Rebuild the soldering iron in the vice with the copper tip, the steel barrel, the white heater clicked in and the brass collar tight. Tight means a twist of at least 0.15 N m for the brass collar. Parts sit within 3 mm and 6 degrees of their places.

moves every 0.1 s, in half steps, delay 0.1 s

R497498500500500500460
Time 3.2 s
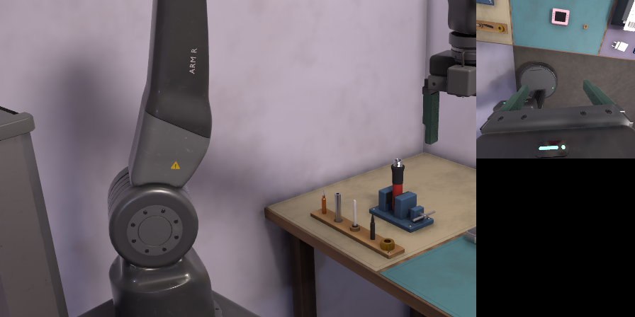C521 R575577451500600500569500428110e489484449

R493506521500502500460
R485514553500504500460
R477524581500504500500
R473528594500504500500
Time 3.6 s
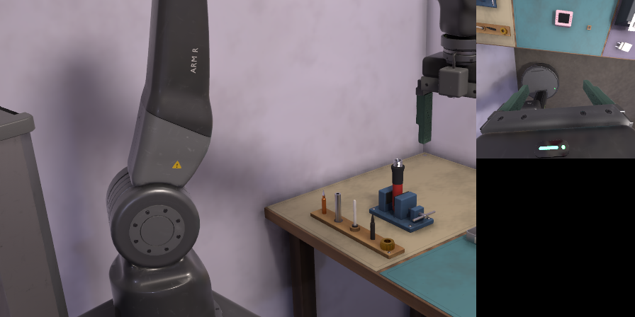C521 R573579458500600500568500426102e489484450

R473530599500504500460
R473528602501506499460
R472530601503506500471
R472530601503506500500
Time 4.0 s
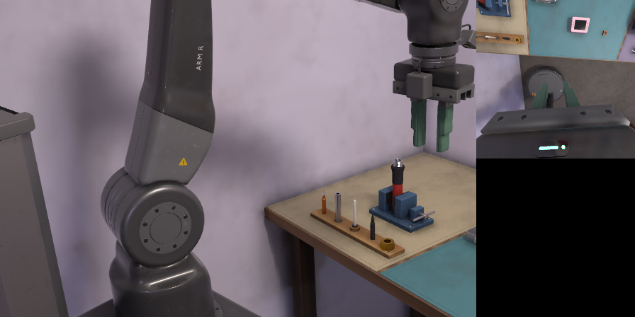C521 R568586480500600499565499424023e489484456

R472530601500506500500
R472528601500506500500
R473530602503506500500
R475530601503506500500
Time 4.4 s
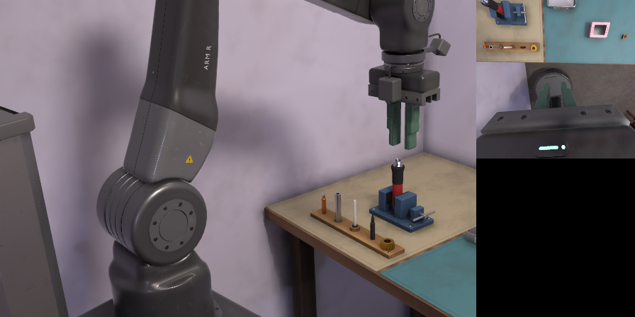C521 R562593502500600499561499421022e491486465

R473532599501506501500
R473534599500506500500
R475538598501506499500
R475544595503504500500
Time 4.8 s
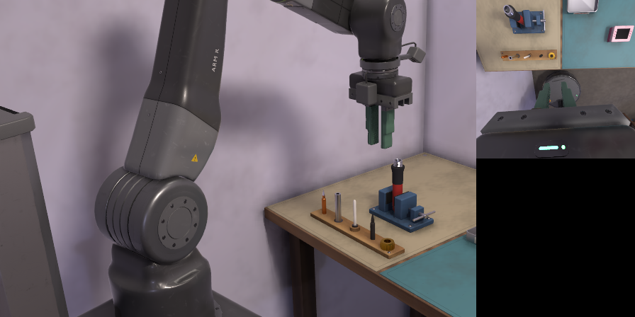C521 R557600523500600499558499418022e494490476

R476552588503504500500
R477562581503506500500
R481574568500506500500
R484584554
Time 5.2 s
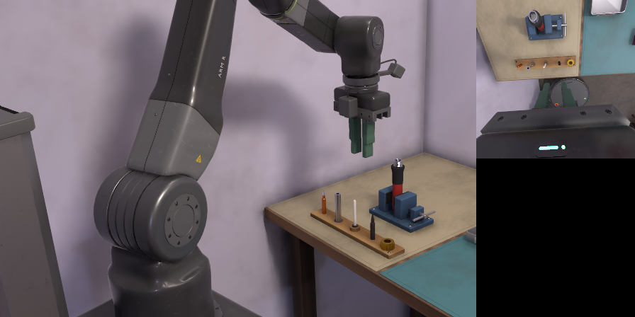C521 R552612542500600500554500416022e497497490

R491582536
R495568517503500500500
R497542503
R499516499
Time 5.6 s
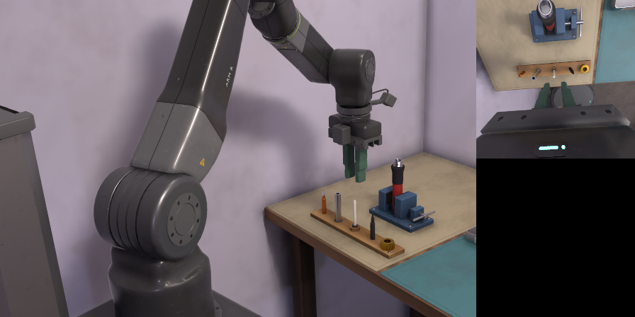C521 R550629549500600499554500416022e501506502

hold
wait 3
R499498496
R499496496
hold
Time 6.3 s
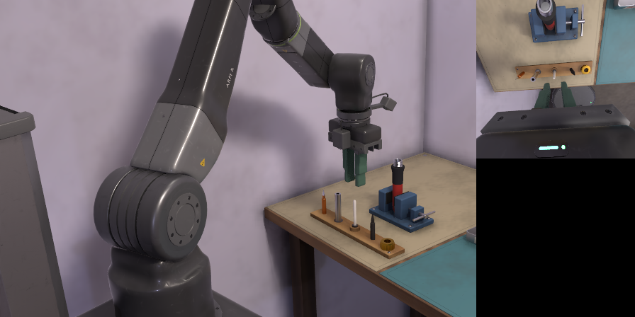C521 R550630549500600500554500416022e501507503

hold
R499502499
R499520501
R499540504
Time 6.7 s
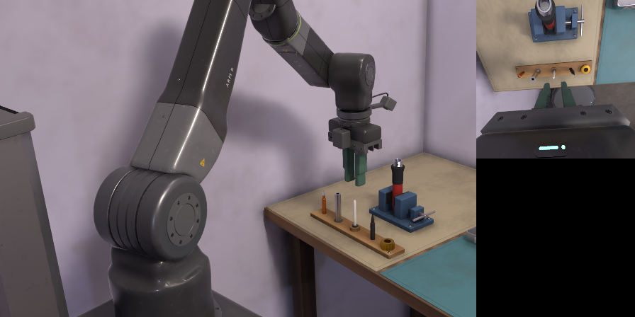C521 R550629549500600500554500416022e501507503

R500552506
R499554504
R497550500
R499542499
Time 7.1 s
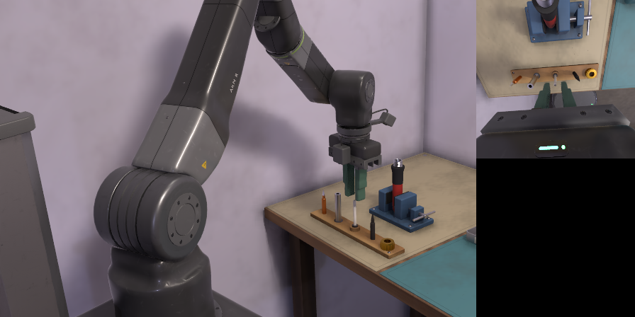C521 R550640550500600500554500416022e504512508

R500530497
R500520497
R497510497
hold
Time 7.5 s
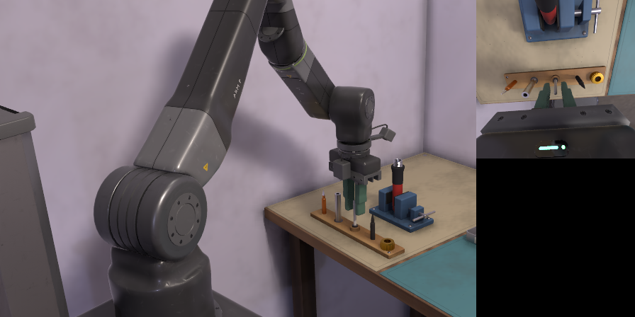C521 R550647550500600500554500416022e506516511

hold
R501498499500500500478
hold
hold
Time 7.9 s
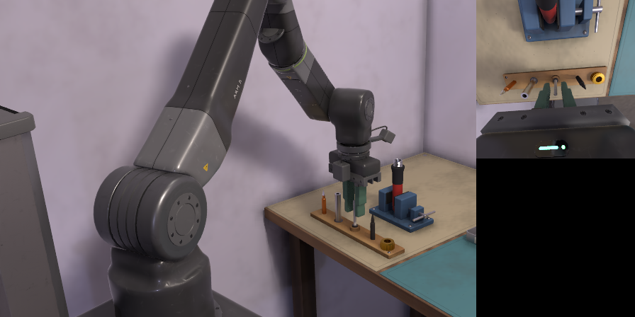C521 R550648550500600500554500416022e506517511

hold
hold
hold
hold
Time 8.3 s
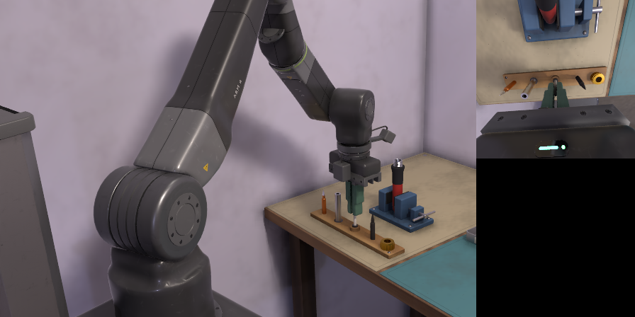C521 R550648550500600500554500416005e506517511

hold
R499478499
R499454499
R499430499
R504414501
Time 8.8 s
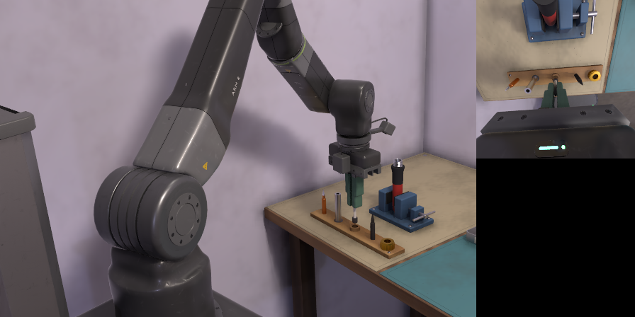C521 R550641550500600500554500416006e505514509

R513406507
R524406512
R537414522
R551422530
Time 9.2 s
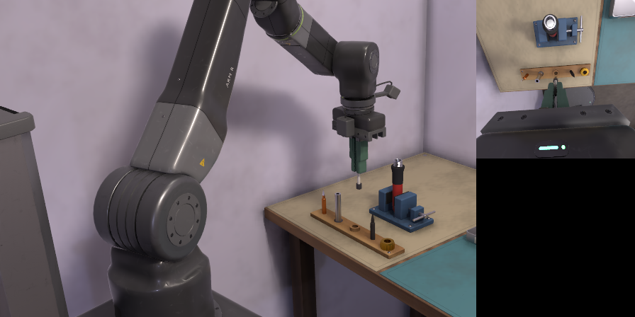C521 R554622552500600500554500416005e501506502

R563438539
R570454543
R571478544
R567496540
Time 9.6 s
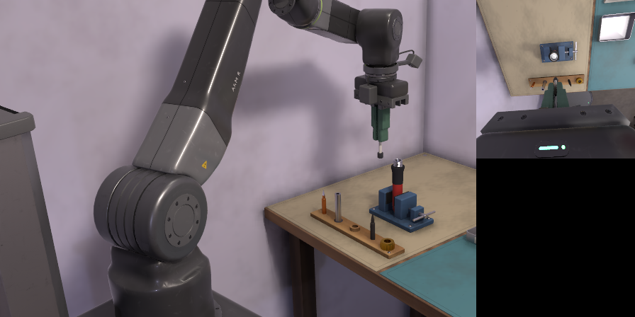C521 R568610561500600500554500416005e506510503

R546514528
R526522514
R509514506
R501504501
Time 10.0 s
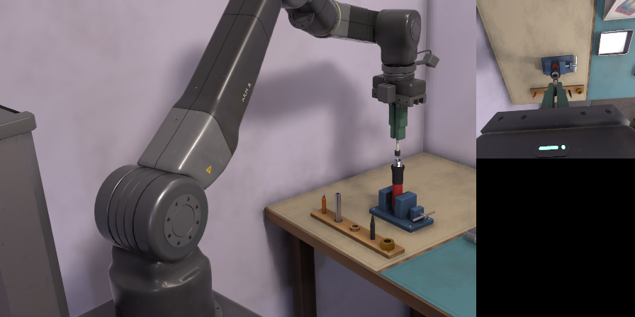C521 R577613566500600500554500416005e513518509

hold
hold
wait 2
R500504497
R500508497
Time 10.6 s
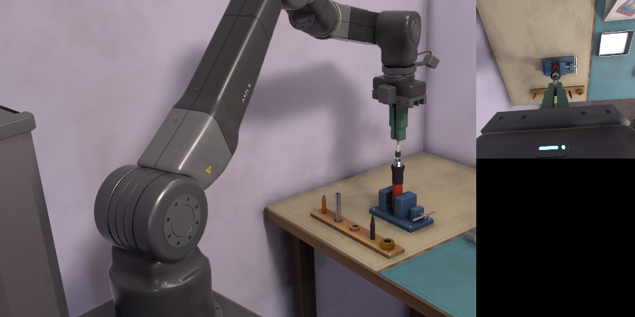C521 R577613567500600500554500416005e513519509

R499510499
R499508499
R499508499
R499508499
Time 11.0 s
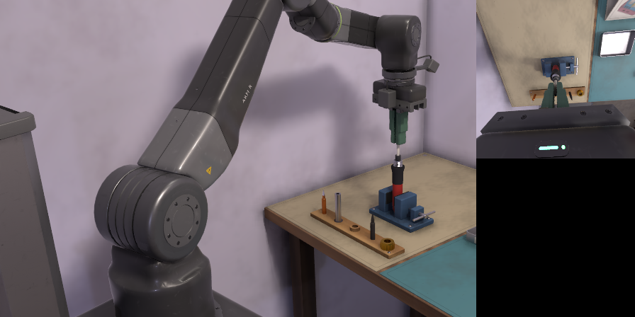C521 R577616567500600500554500416005e513520510

R499510499
R499510499
hold
R500500497
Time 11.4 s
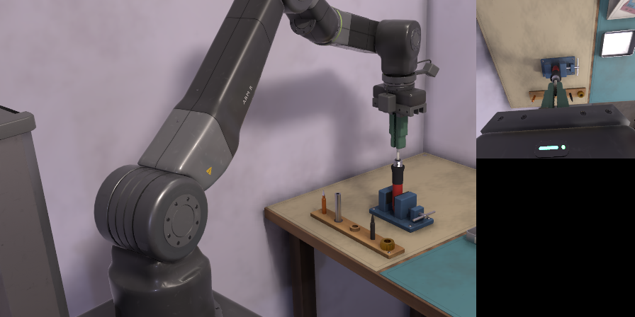C521 R577618567500600500554500416005e514521510

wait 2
R499504499
R499510499
R499514499
R499518499
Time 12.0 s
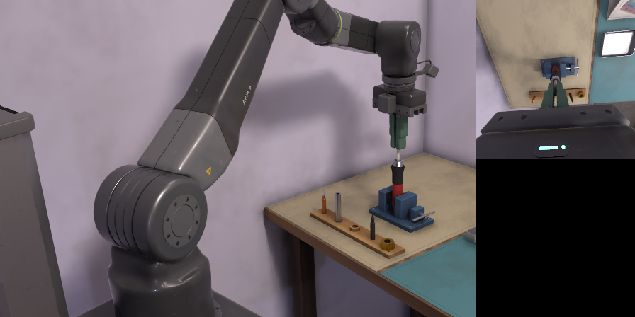C521 R577618566500600500554500416005e514521510

hold
hold
R499510499
R499502499
R499498499
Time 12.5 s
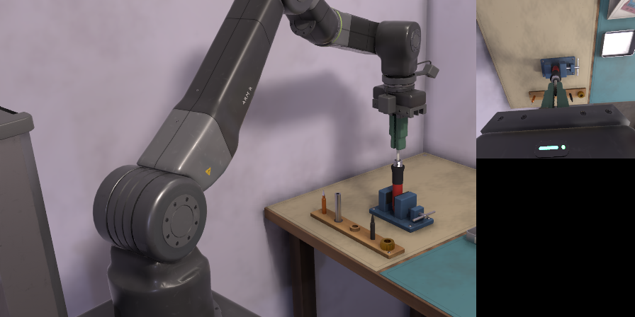C521 R577618567500600500554500416005e514521511

R499496499
hold
hold
R500494497500500500519
hold
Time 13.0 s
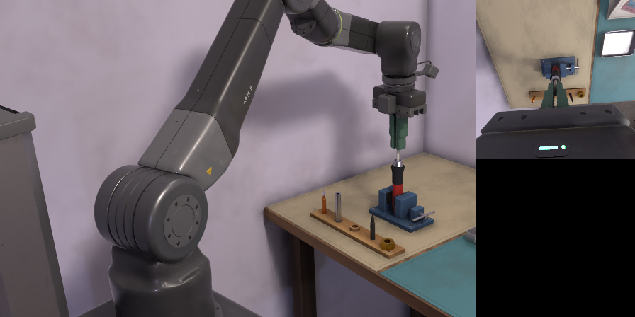C521 R577618567500600500554500416005e514521510

hold
hold
hold
hold
R499482499
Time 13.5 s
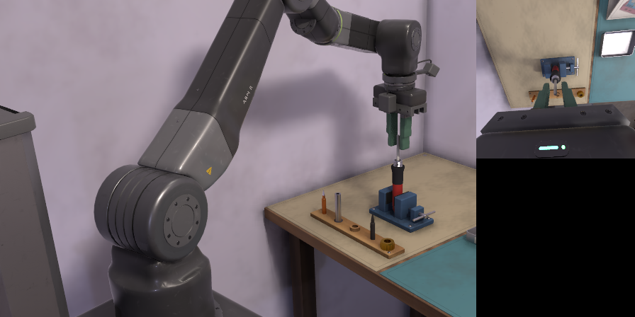C521 R577618566500600500554500416024e514521510

R499448499
R479434502
R448448505
R418478510
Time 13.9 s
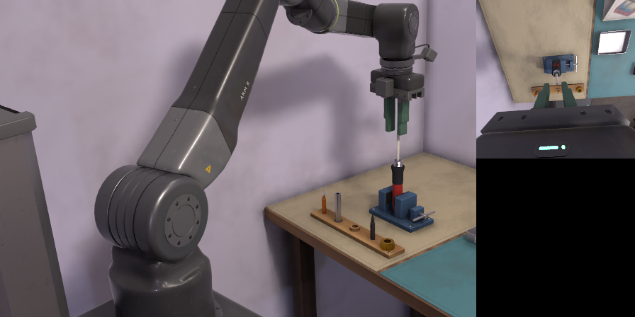C521 R574608567500600500554500416024e511517508

R403506512
R400526512500502500500
R400534512
R407544510
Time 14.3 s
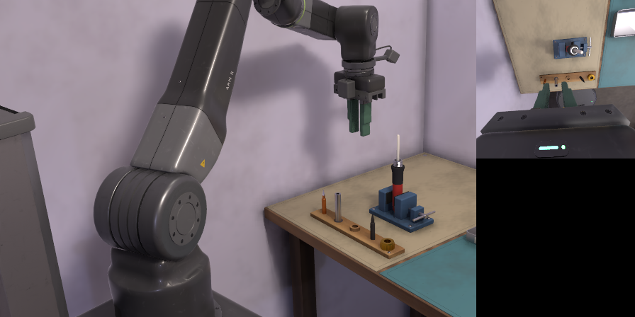C521 R554611570500600500553500415024e501510507

R417560508
R436578505
R458590504
R477586500
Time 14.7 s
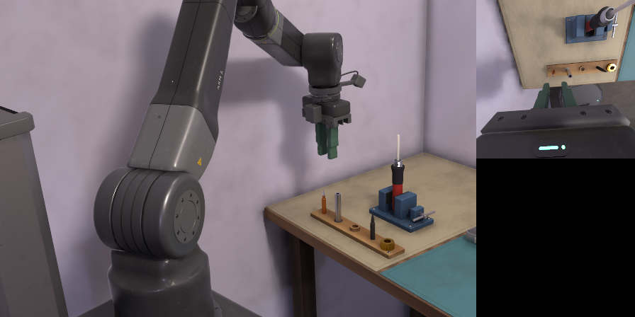C521 R538625572500600500553500415024e494510511

R493572499
R499546499
hold
hold
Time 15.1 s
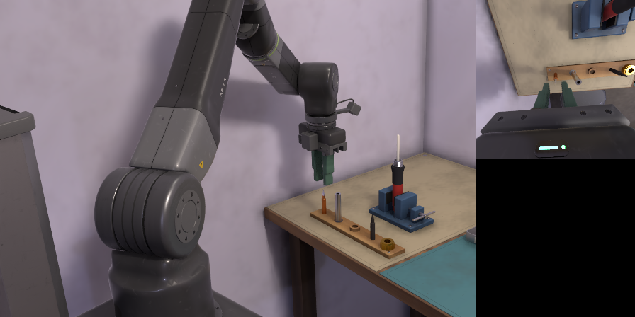C521 R536638572500600500553500415024e495517518

hold
R500498497
R500502497
R500518497
R500534497
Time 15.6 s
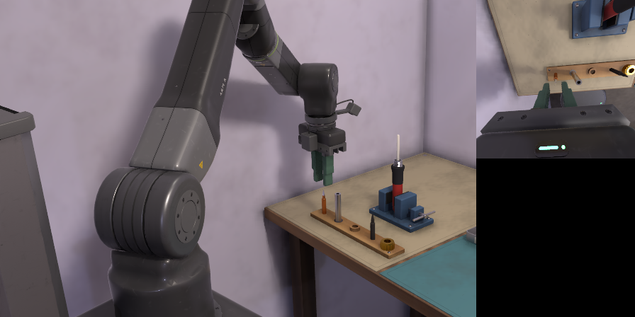C521 R536638572500600500553500415024e495517518

R500544497
R500546497
R499542499
R499534499
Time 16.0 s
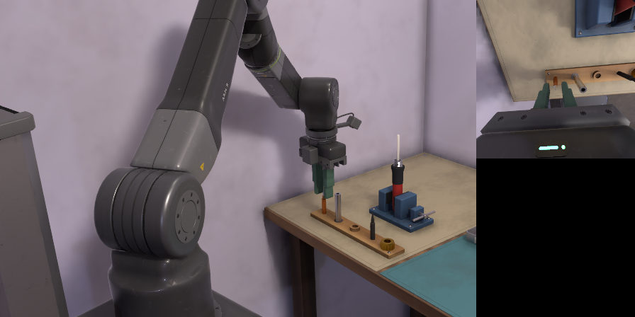C521 R536647572500600500553500415024e497522521

R500524497
R500518497
hold
hold
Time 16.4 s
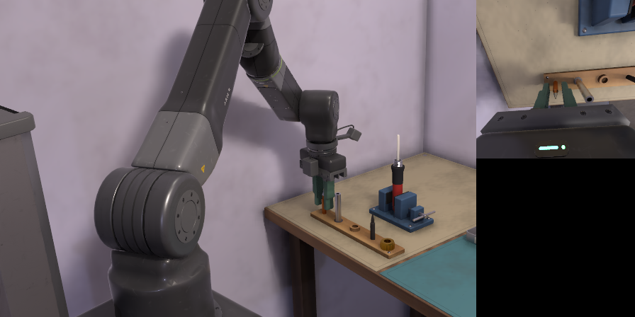C521 R536653572500600500553500415024e498526524

R500498497501500499476
hold
hold
hold
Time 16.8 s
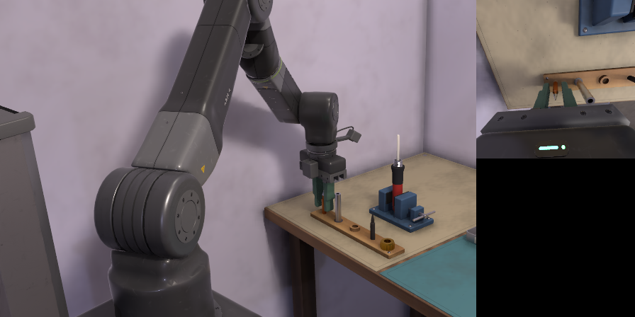C521 R536654572500600500553500415018e498526524

hold
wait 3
R499474499
R500448497
R503420497
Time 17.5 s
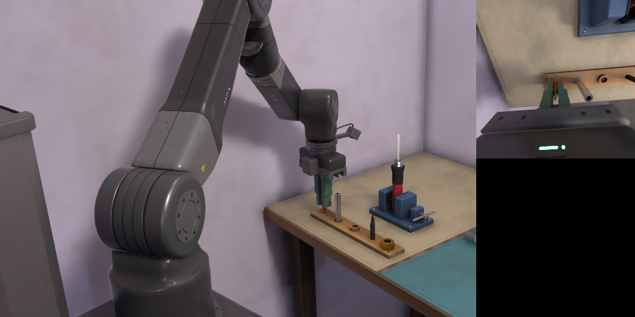C521 R536650572501600500553500415009e497525523

R508406497
R518396495
R528396494
R541400492
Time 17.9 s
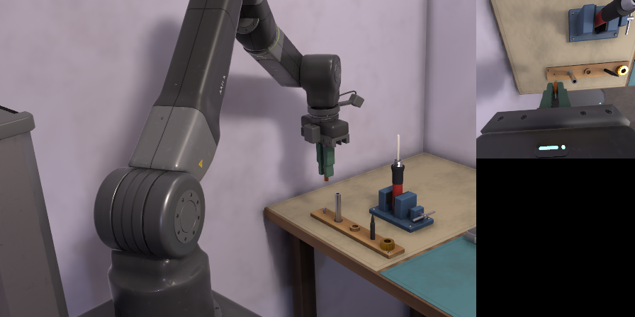C521 R539631572501600500553500415009e495515515

R551404491
R559410491
R566416489
R578432486
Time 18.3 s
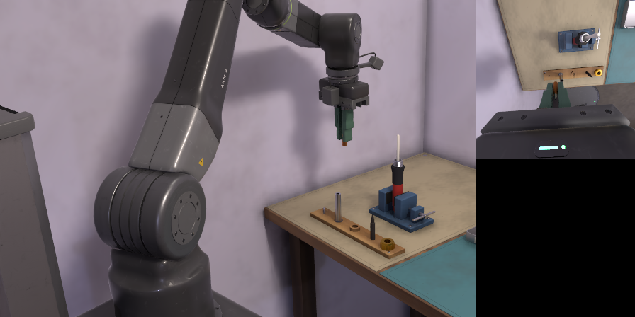C521 R550611570500600500553500415009e497509508

R590450484
R595476486
R589498486
R563514489500500500500
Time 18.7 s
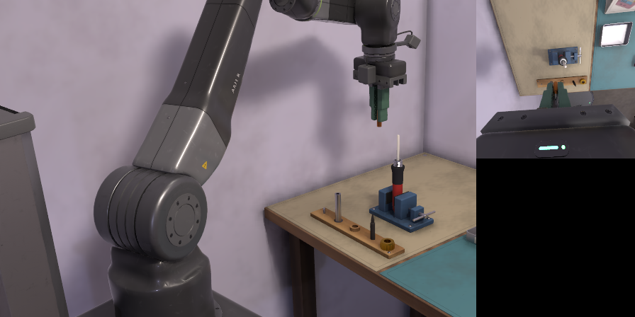C521 R569602568500600500553500415009e505511506

R538522492
R515516495
hold
hold
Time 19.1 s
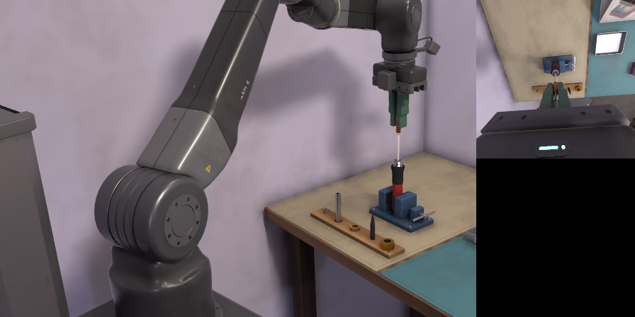C521 R577606566500600500553500415009e512516507

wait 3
R499500499
R499502499
R499504499
R499506499
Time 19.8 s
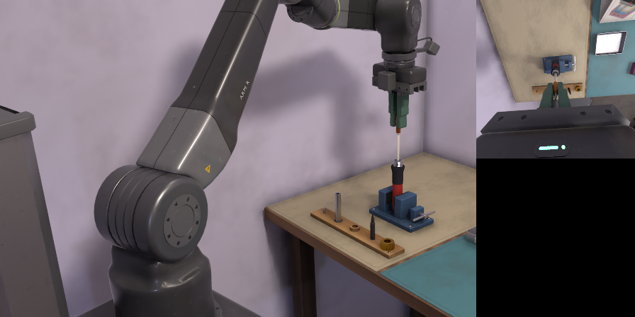C521 R577606566500600500553500415009e512517508

R499508499
R499510499
R500510497
R500508497
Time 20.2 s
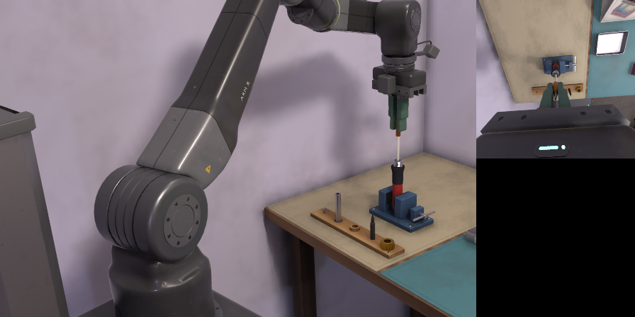C521 R577608567500600500553500415009e512517508

R499508499
R499508499
R499508499
R500508497
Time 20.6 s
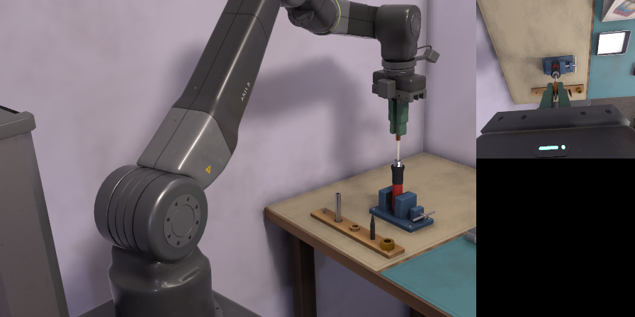C521 R577611567500600500553500415009e512518509

R500510497
R499510499
R499508499
R499508499
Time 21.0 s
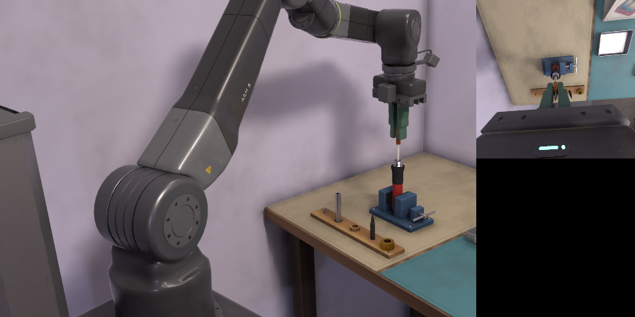C521 R577613566500600500553500415009e513519509

R499510499
R499510499
R499506499
hold
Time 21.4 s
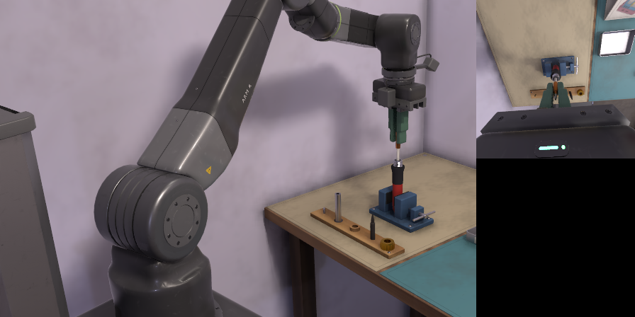C521 R577615567500600500553500415009e513520510

hold
R500500497500500500519
hold
hold
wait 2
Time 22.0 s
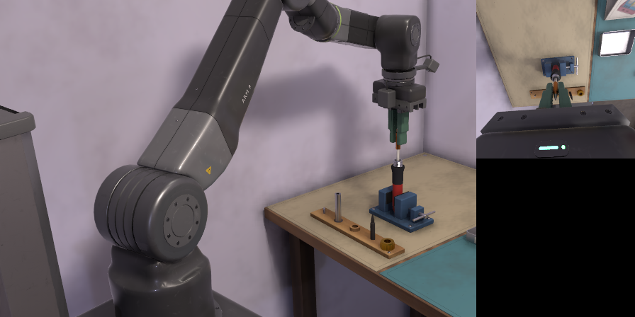C521 R577616566500600500553500415022e513520510

hold
R497492497
R497464497
R494436497
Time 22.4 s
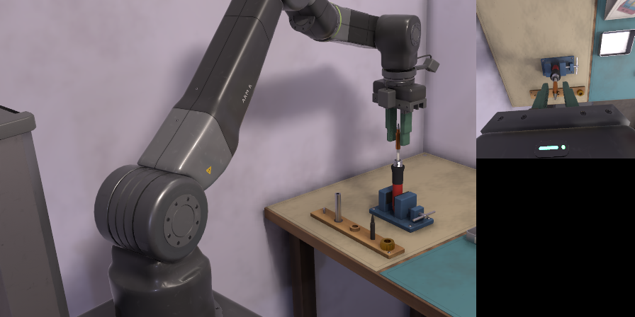C521 R577615566500600500553500415028e513519509

R474432495
R449448492
R425486489
R411522486
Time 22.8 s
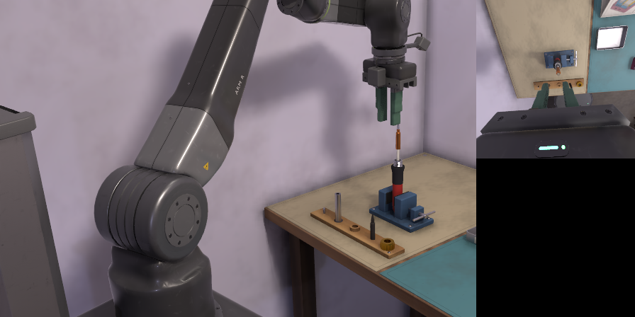C521 R569603565500600500553500415028e508512506

R408544486
R412552485
R423566487
R439578488
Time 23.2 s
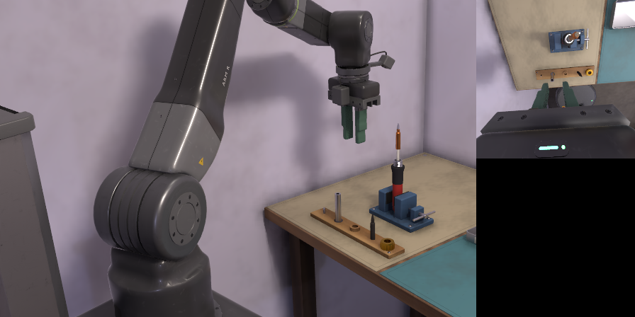C521 R551613563500600500553500415028e498506503

R460588492
R477590495
R490578496
R497558497
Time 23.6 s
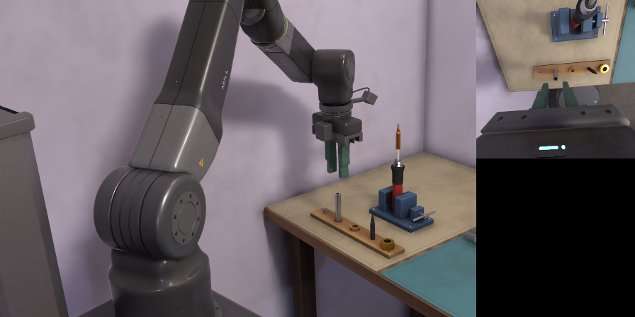C521 R543632562500600500553500415028e497510509

R499530496
hold
hold
R500498500
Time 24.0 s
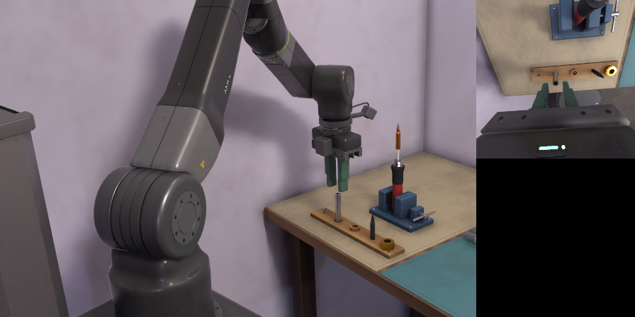C521 R543637561500600500553500415028e499513512

R500502500
R499520499
R500538497
R500546497
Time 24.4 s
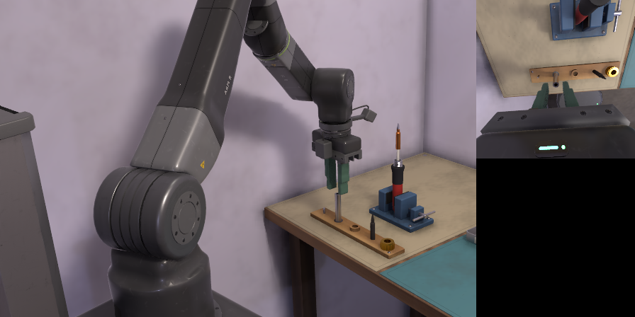C521 R543640562500600500553500415028e499514513

R501542499
R499532499
R499522499
R500512497
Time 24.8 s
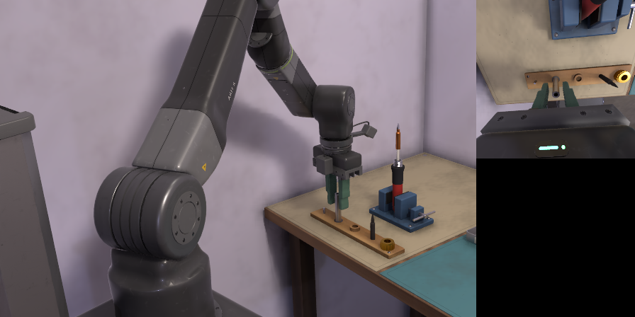C521 R543649562500600500553500415028e501519517

hold
hold
R499498499500500500472
R499498499
hold
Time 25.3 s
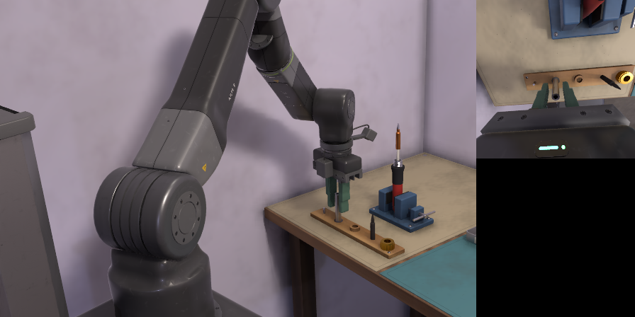C521 R543650562500600500553500415028e502521518

hold
hold
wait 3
R500474497
R500446497
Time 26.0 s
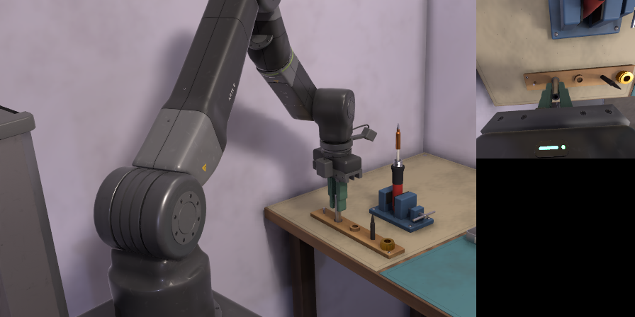C521 R543650562500600500553500415013e502521518

R501418499
R504404499
R514396500
R521394501
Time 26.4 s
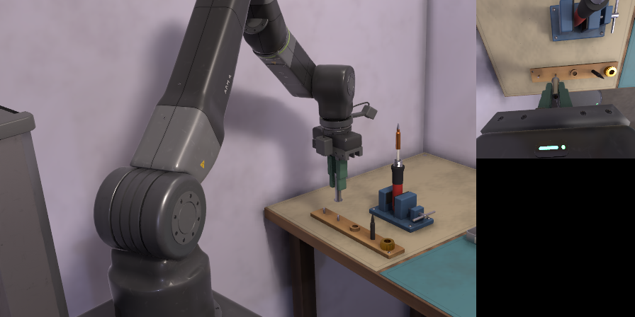C521 R543635562500600500553500415013e498512511

R531394502
R535396504
R541400504
R547402503
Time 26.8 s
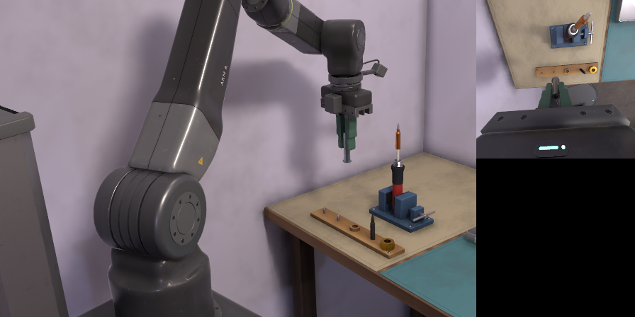C521 R549612563500600500553500415013e497505503

R560412507
R574428510
R585460510
R585488510
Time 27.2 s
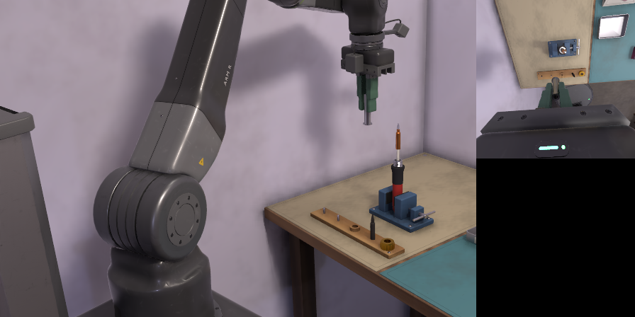C521 R562594564500600500553500415013e501506501

R565512507
R538522504
R516516501
hold
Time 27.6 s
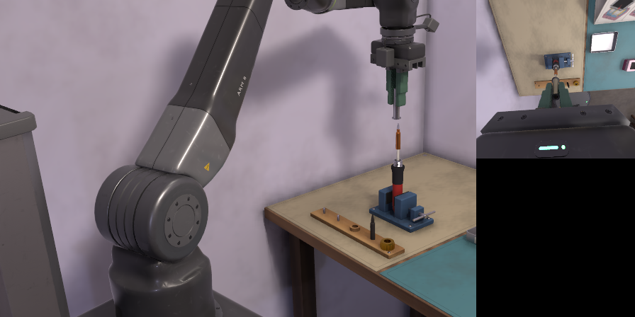C521 R576594566500600500553500415013e510514505

hold
hold
hold
R497508497
R497518497
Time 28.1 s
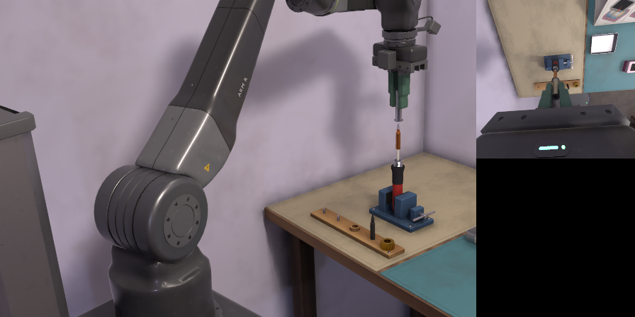C521 R577595566500600500553500415013e510514506

R499522499
R499522499
R499522499
R499524499
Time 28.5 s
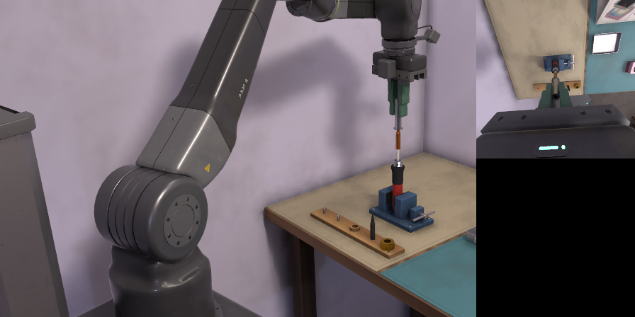C521 R577600566500600500553500415013e511515506

R500528497
R500532497
R500536497
R497538497
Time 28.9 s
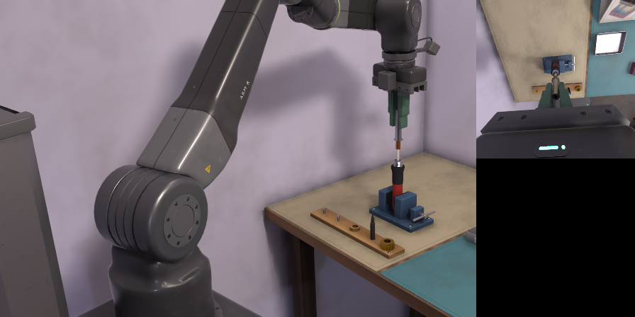C521 R577607566500600500553500415013e512517508

R499536499
R499530499
R499524499
R499520499
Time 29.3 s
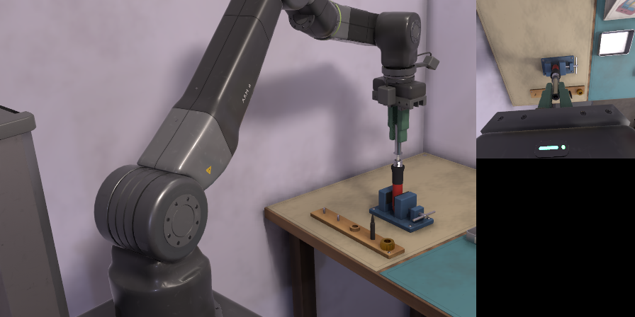C521 R577615566500600500553500415013e513519509

R499516499
R500510497
hold
R499500499
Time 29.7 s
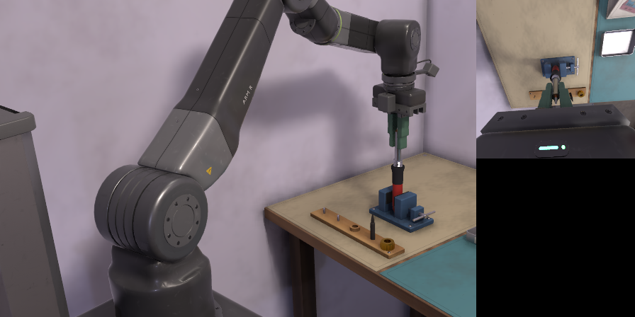C521 R577618566500600500553500415013e514521510

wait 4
R500498497500500500527
hold
hold
hold
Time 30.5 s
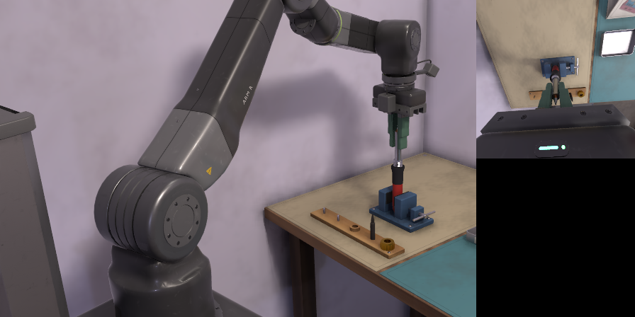C521 R577618566500600500553500415017e514521510

hold
hold
R499482499
R499452499
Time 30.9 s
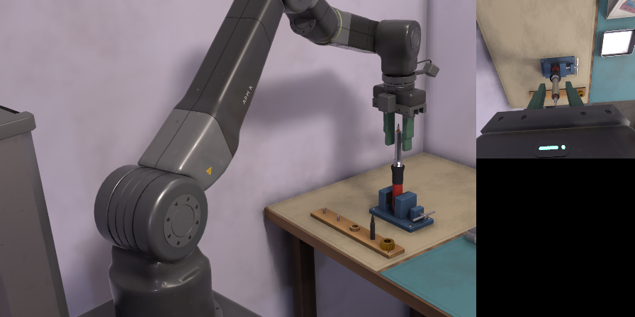C521 R577618566500600500553500415040e514521510

R493430487
R487428468
R481454445
R473496424
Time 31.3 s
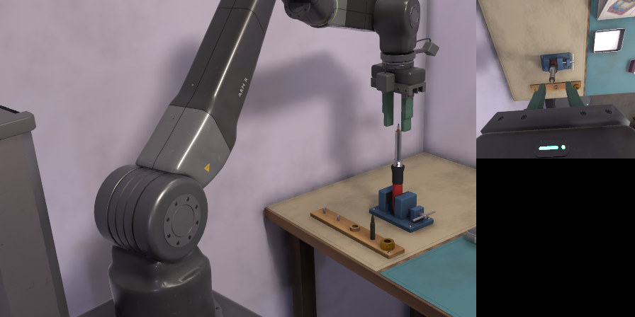C521 R575604562500600500553500415040e511514506

R469526411
R467534407
R469538411
R469548417
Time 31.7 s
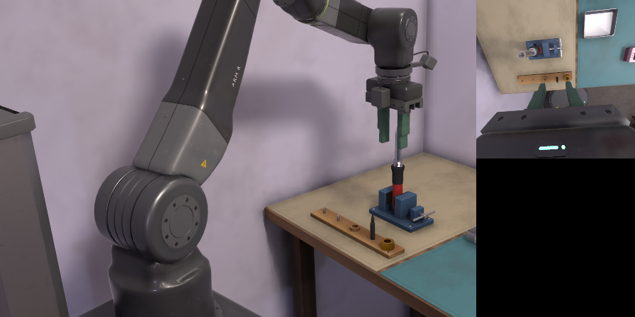C521 R569610544500600500553500415040e506504496

R473562427
R478576442
R485586461
R491592478
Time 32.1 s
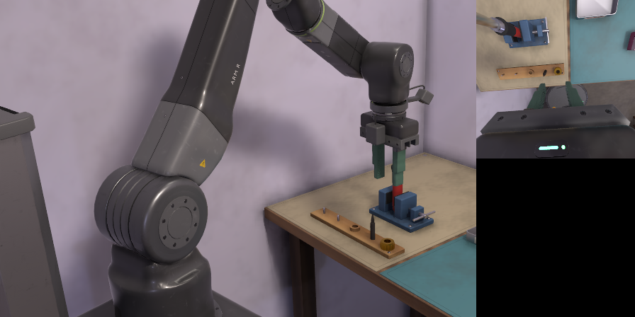C521 R563624530500600500553500415040e506502492

R496582490
R497566497
R499540499
R499516499
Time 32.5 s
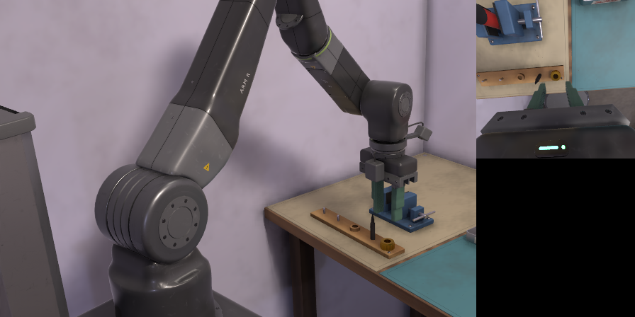C521 R563641528500600500553500415040e513509498

hold
R499498499
hold
R499512499
R499534499
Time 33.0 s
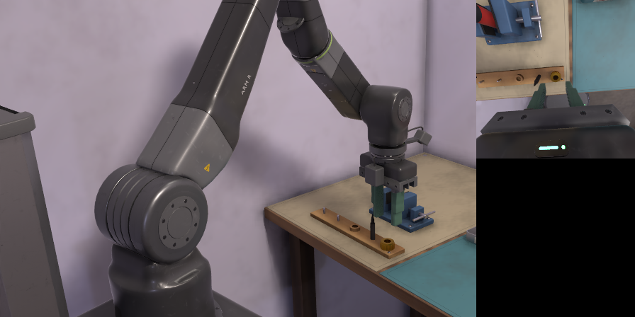C521 R563642528500600500553500415040e513511499

R499550499
R500552500
R499544499
R499532499
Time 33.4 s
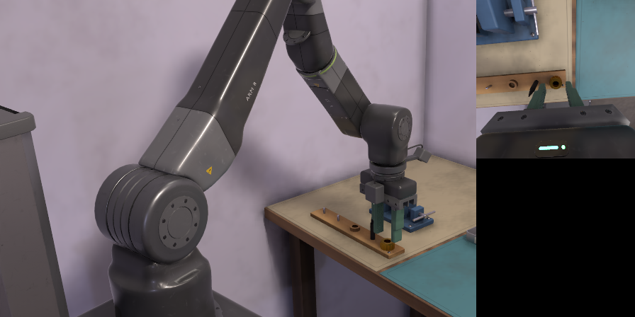C521 R563652528500600500553500415040e517516502

R499518499
hold
R499500499
R499500499501500499460
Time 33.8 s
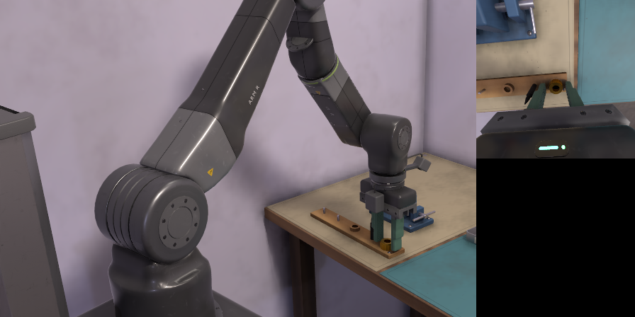C521 R563656528500600500553500415040e519519504

hold
hold
hold
hold
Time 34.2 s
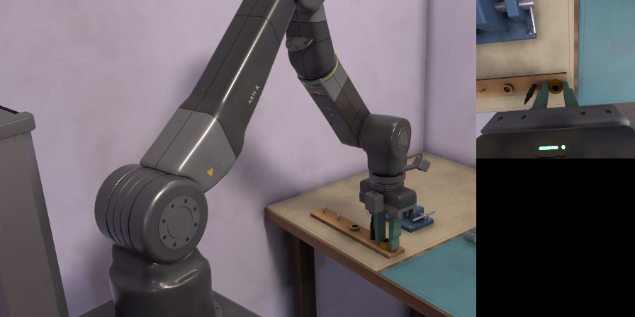C521 R563656528500600500553500415027e519519504

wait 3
R499476499
R499452499
R500428500
R501414501
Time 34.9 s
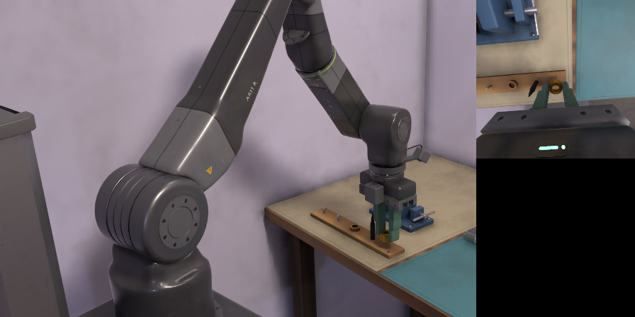C521 R563650528501600500553500415027e517516502

R503404508
R505402518501500499500
R509402528503500494500
R512404534507500490500
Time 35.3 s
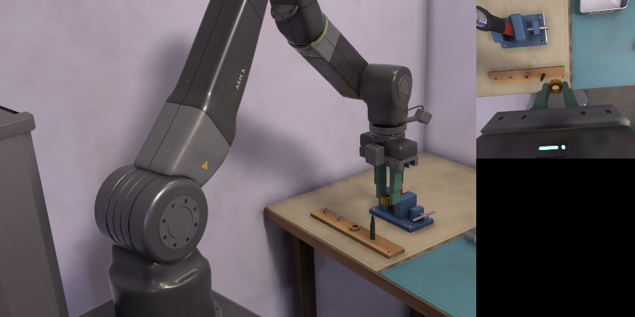C521 R564629531502600501553500415027e510506495

R515406539508500489500
R515408542508500489500
R518412548508500486500
R521418556508500486500
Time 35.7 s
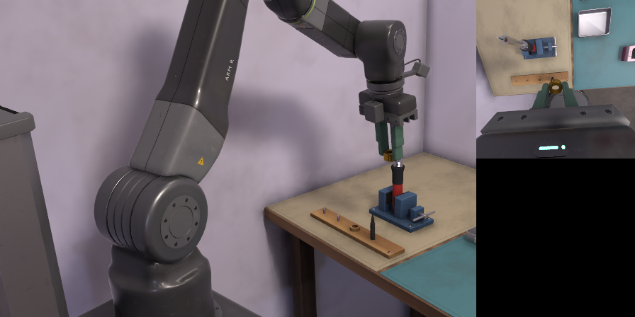C521 R567610540510599507553500415027e502499490

R524434570508500486500
R528454580510500487500
R528480583507500490500
R525500577504500493500
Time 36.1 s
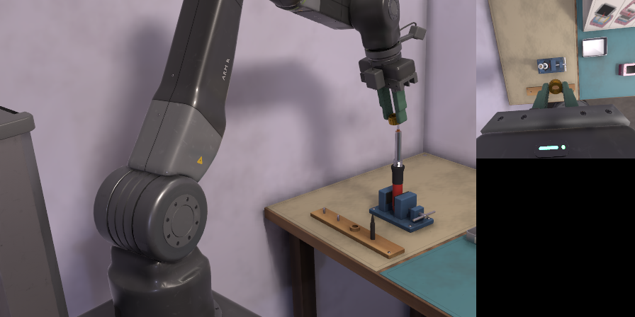C521 R573597556520597512553500415027e499499492

R518514553
R509520531
R503512511
hold
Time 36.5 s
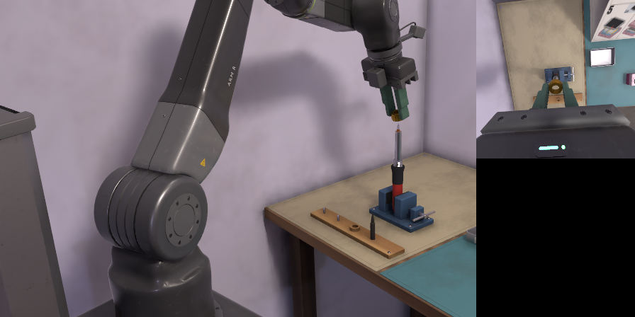C521 R577601566522597513553500415027e503505500

hold
hold
hold
R500514497
R500528497
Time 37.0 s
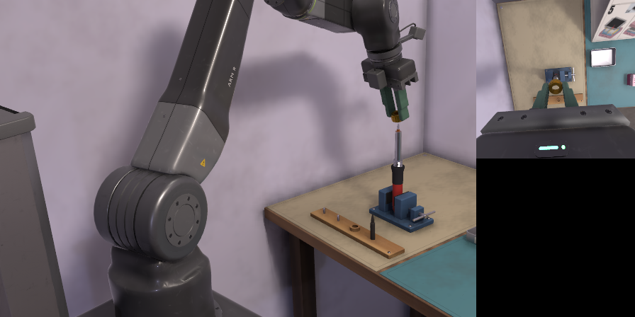C521 R577601566522597513553500415027e503506500

R501532499
R499528499
R499524499
R500518500501500499500
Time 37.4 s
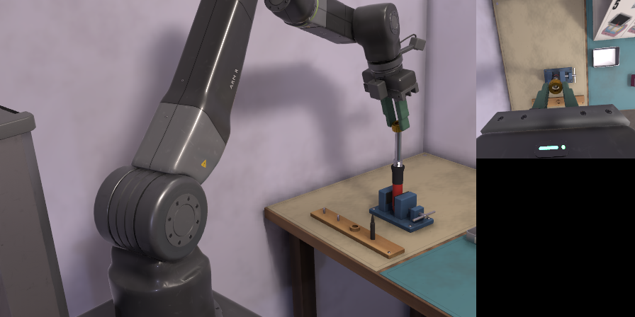C521 R577607566522597513553500415027e504508502

R501512499
R501508499
R503506500499500504500
R503504500496500510500
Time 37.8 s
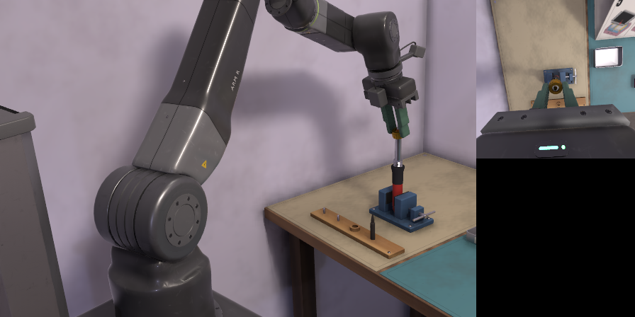C521 R577610567522597514553500415027e505509503

R501504499489500517500
R499502499486500520500
R500502500490500516500
hold
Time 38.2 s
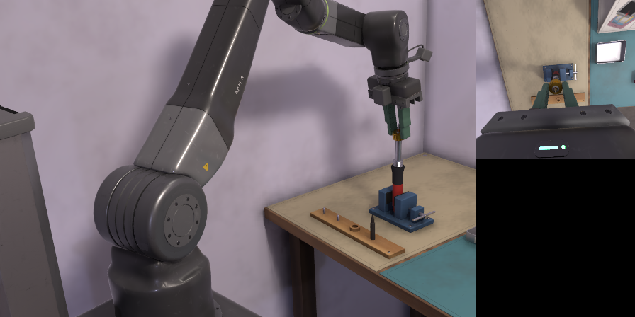C521 R577612567511599507553500415027e509514506

hold
hold
R497508497494496509500
R496520496489492517500
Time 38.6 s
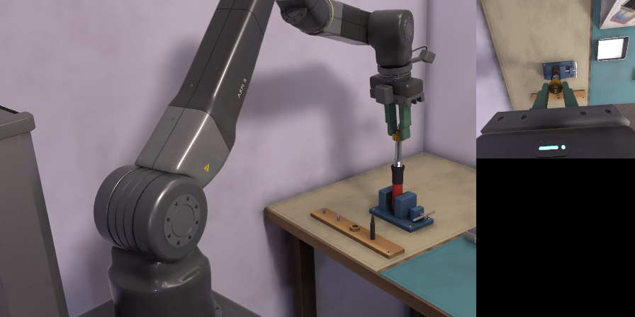C521 R577612567508600505553500415027e510515507

R497532497490486513500
R497534497496480504500
R497532497500476500500
R499528499501478499500
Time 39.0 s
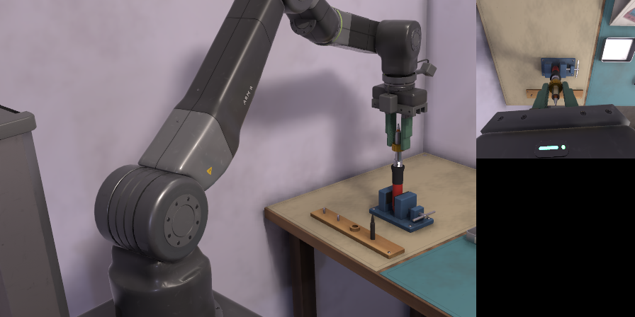C521 R577619566500600500563500422027e514521510

R500524497501478499500
R499518499500478500500
R499514499500478500500
R499512499500480500500
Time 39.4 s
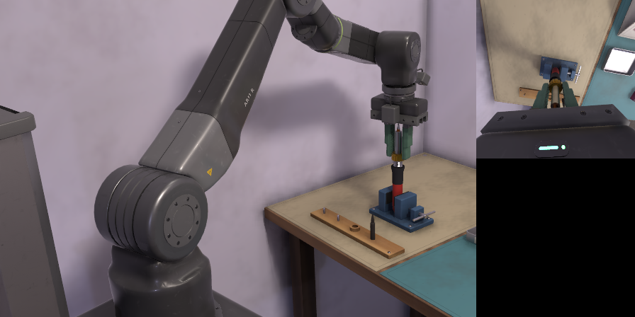C521 R577624567500600500575500434027e515523511

R500506497500486500500
hold
hold
R500500500500546500500
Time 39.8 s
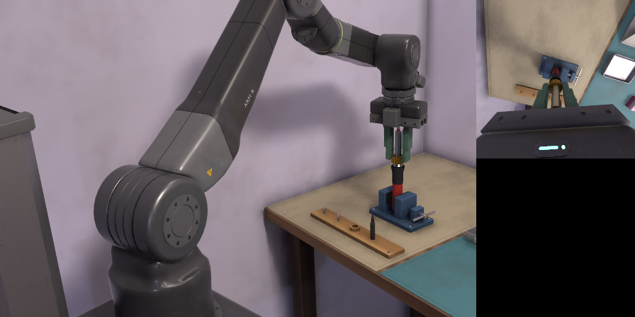C521 R577625566500600500580500440027e515523512

R500500500500594500500
R501500499501612499500
R501500499501614499500
R500500497500614500500
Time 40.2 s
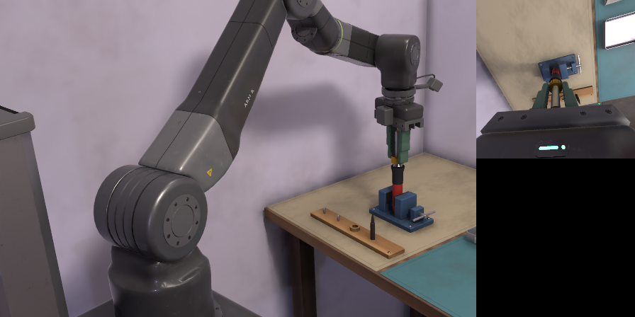C521 R577625566500600500529500404027e515524512

R500500497500616500500
R500500497500616500500
R500498497500614500500
R500498497500612500500
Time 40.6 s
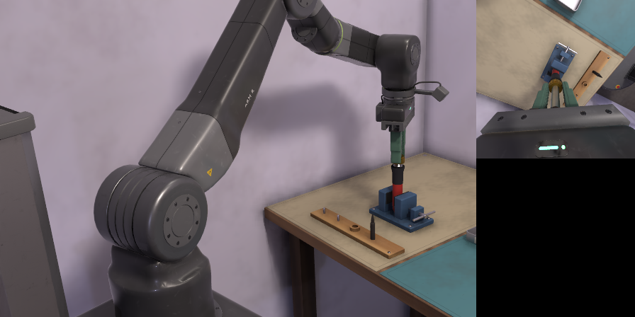C521 R577625566500600500448500415027e515523512

R500498497500612500500
R500498497500614500500
R500498497500614500500
R500498497500612500500
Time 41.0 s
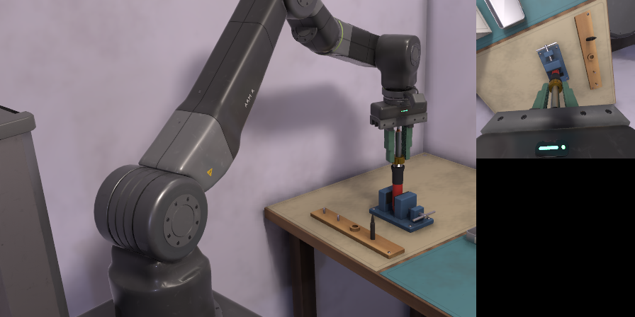C521 R577625566500600500402500481027e515523512

R500498497500604500510
R500498497500566500508
R500498497500526500500
hold
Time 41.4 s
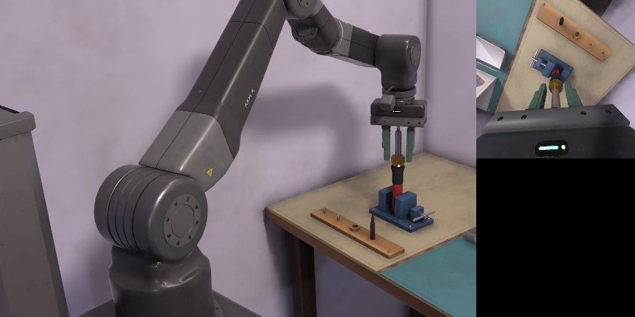C521 R577625566500600500409500540037e515523512

R499498499500492500500
R497498500500452500500
R499498499500412500500
R499496499500392500500
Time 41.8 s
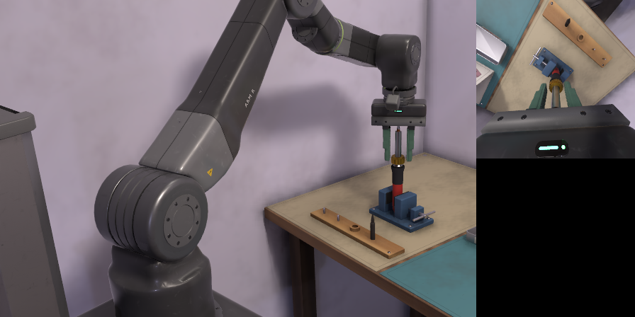C521 R577625566500600500402500519035e515523512

R499496499500388500500
R499496499500386500500
R499496499500386500500
R499496499500388500500
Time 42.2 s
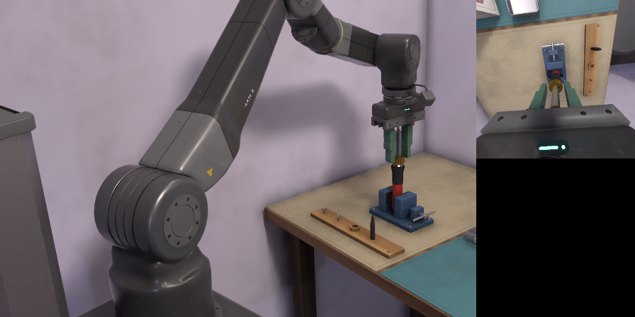C521 R577625566500600500420500441035e515523512

R499498499500388500500
R500498497500388500500
R500498497500388500500
R500498497500388500500
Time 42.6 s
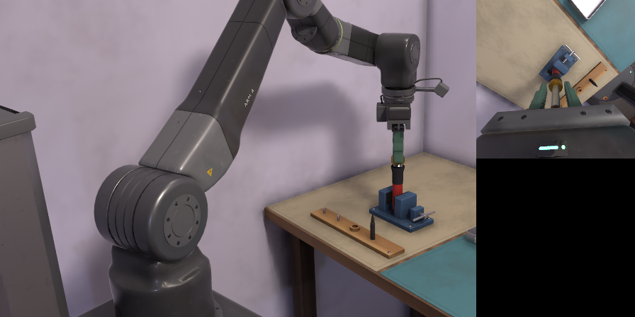C521 R577625566500600500489500401035e515523512

R499500499500388500500
R499498499500388500500
R499498499500386500500
R499498499500386500500
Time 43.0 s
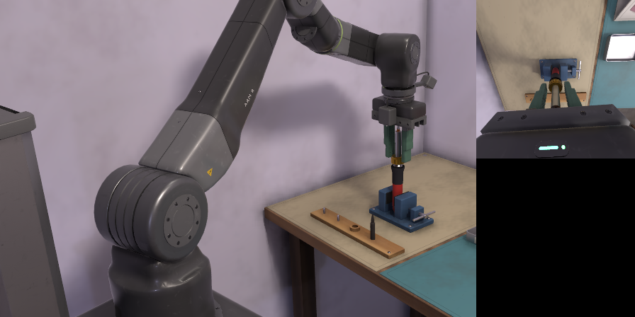C521 R577625566500600500566500425035e515523512

R499498499500388500500
R499498499500388500500
R500498497500388500500
R500498497500388500500
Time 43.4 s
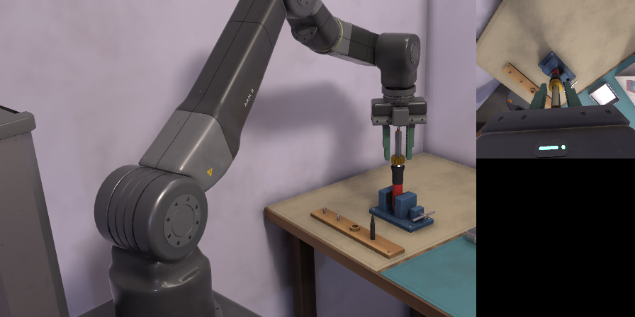C521 R577625567500600500600500499035e515523512

R499500499500388500500
R499500499500388500500
R499498499500388500500
R500498497500388500500
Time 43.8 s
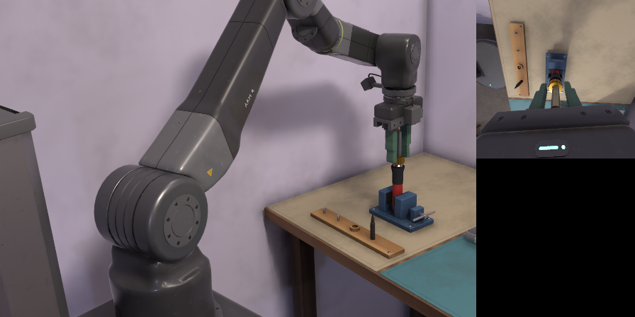C521 R577625566500600500569500573035e515523512

R499498499501386499500
R499498499501386499500
R499498499500388500500
R500498497500388500500
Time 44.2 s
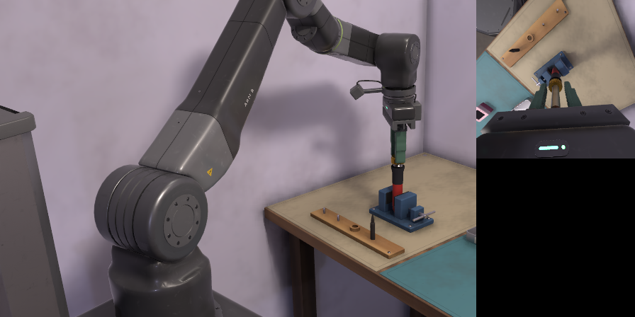C521 R577625566500600500492500600035e515523512

R500498497500396500500
R499498499500434500500
hold
R499498499500496500500
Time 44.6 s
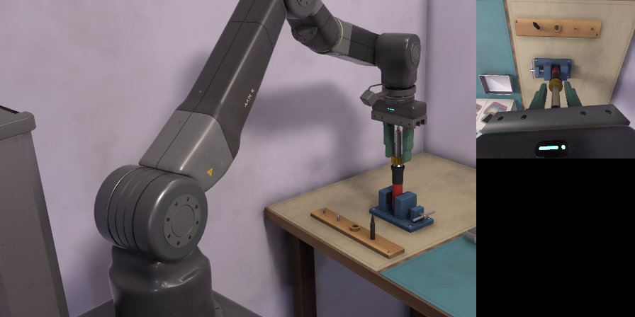C521 R577625567500600500437500577035e515523512

R500498497500500500465
hold
hold
hold
hold
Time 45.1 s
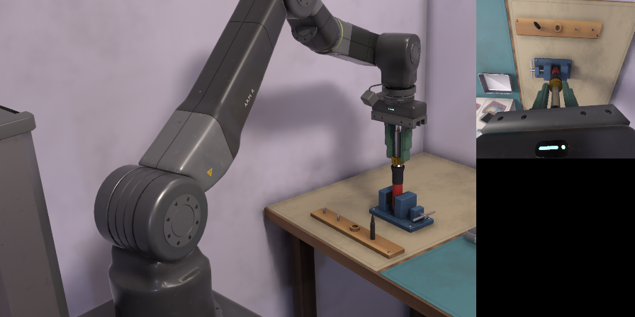C521 R577625566500600500437500577027e515523512

hold
R499498499500546500500
R499498499500592500500
R499498499500610500500
R499498499500612500500
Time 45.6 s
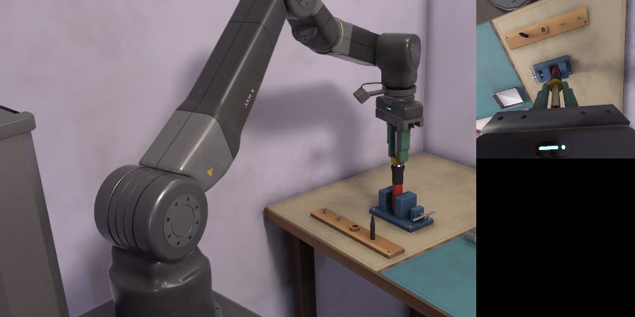C521 R577625566500600500475500597027e515523512

R499498499500614500500
R499498499500612500500
R499498499500612500500
R499498499500612500500
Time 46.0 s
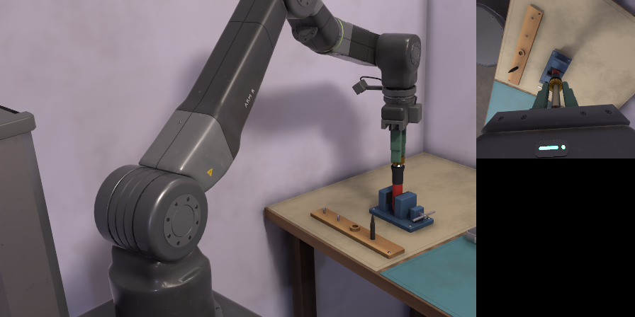C521 R577625566500600500554500584027e515523512

R499498499500612500500
R499498499500614500500
R499498499500614500500
R499498499500612500500
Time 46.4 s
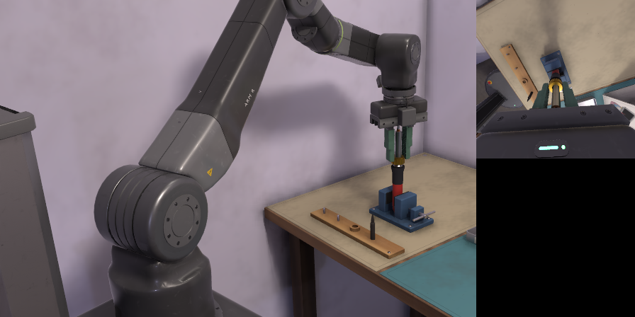C521 R577625566500600500599500516027e515523512

R499498499500612500500
R500498500500612500500
R500498500500612500500
R501498499500612500500
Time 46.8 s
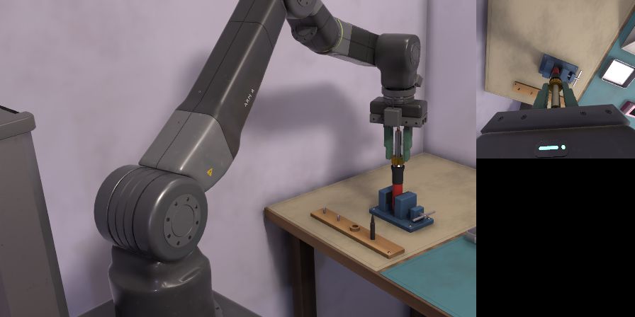C521 R577625566500600500579500438027e515523512

R501498499500612500500
R501498499500614500500
R500498497501614499500
R500498497501612499500
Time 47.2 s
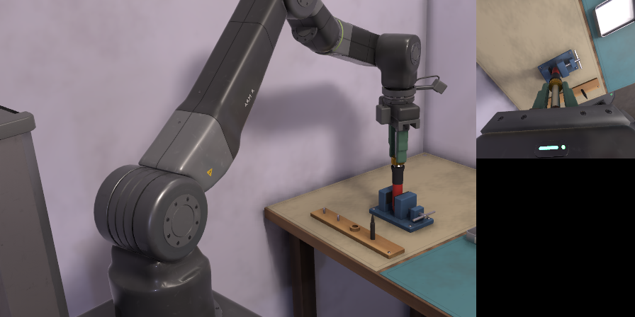C521 R577625566499600500507500400027e515523512

R500498497500612500500
R500498497500612500500
R500498497500614500500
R500498497500614500500
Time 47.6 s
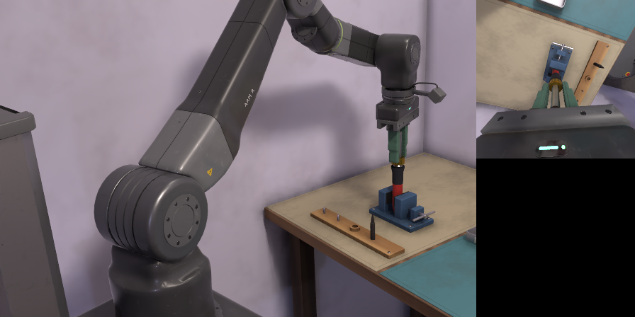C521 R577625567500600500432500427027e515523512

R500498497500612500500
R500498497500612500500
R500498497500612500500
R500498497500606500510
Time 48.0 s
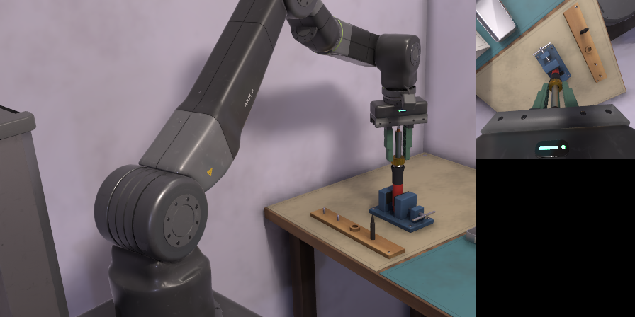C521 R577625567500600500400500502027e515523512

R500498497500566500508
R500498497500524500500
hold
hold
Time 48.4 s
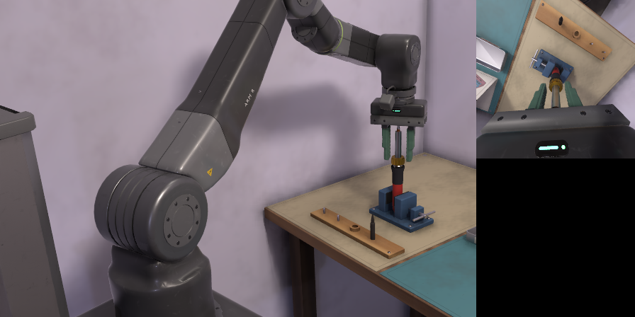C521 R577625566500600500409500541037e515523512

R499500499500500500500
R499500499500492500500
R499498499500454500500
R499496499500412500500
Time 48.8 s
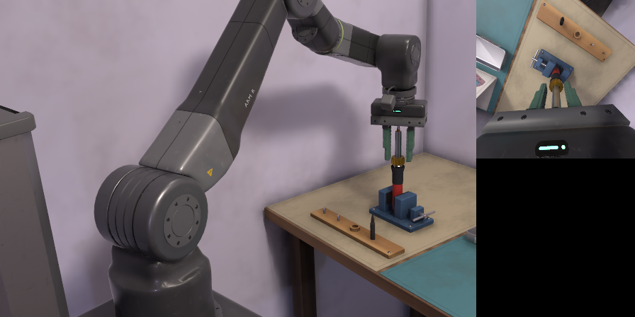C521 R577625566500600500406500535035e515523512

R499496499500392500500
R499496499500388500500
R499496499500388500500
R499496499500388500500
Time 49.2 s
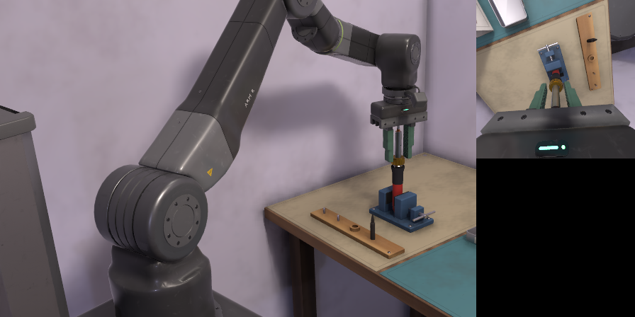C521 R577625566500600500409500459035e515523512

R499498499500386500500
R499498499500386500500
R499498499500388500500
R500498497500388500500
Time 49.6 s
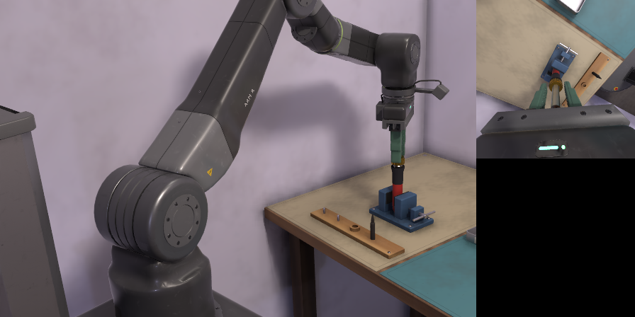C521 R577625567500600500470500405035e515523512

R500500497500388500500
R500500497500388500500
R497498497500388500500
R497498497500388500500
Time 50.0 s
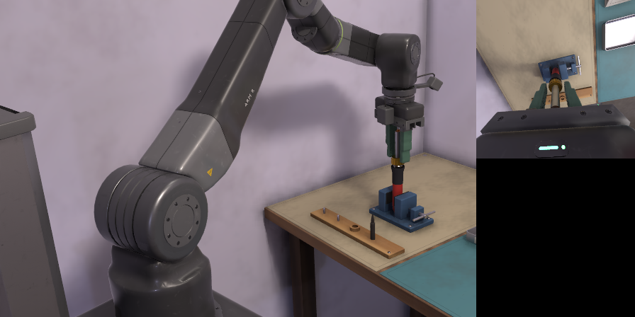C521 R577625566500600500550500413035e515523512

R499498499500388500500
R499498499500388500500
R499498499500388500500
R499498499500386500500
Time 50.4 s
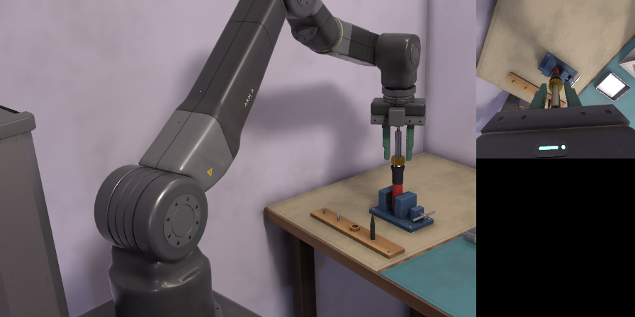C521 R577625566500600500598500478035e515523512

R500498497500386500500
R500498497500388500500
R499498499500388500500
R499498499501388499500
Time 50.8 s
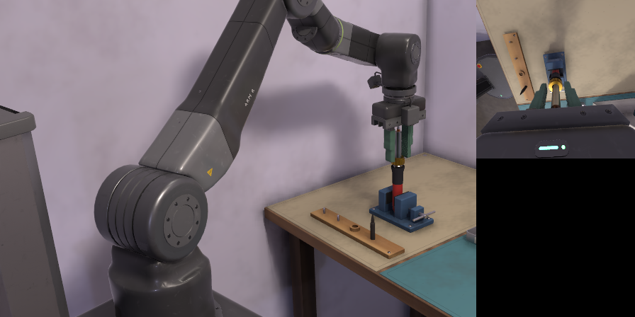C521 R577625566500600500582500557035e515523512

R499498499501388499500
R500498497500388500500
R499500499500388500500
R499500499500388500500
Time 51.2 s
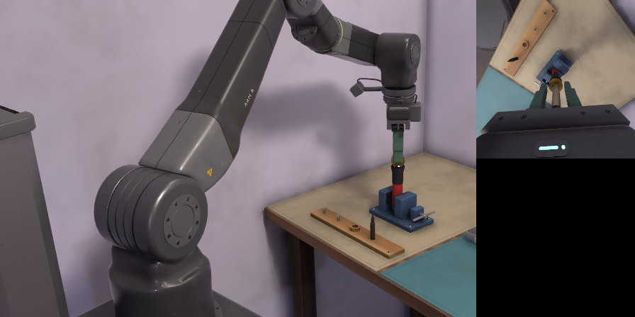C521 R577625566500600500513500599035e515523512

R499498499500386500500
R499498499500394500500
R500498497500434500500
R500498497500476500500
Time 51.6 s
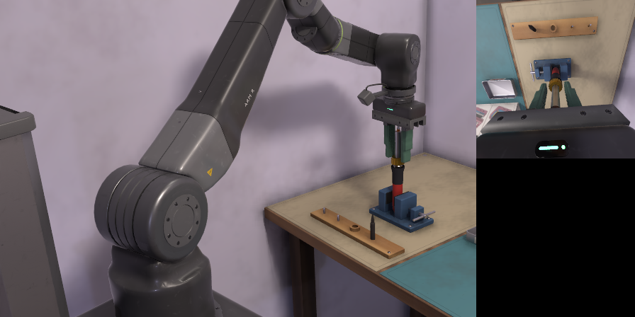C521 R577625566500600500440500580035e515523512

hold
R499498499501500499466
hold
R499498499
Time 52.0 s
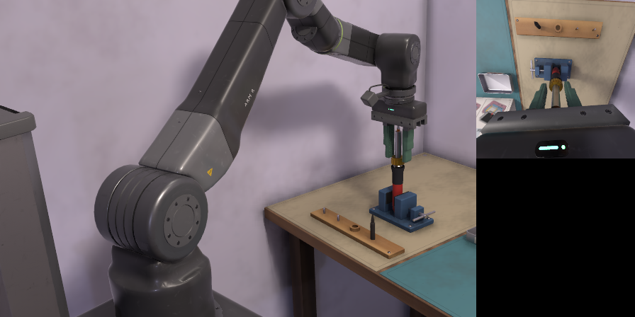C521 R577625566500600500436500577035e515523512

hold
hold
hold
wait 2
R499498499500546500500
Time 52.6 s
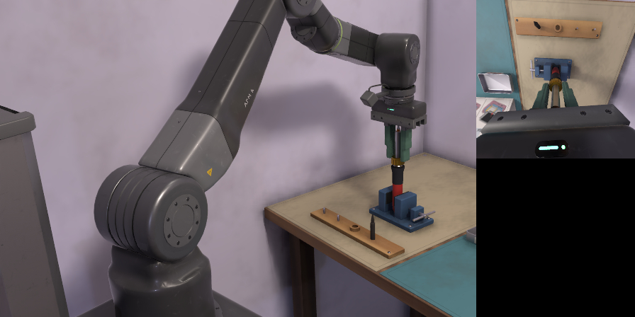C521 R577625566500600500436500577027e515523512

R499498499500592500500
R499498499500612500500
R500498497500612500500
R500498497500612500500
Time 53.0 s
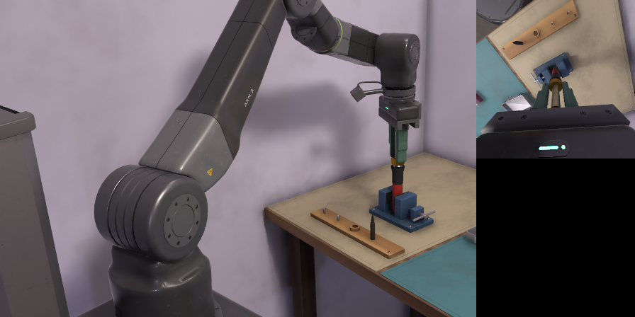C521 R577625566500600500495500600027e515523512

R500498497500612500500
R499498499500614500500
R499498499500614500500
R499498499500612500500
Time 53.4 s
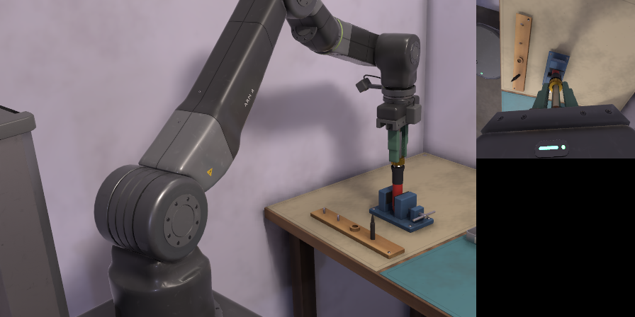C521 R577625566500600500571500571027e515523512

R500498497500612500500
R500498497500612500500
R500498497500612500500
R500498497500612500500
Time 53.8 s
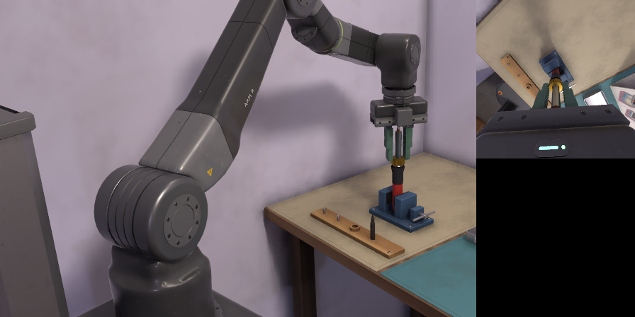C521 R577625566500600500600500496027e515523512

R500498497500614500500
R500498497500614500500
R500498497500612500500
R500498497500612500500
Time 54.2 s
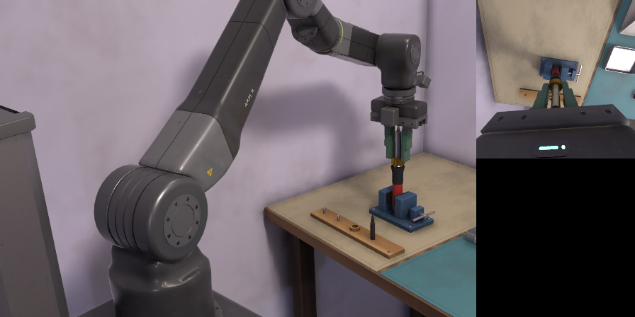C521 R577625566500600500564500423027e515523512

R500498497500612500500
R500498497500612500500
R500498497500612500500
R500498497500614500500
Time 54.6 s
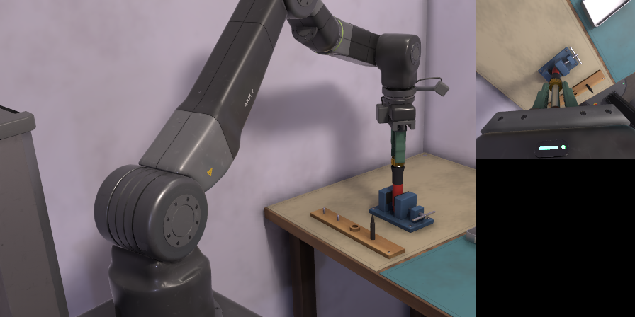C521 R577625566500600500487500401027e515523512

R500498497499614499500
R500498497499612499500
R500498497500612500500
R500498497500612500500
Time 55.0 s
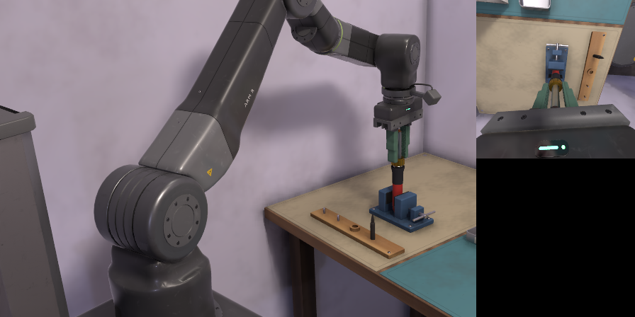C521 R577625566500600500418500443027e515523512

R500498497500612500500
R500498497500612500500
R500498497500606500510
R500498497500568500509
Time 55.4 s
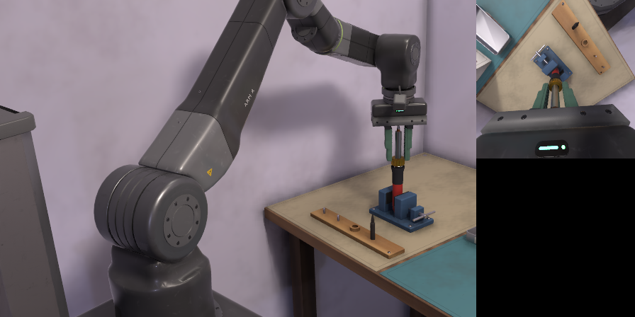C521 R577625566500600500402500521027e515523512

hold
hold
hold
hold
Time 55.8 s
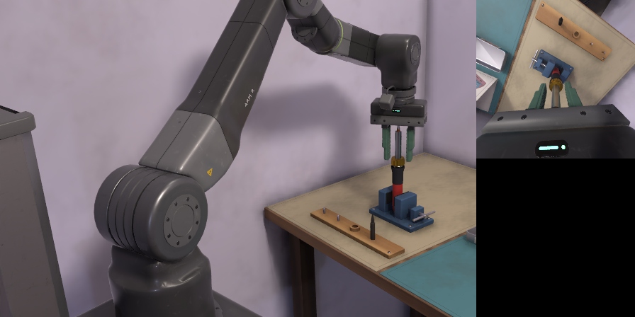C521 R577625566500600500409500541036e515523512

R497500500500492500500
R497500500500454500500
R499498499500412500500
R500496497500392500500
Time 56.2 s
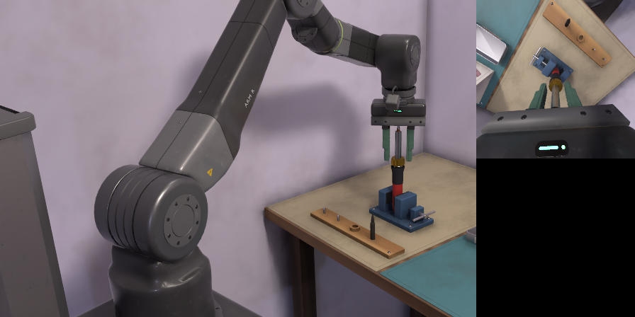C521 R577625566500600500402500519036e515523512

R500496497500388500500
R499498499500388500500
R499498499500388500500
R499498499500388500500
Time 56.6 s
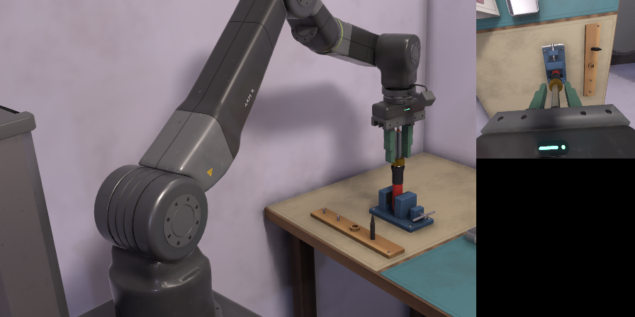C521 R577625566500600500419500441036e515523512

R499498499500388500500
R499498499500386500500
R499498499500386500500
R500498497500388500500
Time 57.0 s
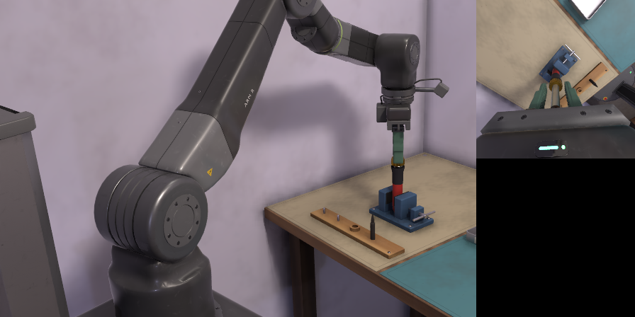C521 R577625567500600500490500400036e515523512

R500498497500388500500
R500498497500388500500
R499500499500388500500
R499500499500388500500
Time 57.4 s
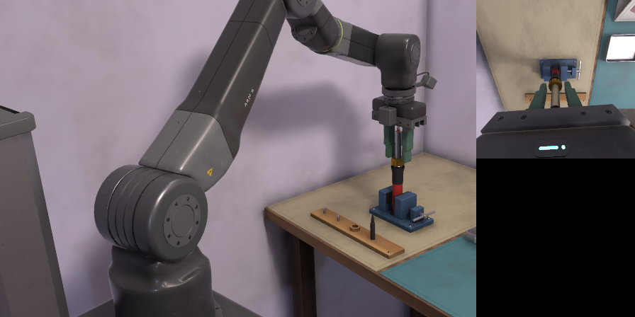C521 R577625566500600500567500425036e515523512

R499498499500388500500
R499498499500388500500
R499498499500388500500
R499498499500386500500
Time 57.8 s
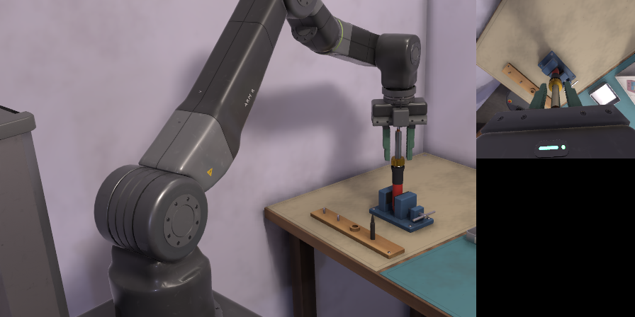C521 R577625566500600500600500499036e515523512

R499498499500386500500
R500498497500388500500
R500498497500388500500
R499498499501388499500
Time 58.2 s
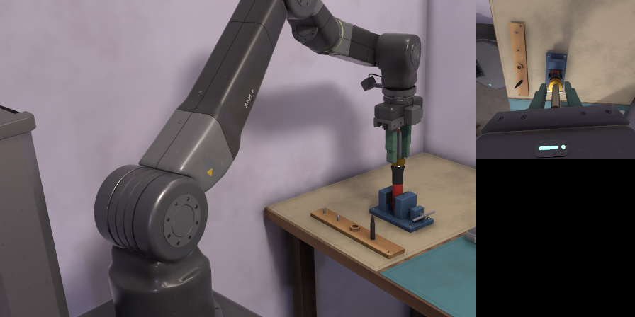C521 R577625566500600500568500573036e515523512

R499498499501388499500
R499498499500388500500
R499498499500388500500
R499500499500386500500
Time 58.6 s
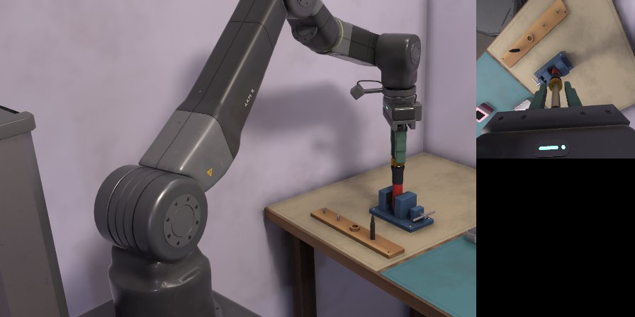C521 R577625566500600500492500600036e515523512

R500498497500394500500
R500498497500434500500
R499498499501476499500
hold
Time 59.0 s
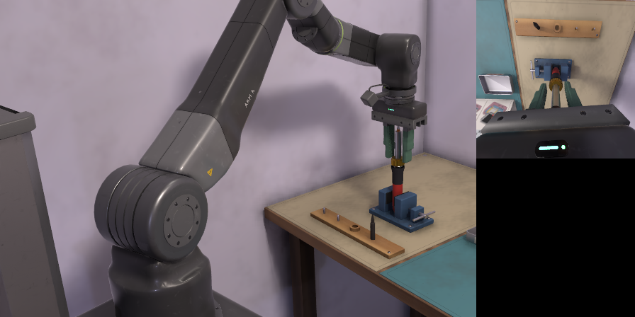C521 R577625566500600500437500577036e515523512

R499498499500500500465
hold
hold
hold
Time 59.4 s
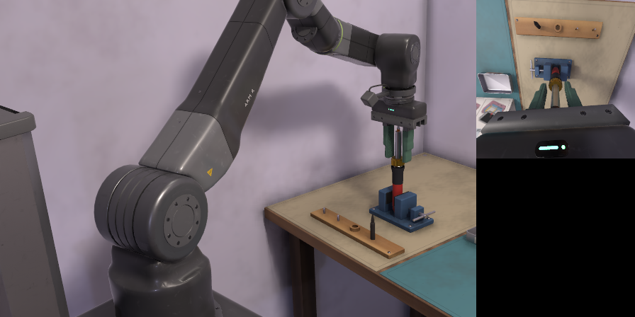C521 R577625567500600500436500577028e515523512

hold
hold
hold
hold
R497498497500546500500
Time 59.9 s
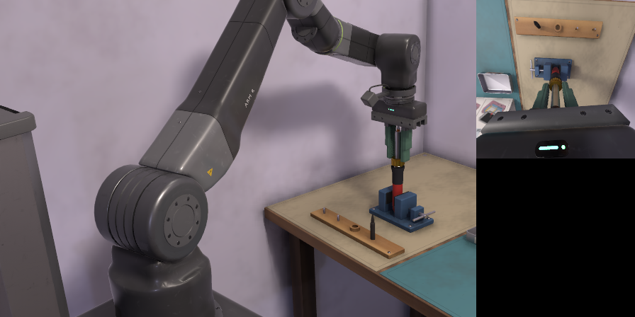C521 R577625567500600500436500577026e515523512

R497498497500592500500
R497498497500612500500
R497498497500614500500
R497498497500614500500
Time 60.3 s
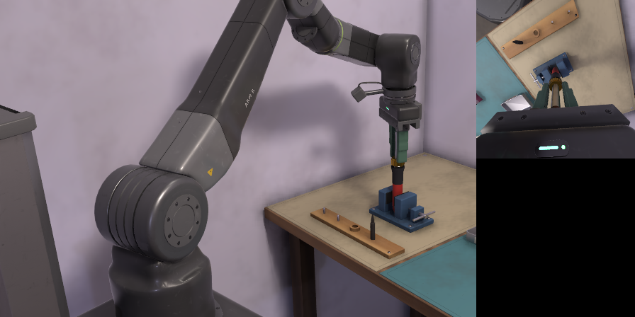C521 R577625566500600500494500600026e515523512

R499498499500614500500
R499498499500614500500
R499498499500614500500
R499498499500614500500
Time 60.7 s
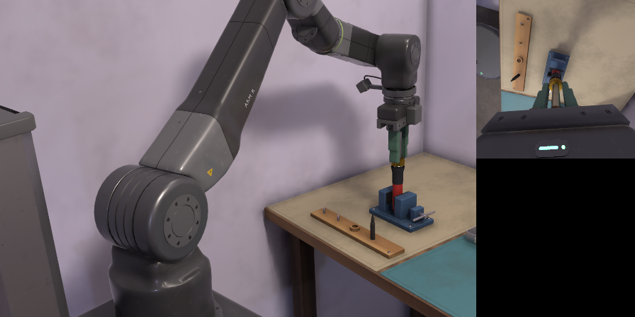C521 R577625566500600500570500571026e515523512

R499498499500614500500
R499498499500612500500
R500498500500612500500
R500498500500614500500
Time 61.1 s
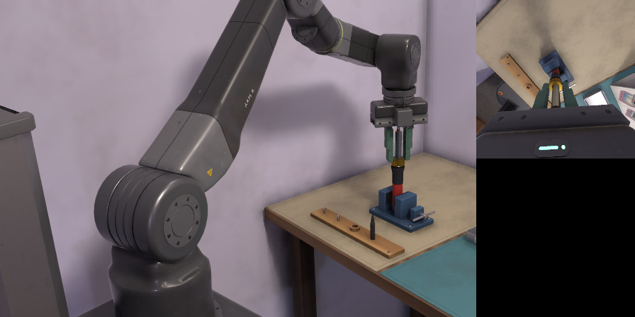C521 R577625566500600500600500496026e515523512

R500498500501614499500
R500498500501612499500
R500498500500612500500
R500498500500614500500
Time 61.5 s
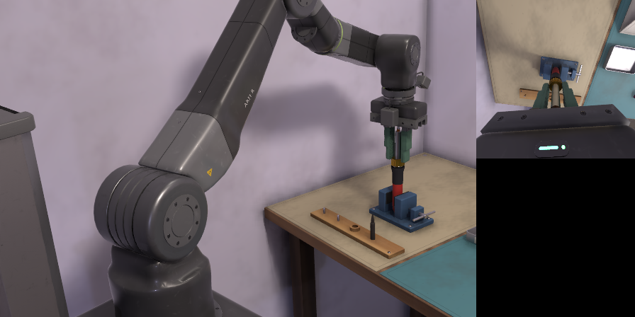C521 R576625566500600500564500423026e515523512

R501498499501612499500
R501498499501610499500
R501498499500604500500
R501498499500576500500
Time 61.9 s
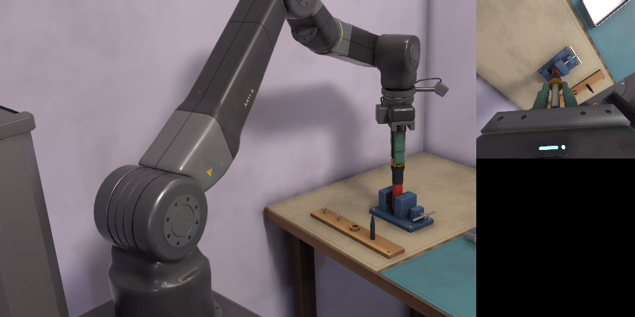C521 R576625566500600500487500401026e515523512

R501498499500546500500
R501498499499532499500
R500498497499530499500
R500498497500530500500
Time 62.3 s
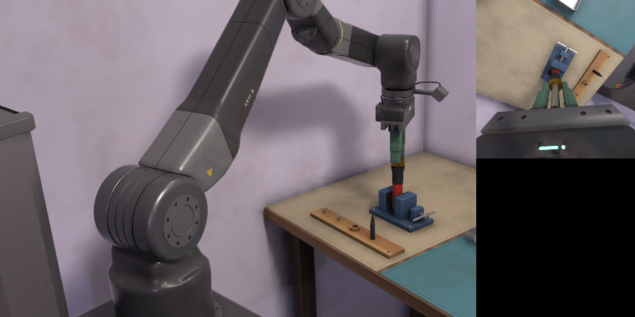C521 R576625567500600500453500412026e515523512

R500498497500530500500
R500498497500530500500
R500498497500530500500
R499498499500490500500
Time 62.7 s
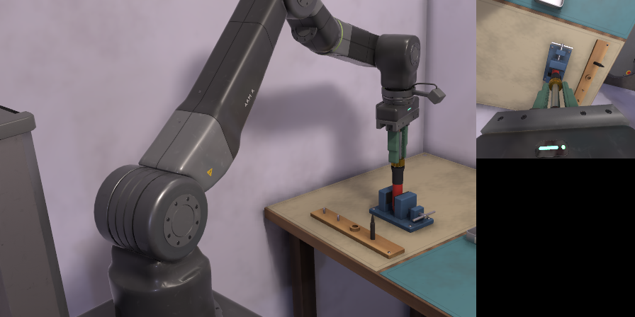C521 R576625567500600500436500423026e515523512

R500498497
hold
hold
hold
R499498499500524500500
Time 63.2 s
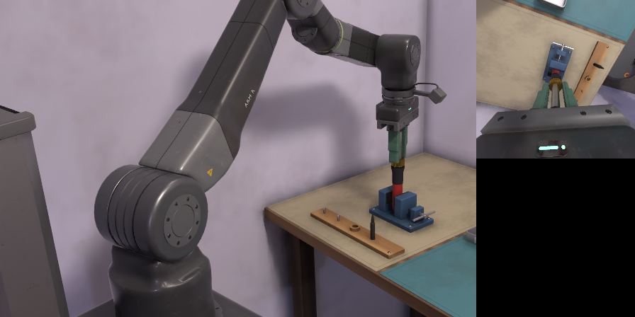C521 R577625567500600500441500419026e515523512

R499498499500548500500
R500498497500560500500
R500498497500562500500
R499498499500562500500
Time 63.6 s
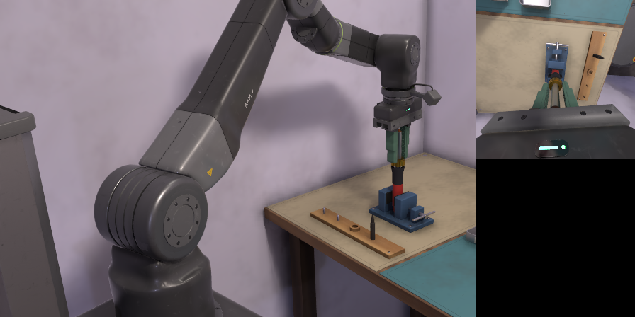C521 R577625567500600500422500438027e515523512

R499498499500562500500
R499498499500560500500
R499498499500556500500
R497498497500538500500
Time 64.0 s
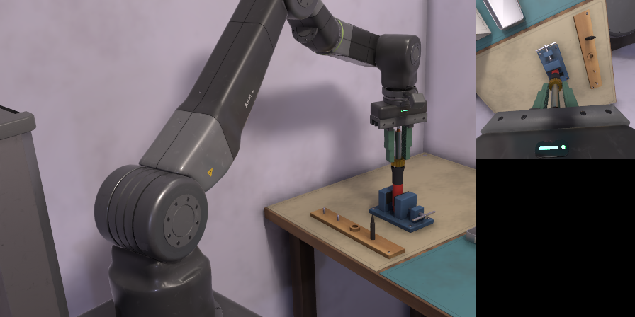C521 R577625567499600500403499477027e515523512

hold
R497500497500504500500
hold
R497500497500502500520
hold
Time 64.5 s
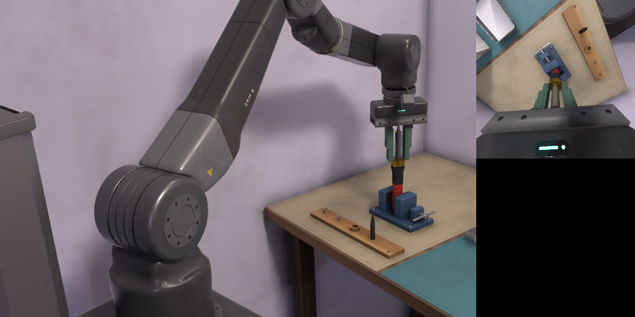C521 R577625567500600501400500494024e515523512

hold
hold
hold
hold
R501494499
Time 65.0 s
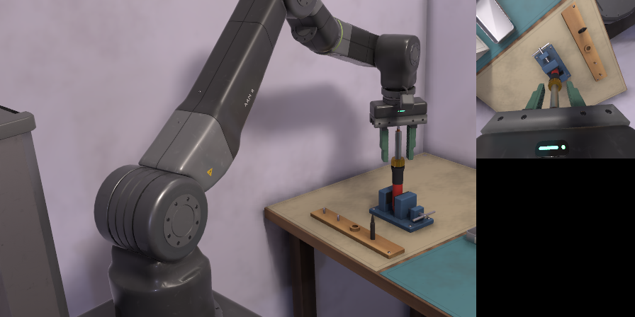C521 R576625566500600500400500494044e515523512

R500468497
R499440499
R499416499
R499410499
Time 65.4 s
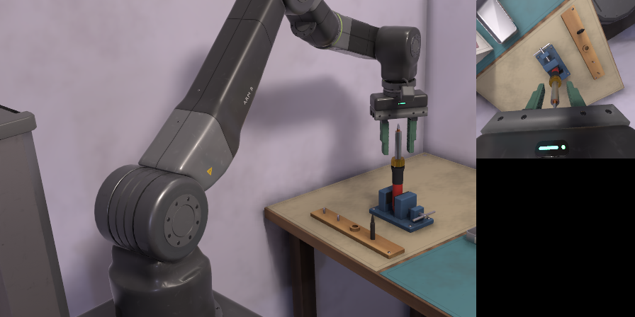C521 R576619566500600501400500494044e514521510

R500406497
R499412499
R499428499
R499446499
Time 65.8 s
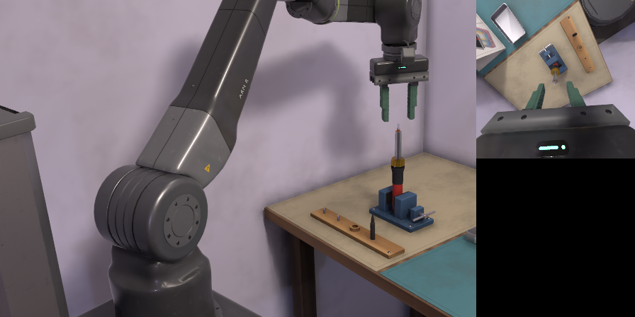C521 R576600566500600501400500494044e511515506

R499472499
R499490499
hold
hold
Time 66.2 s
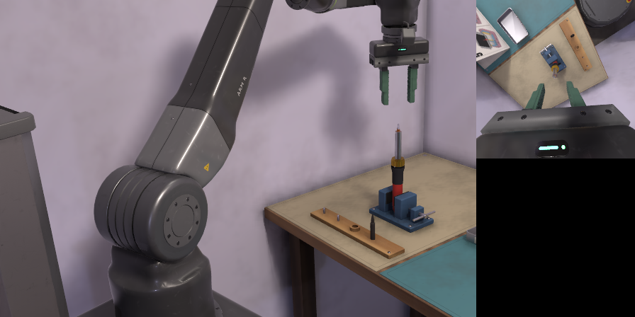C521 R576593567500600500400500494044e510513505

hold
hold
hold
hold
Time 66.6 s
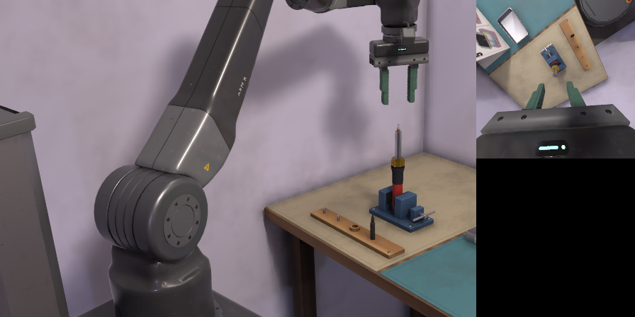C521 R576593567500600500400500494044e510513505

hold
hold
hold
hold
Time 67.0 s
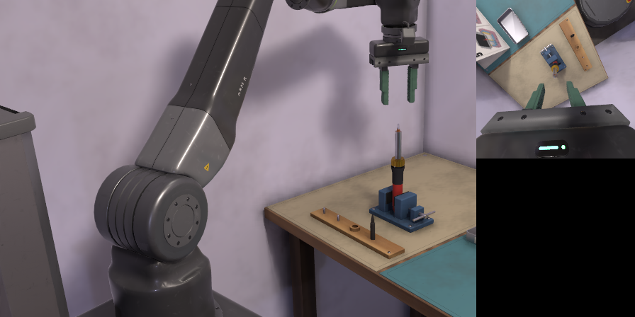C521 R576593567500600500400500494044e510513505

done
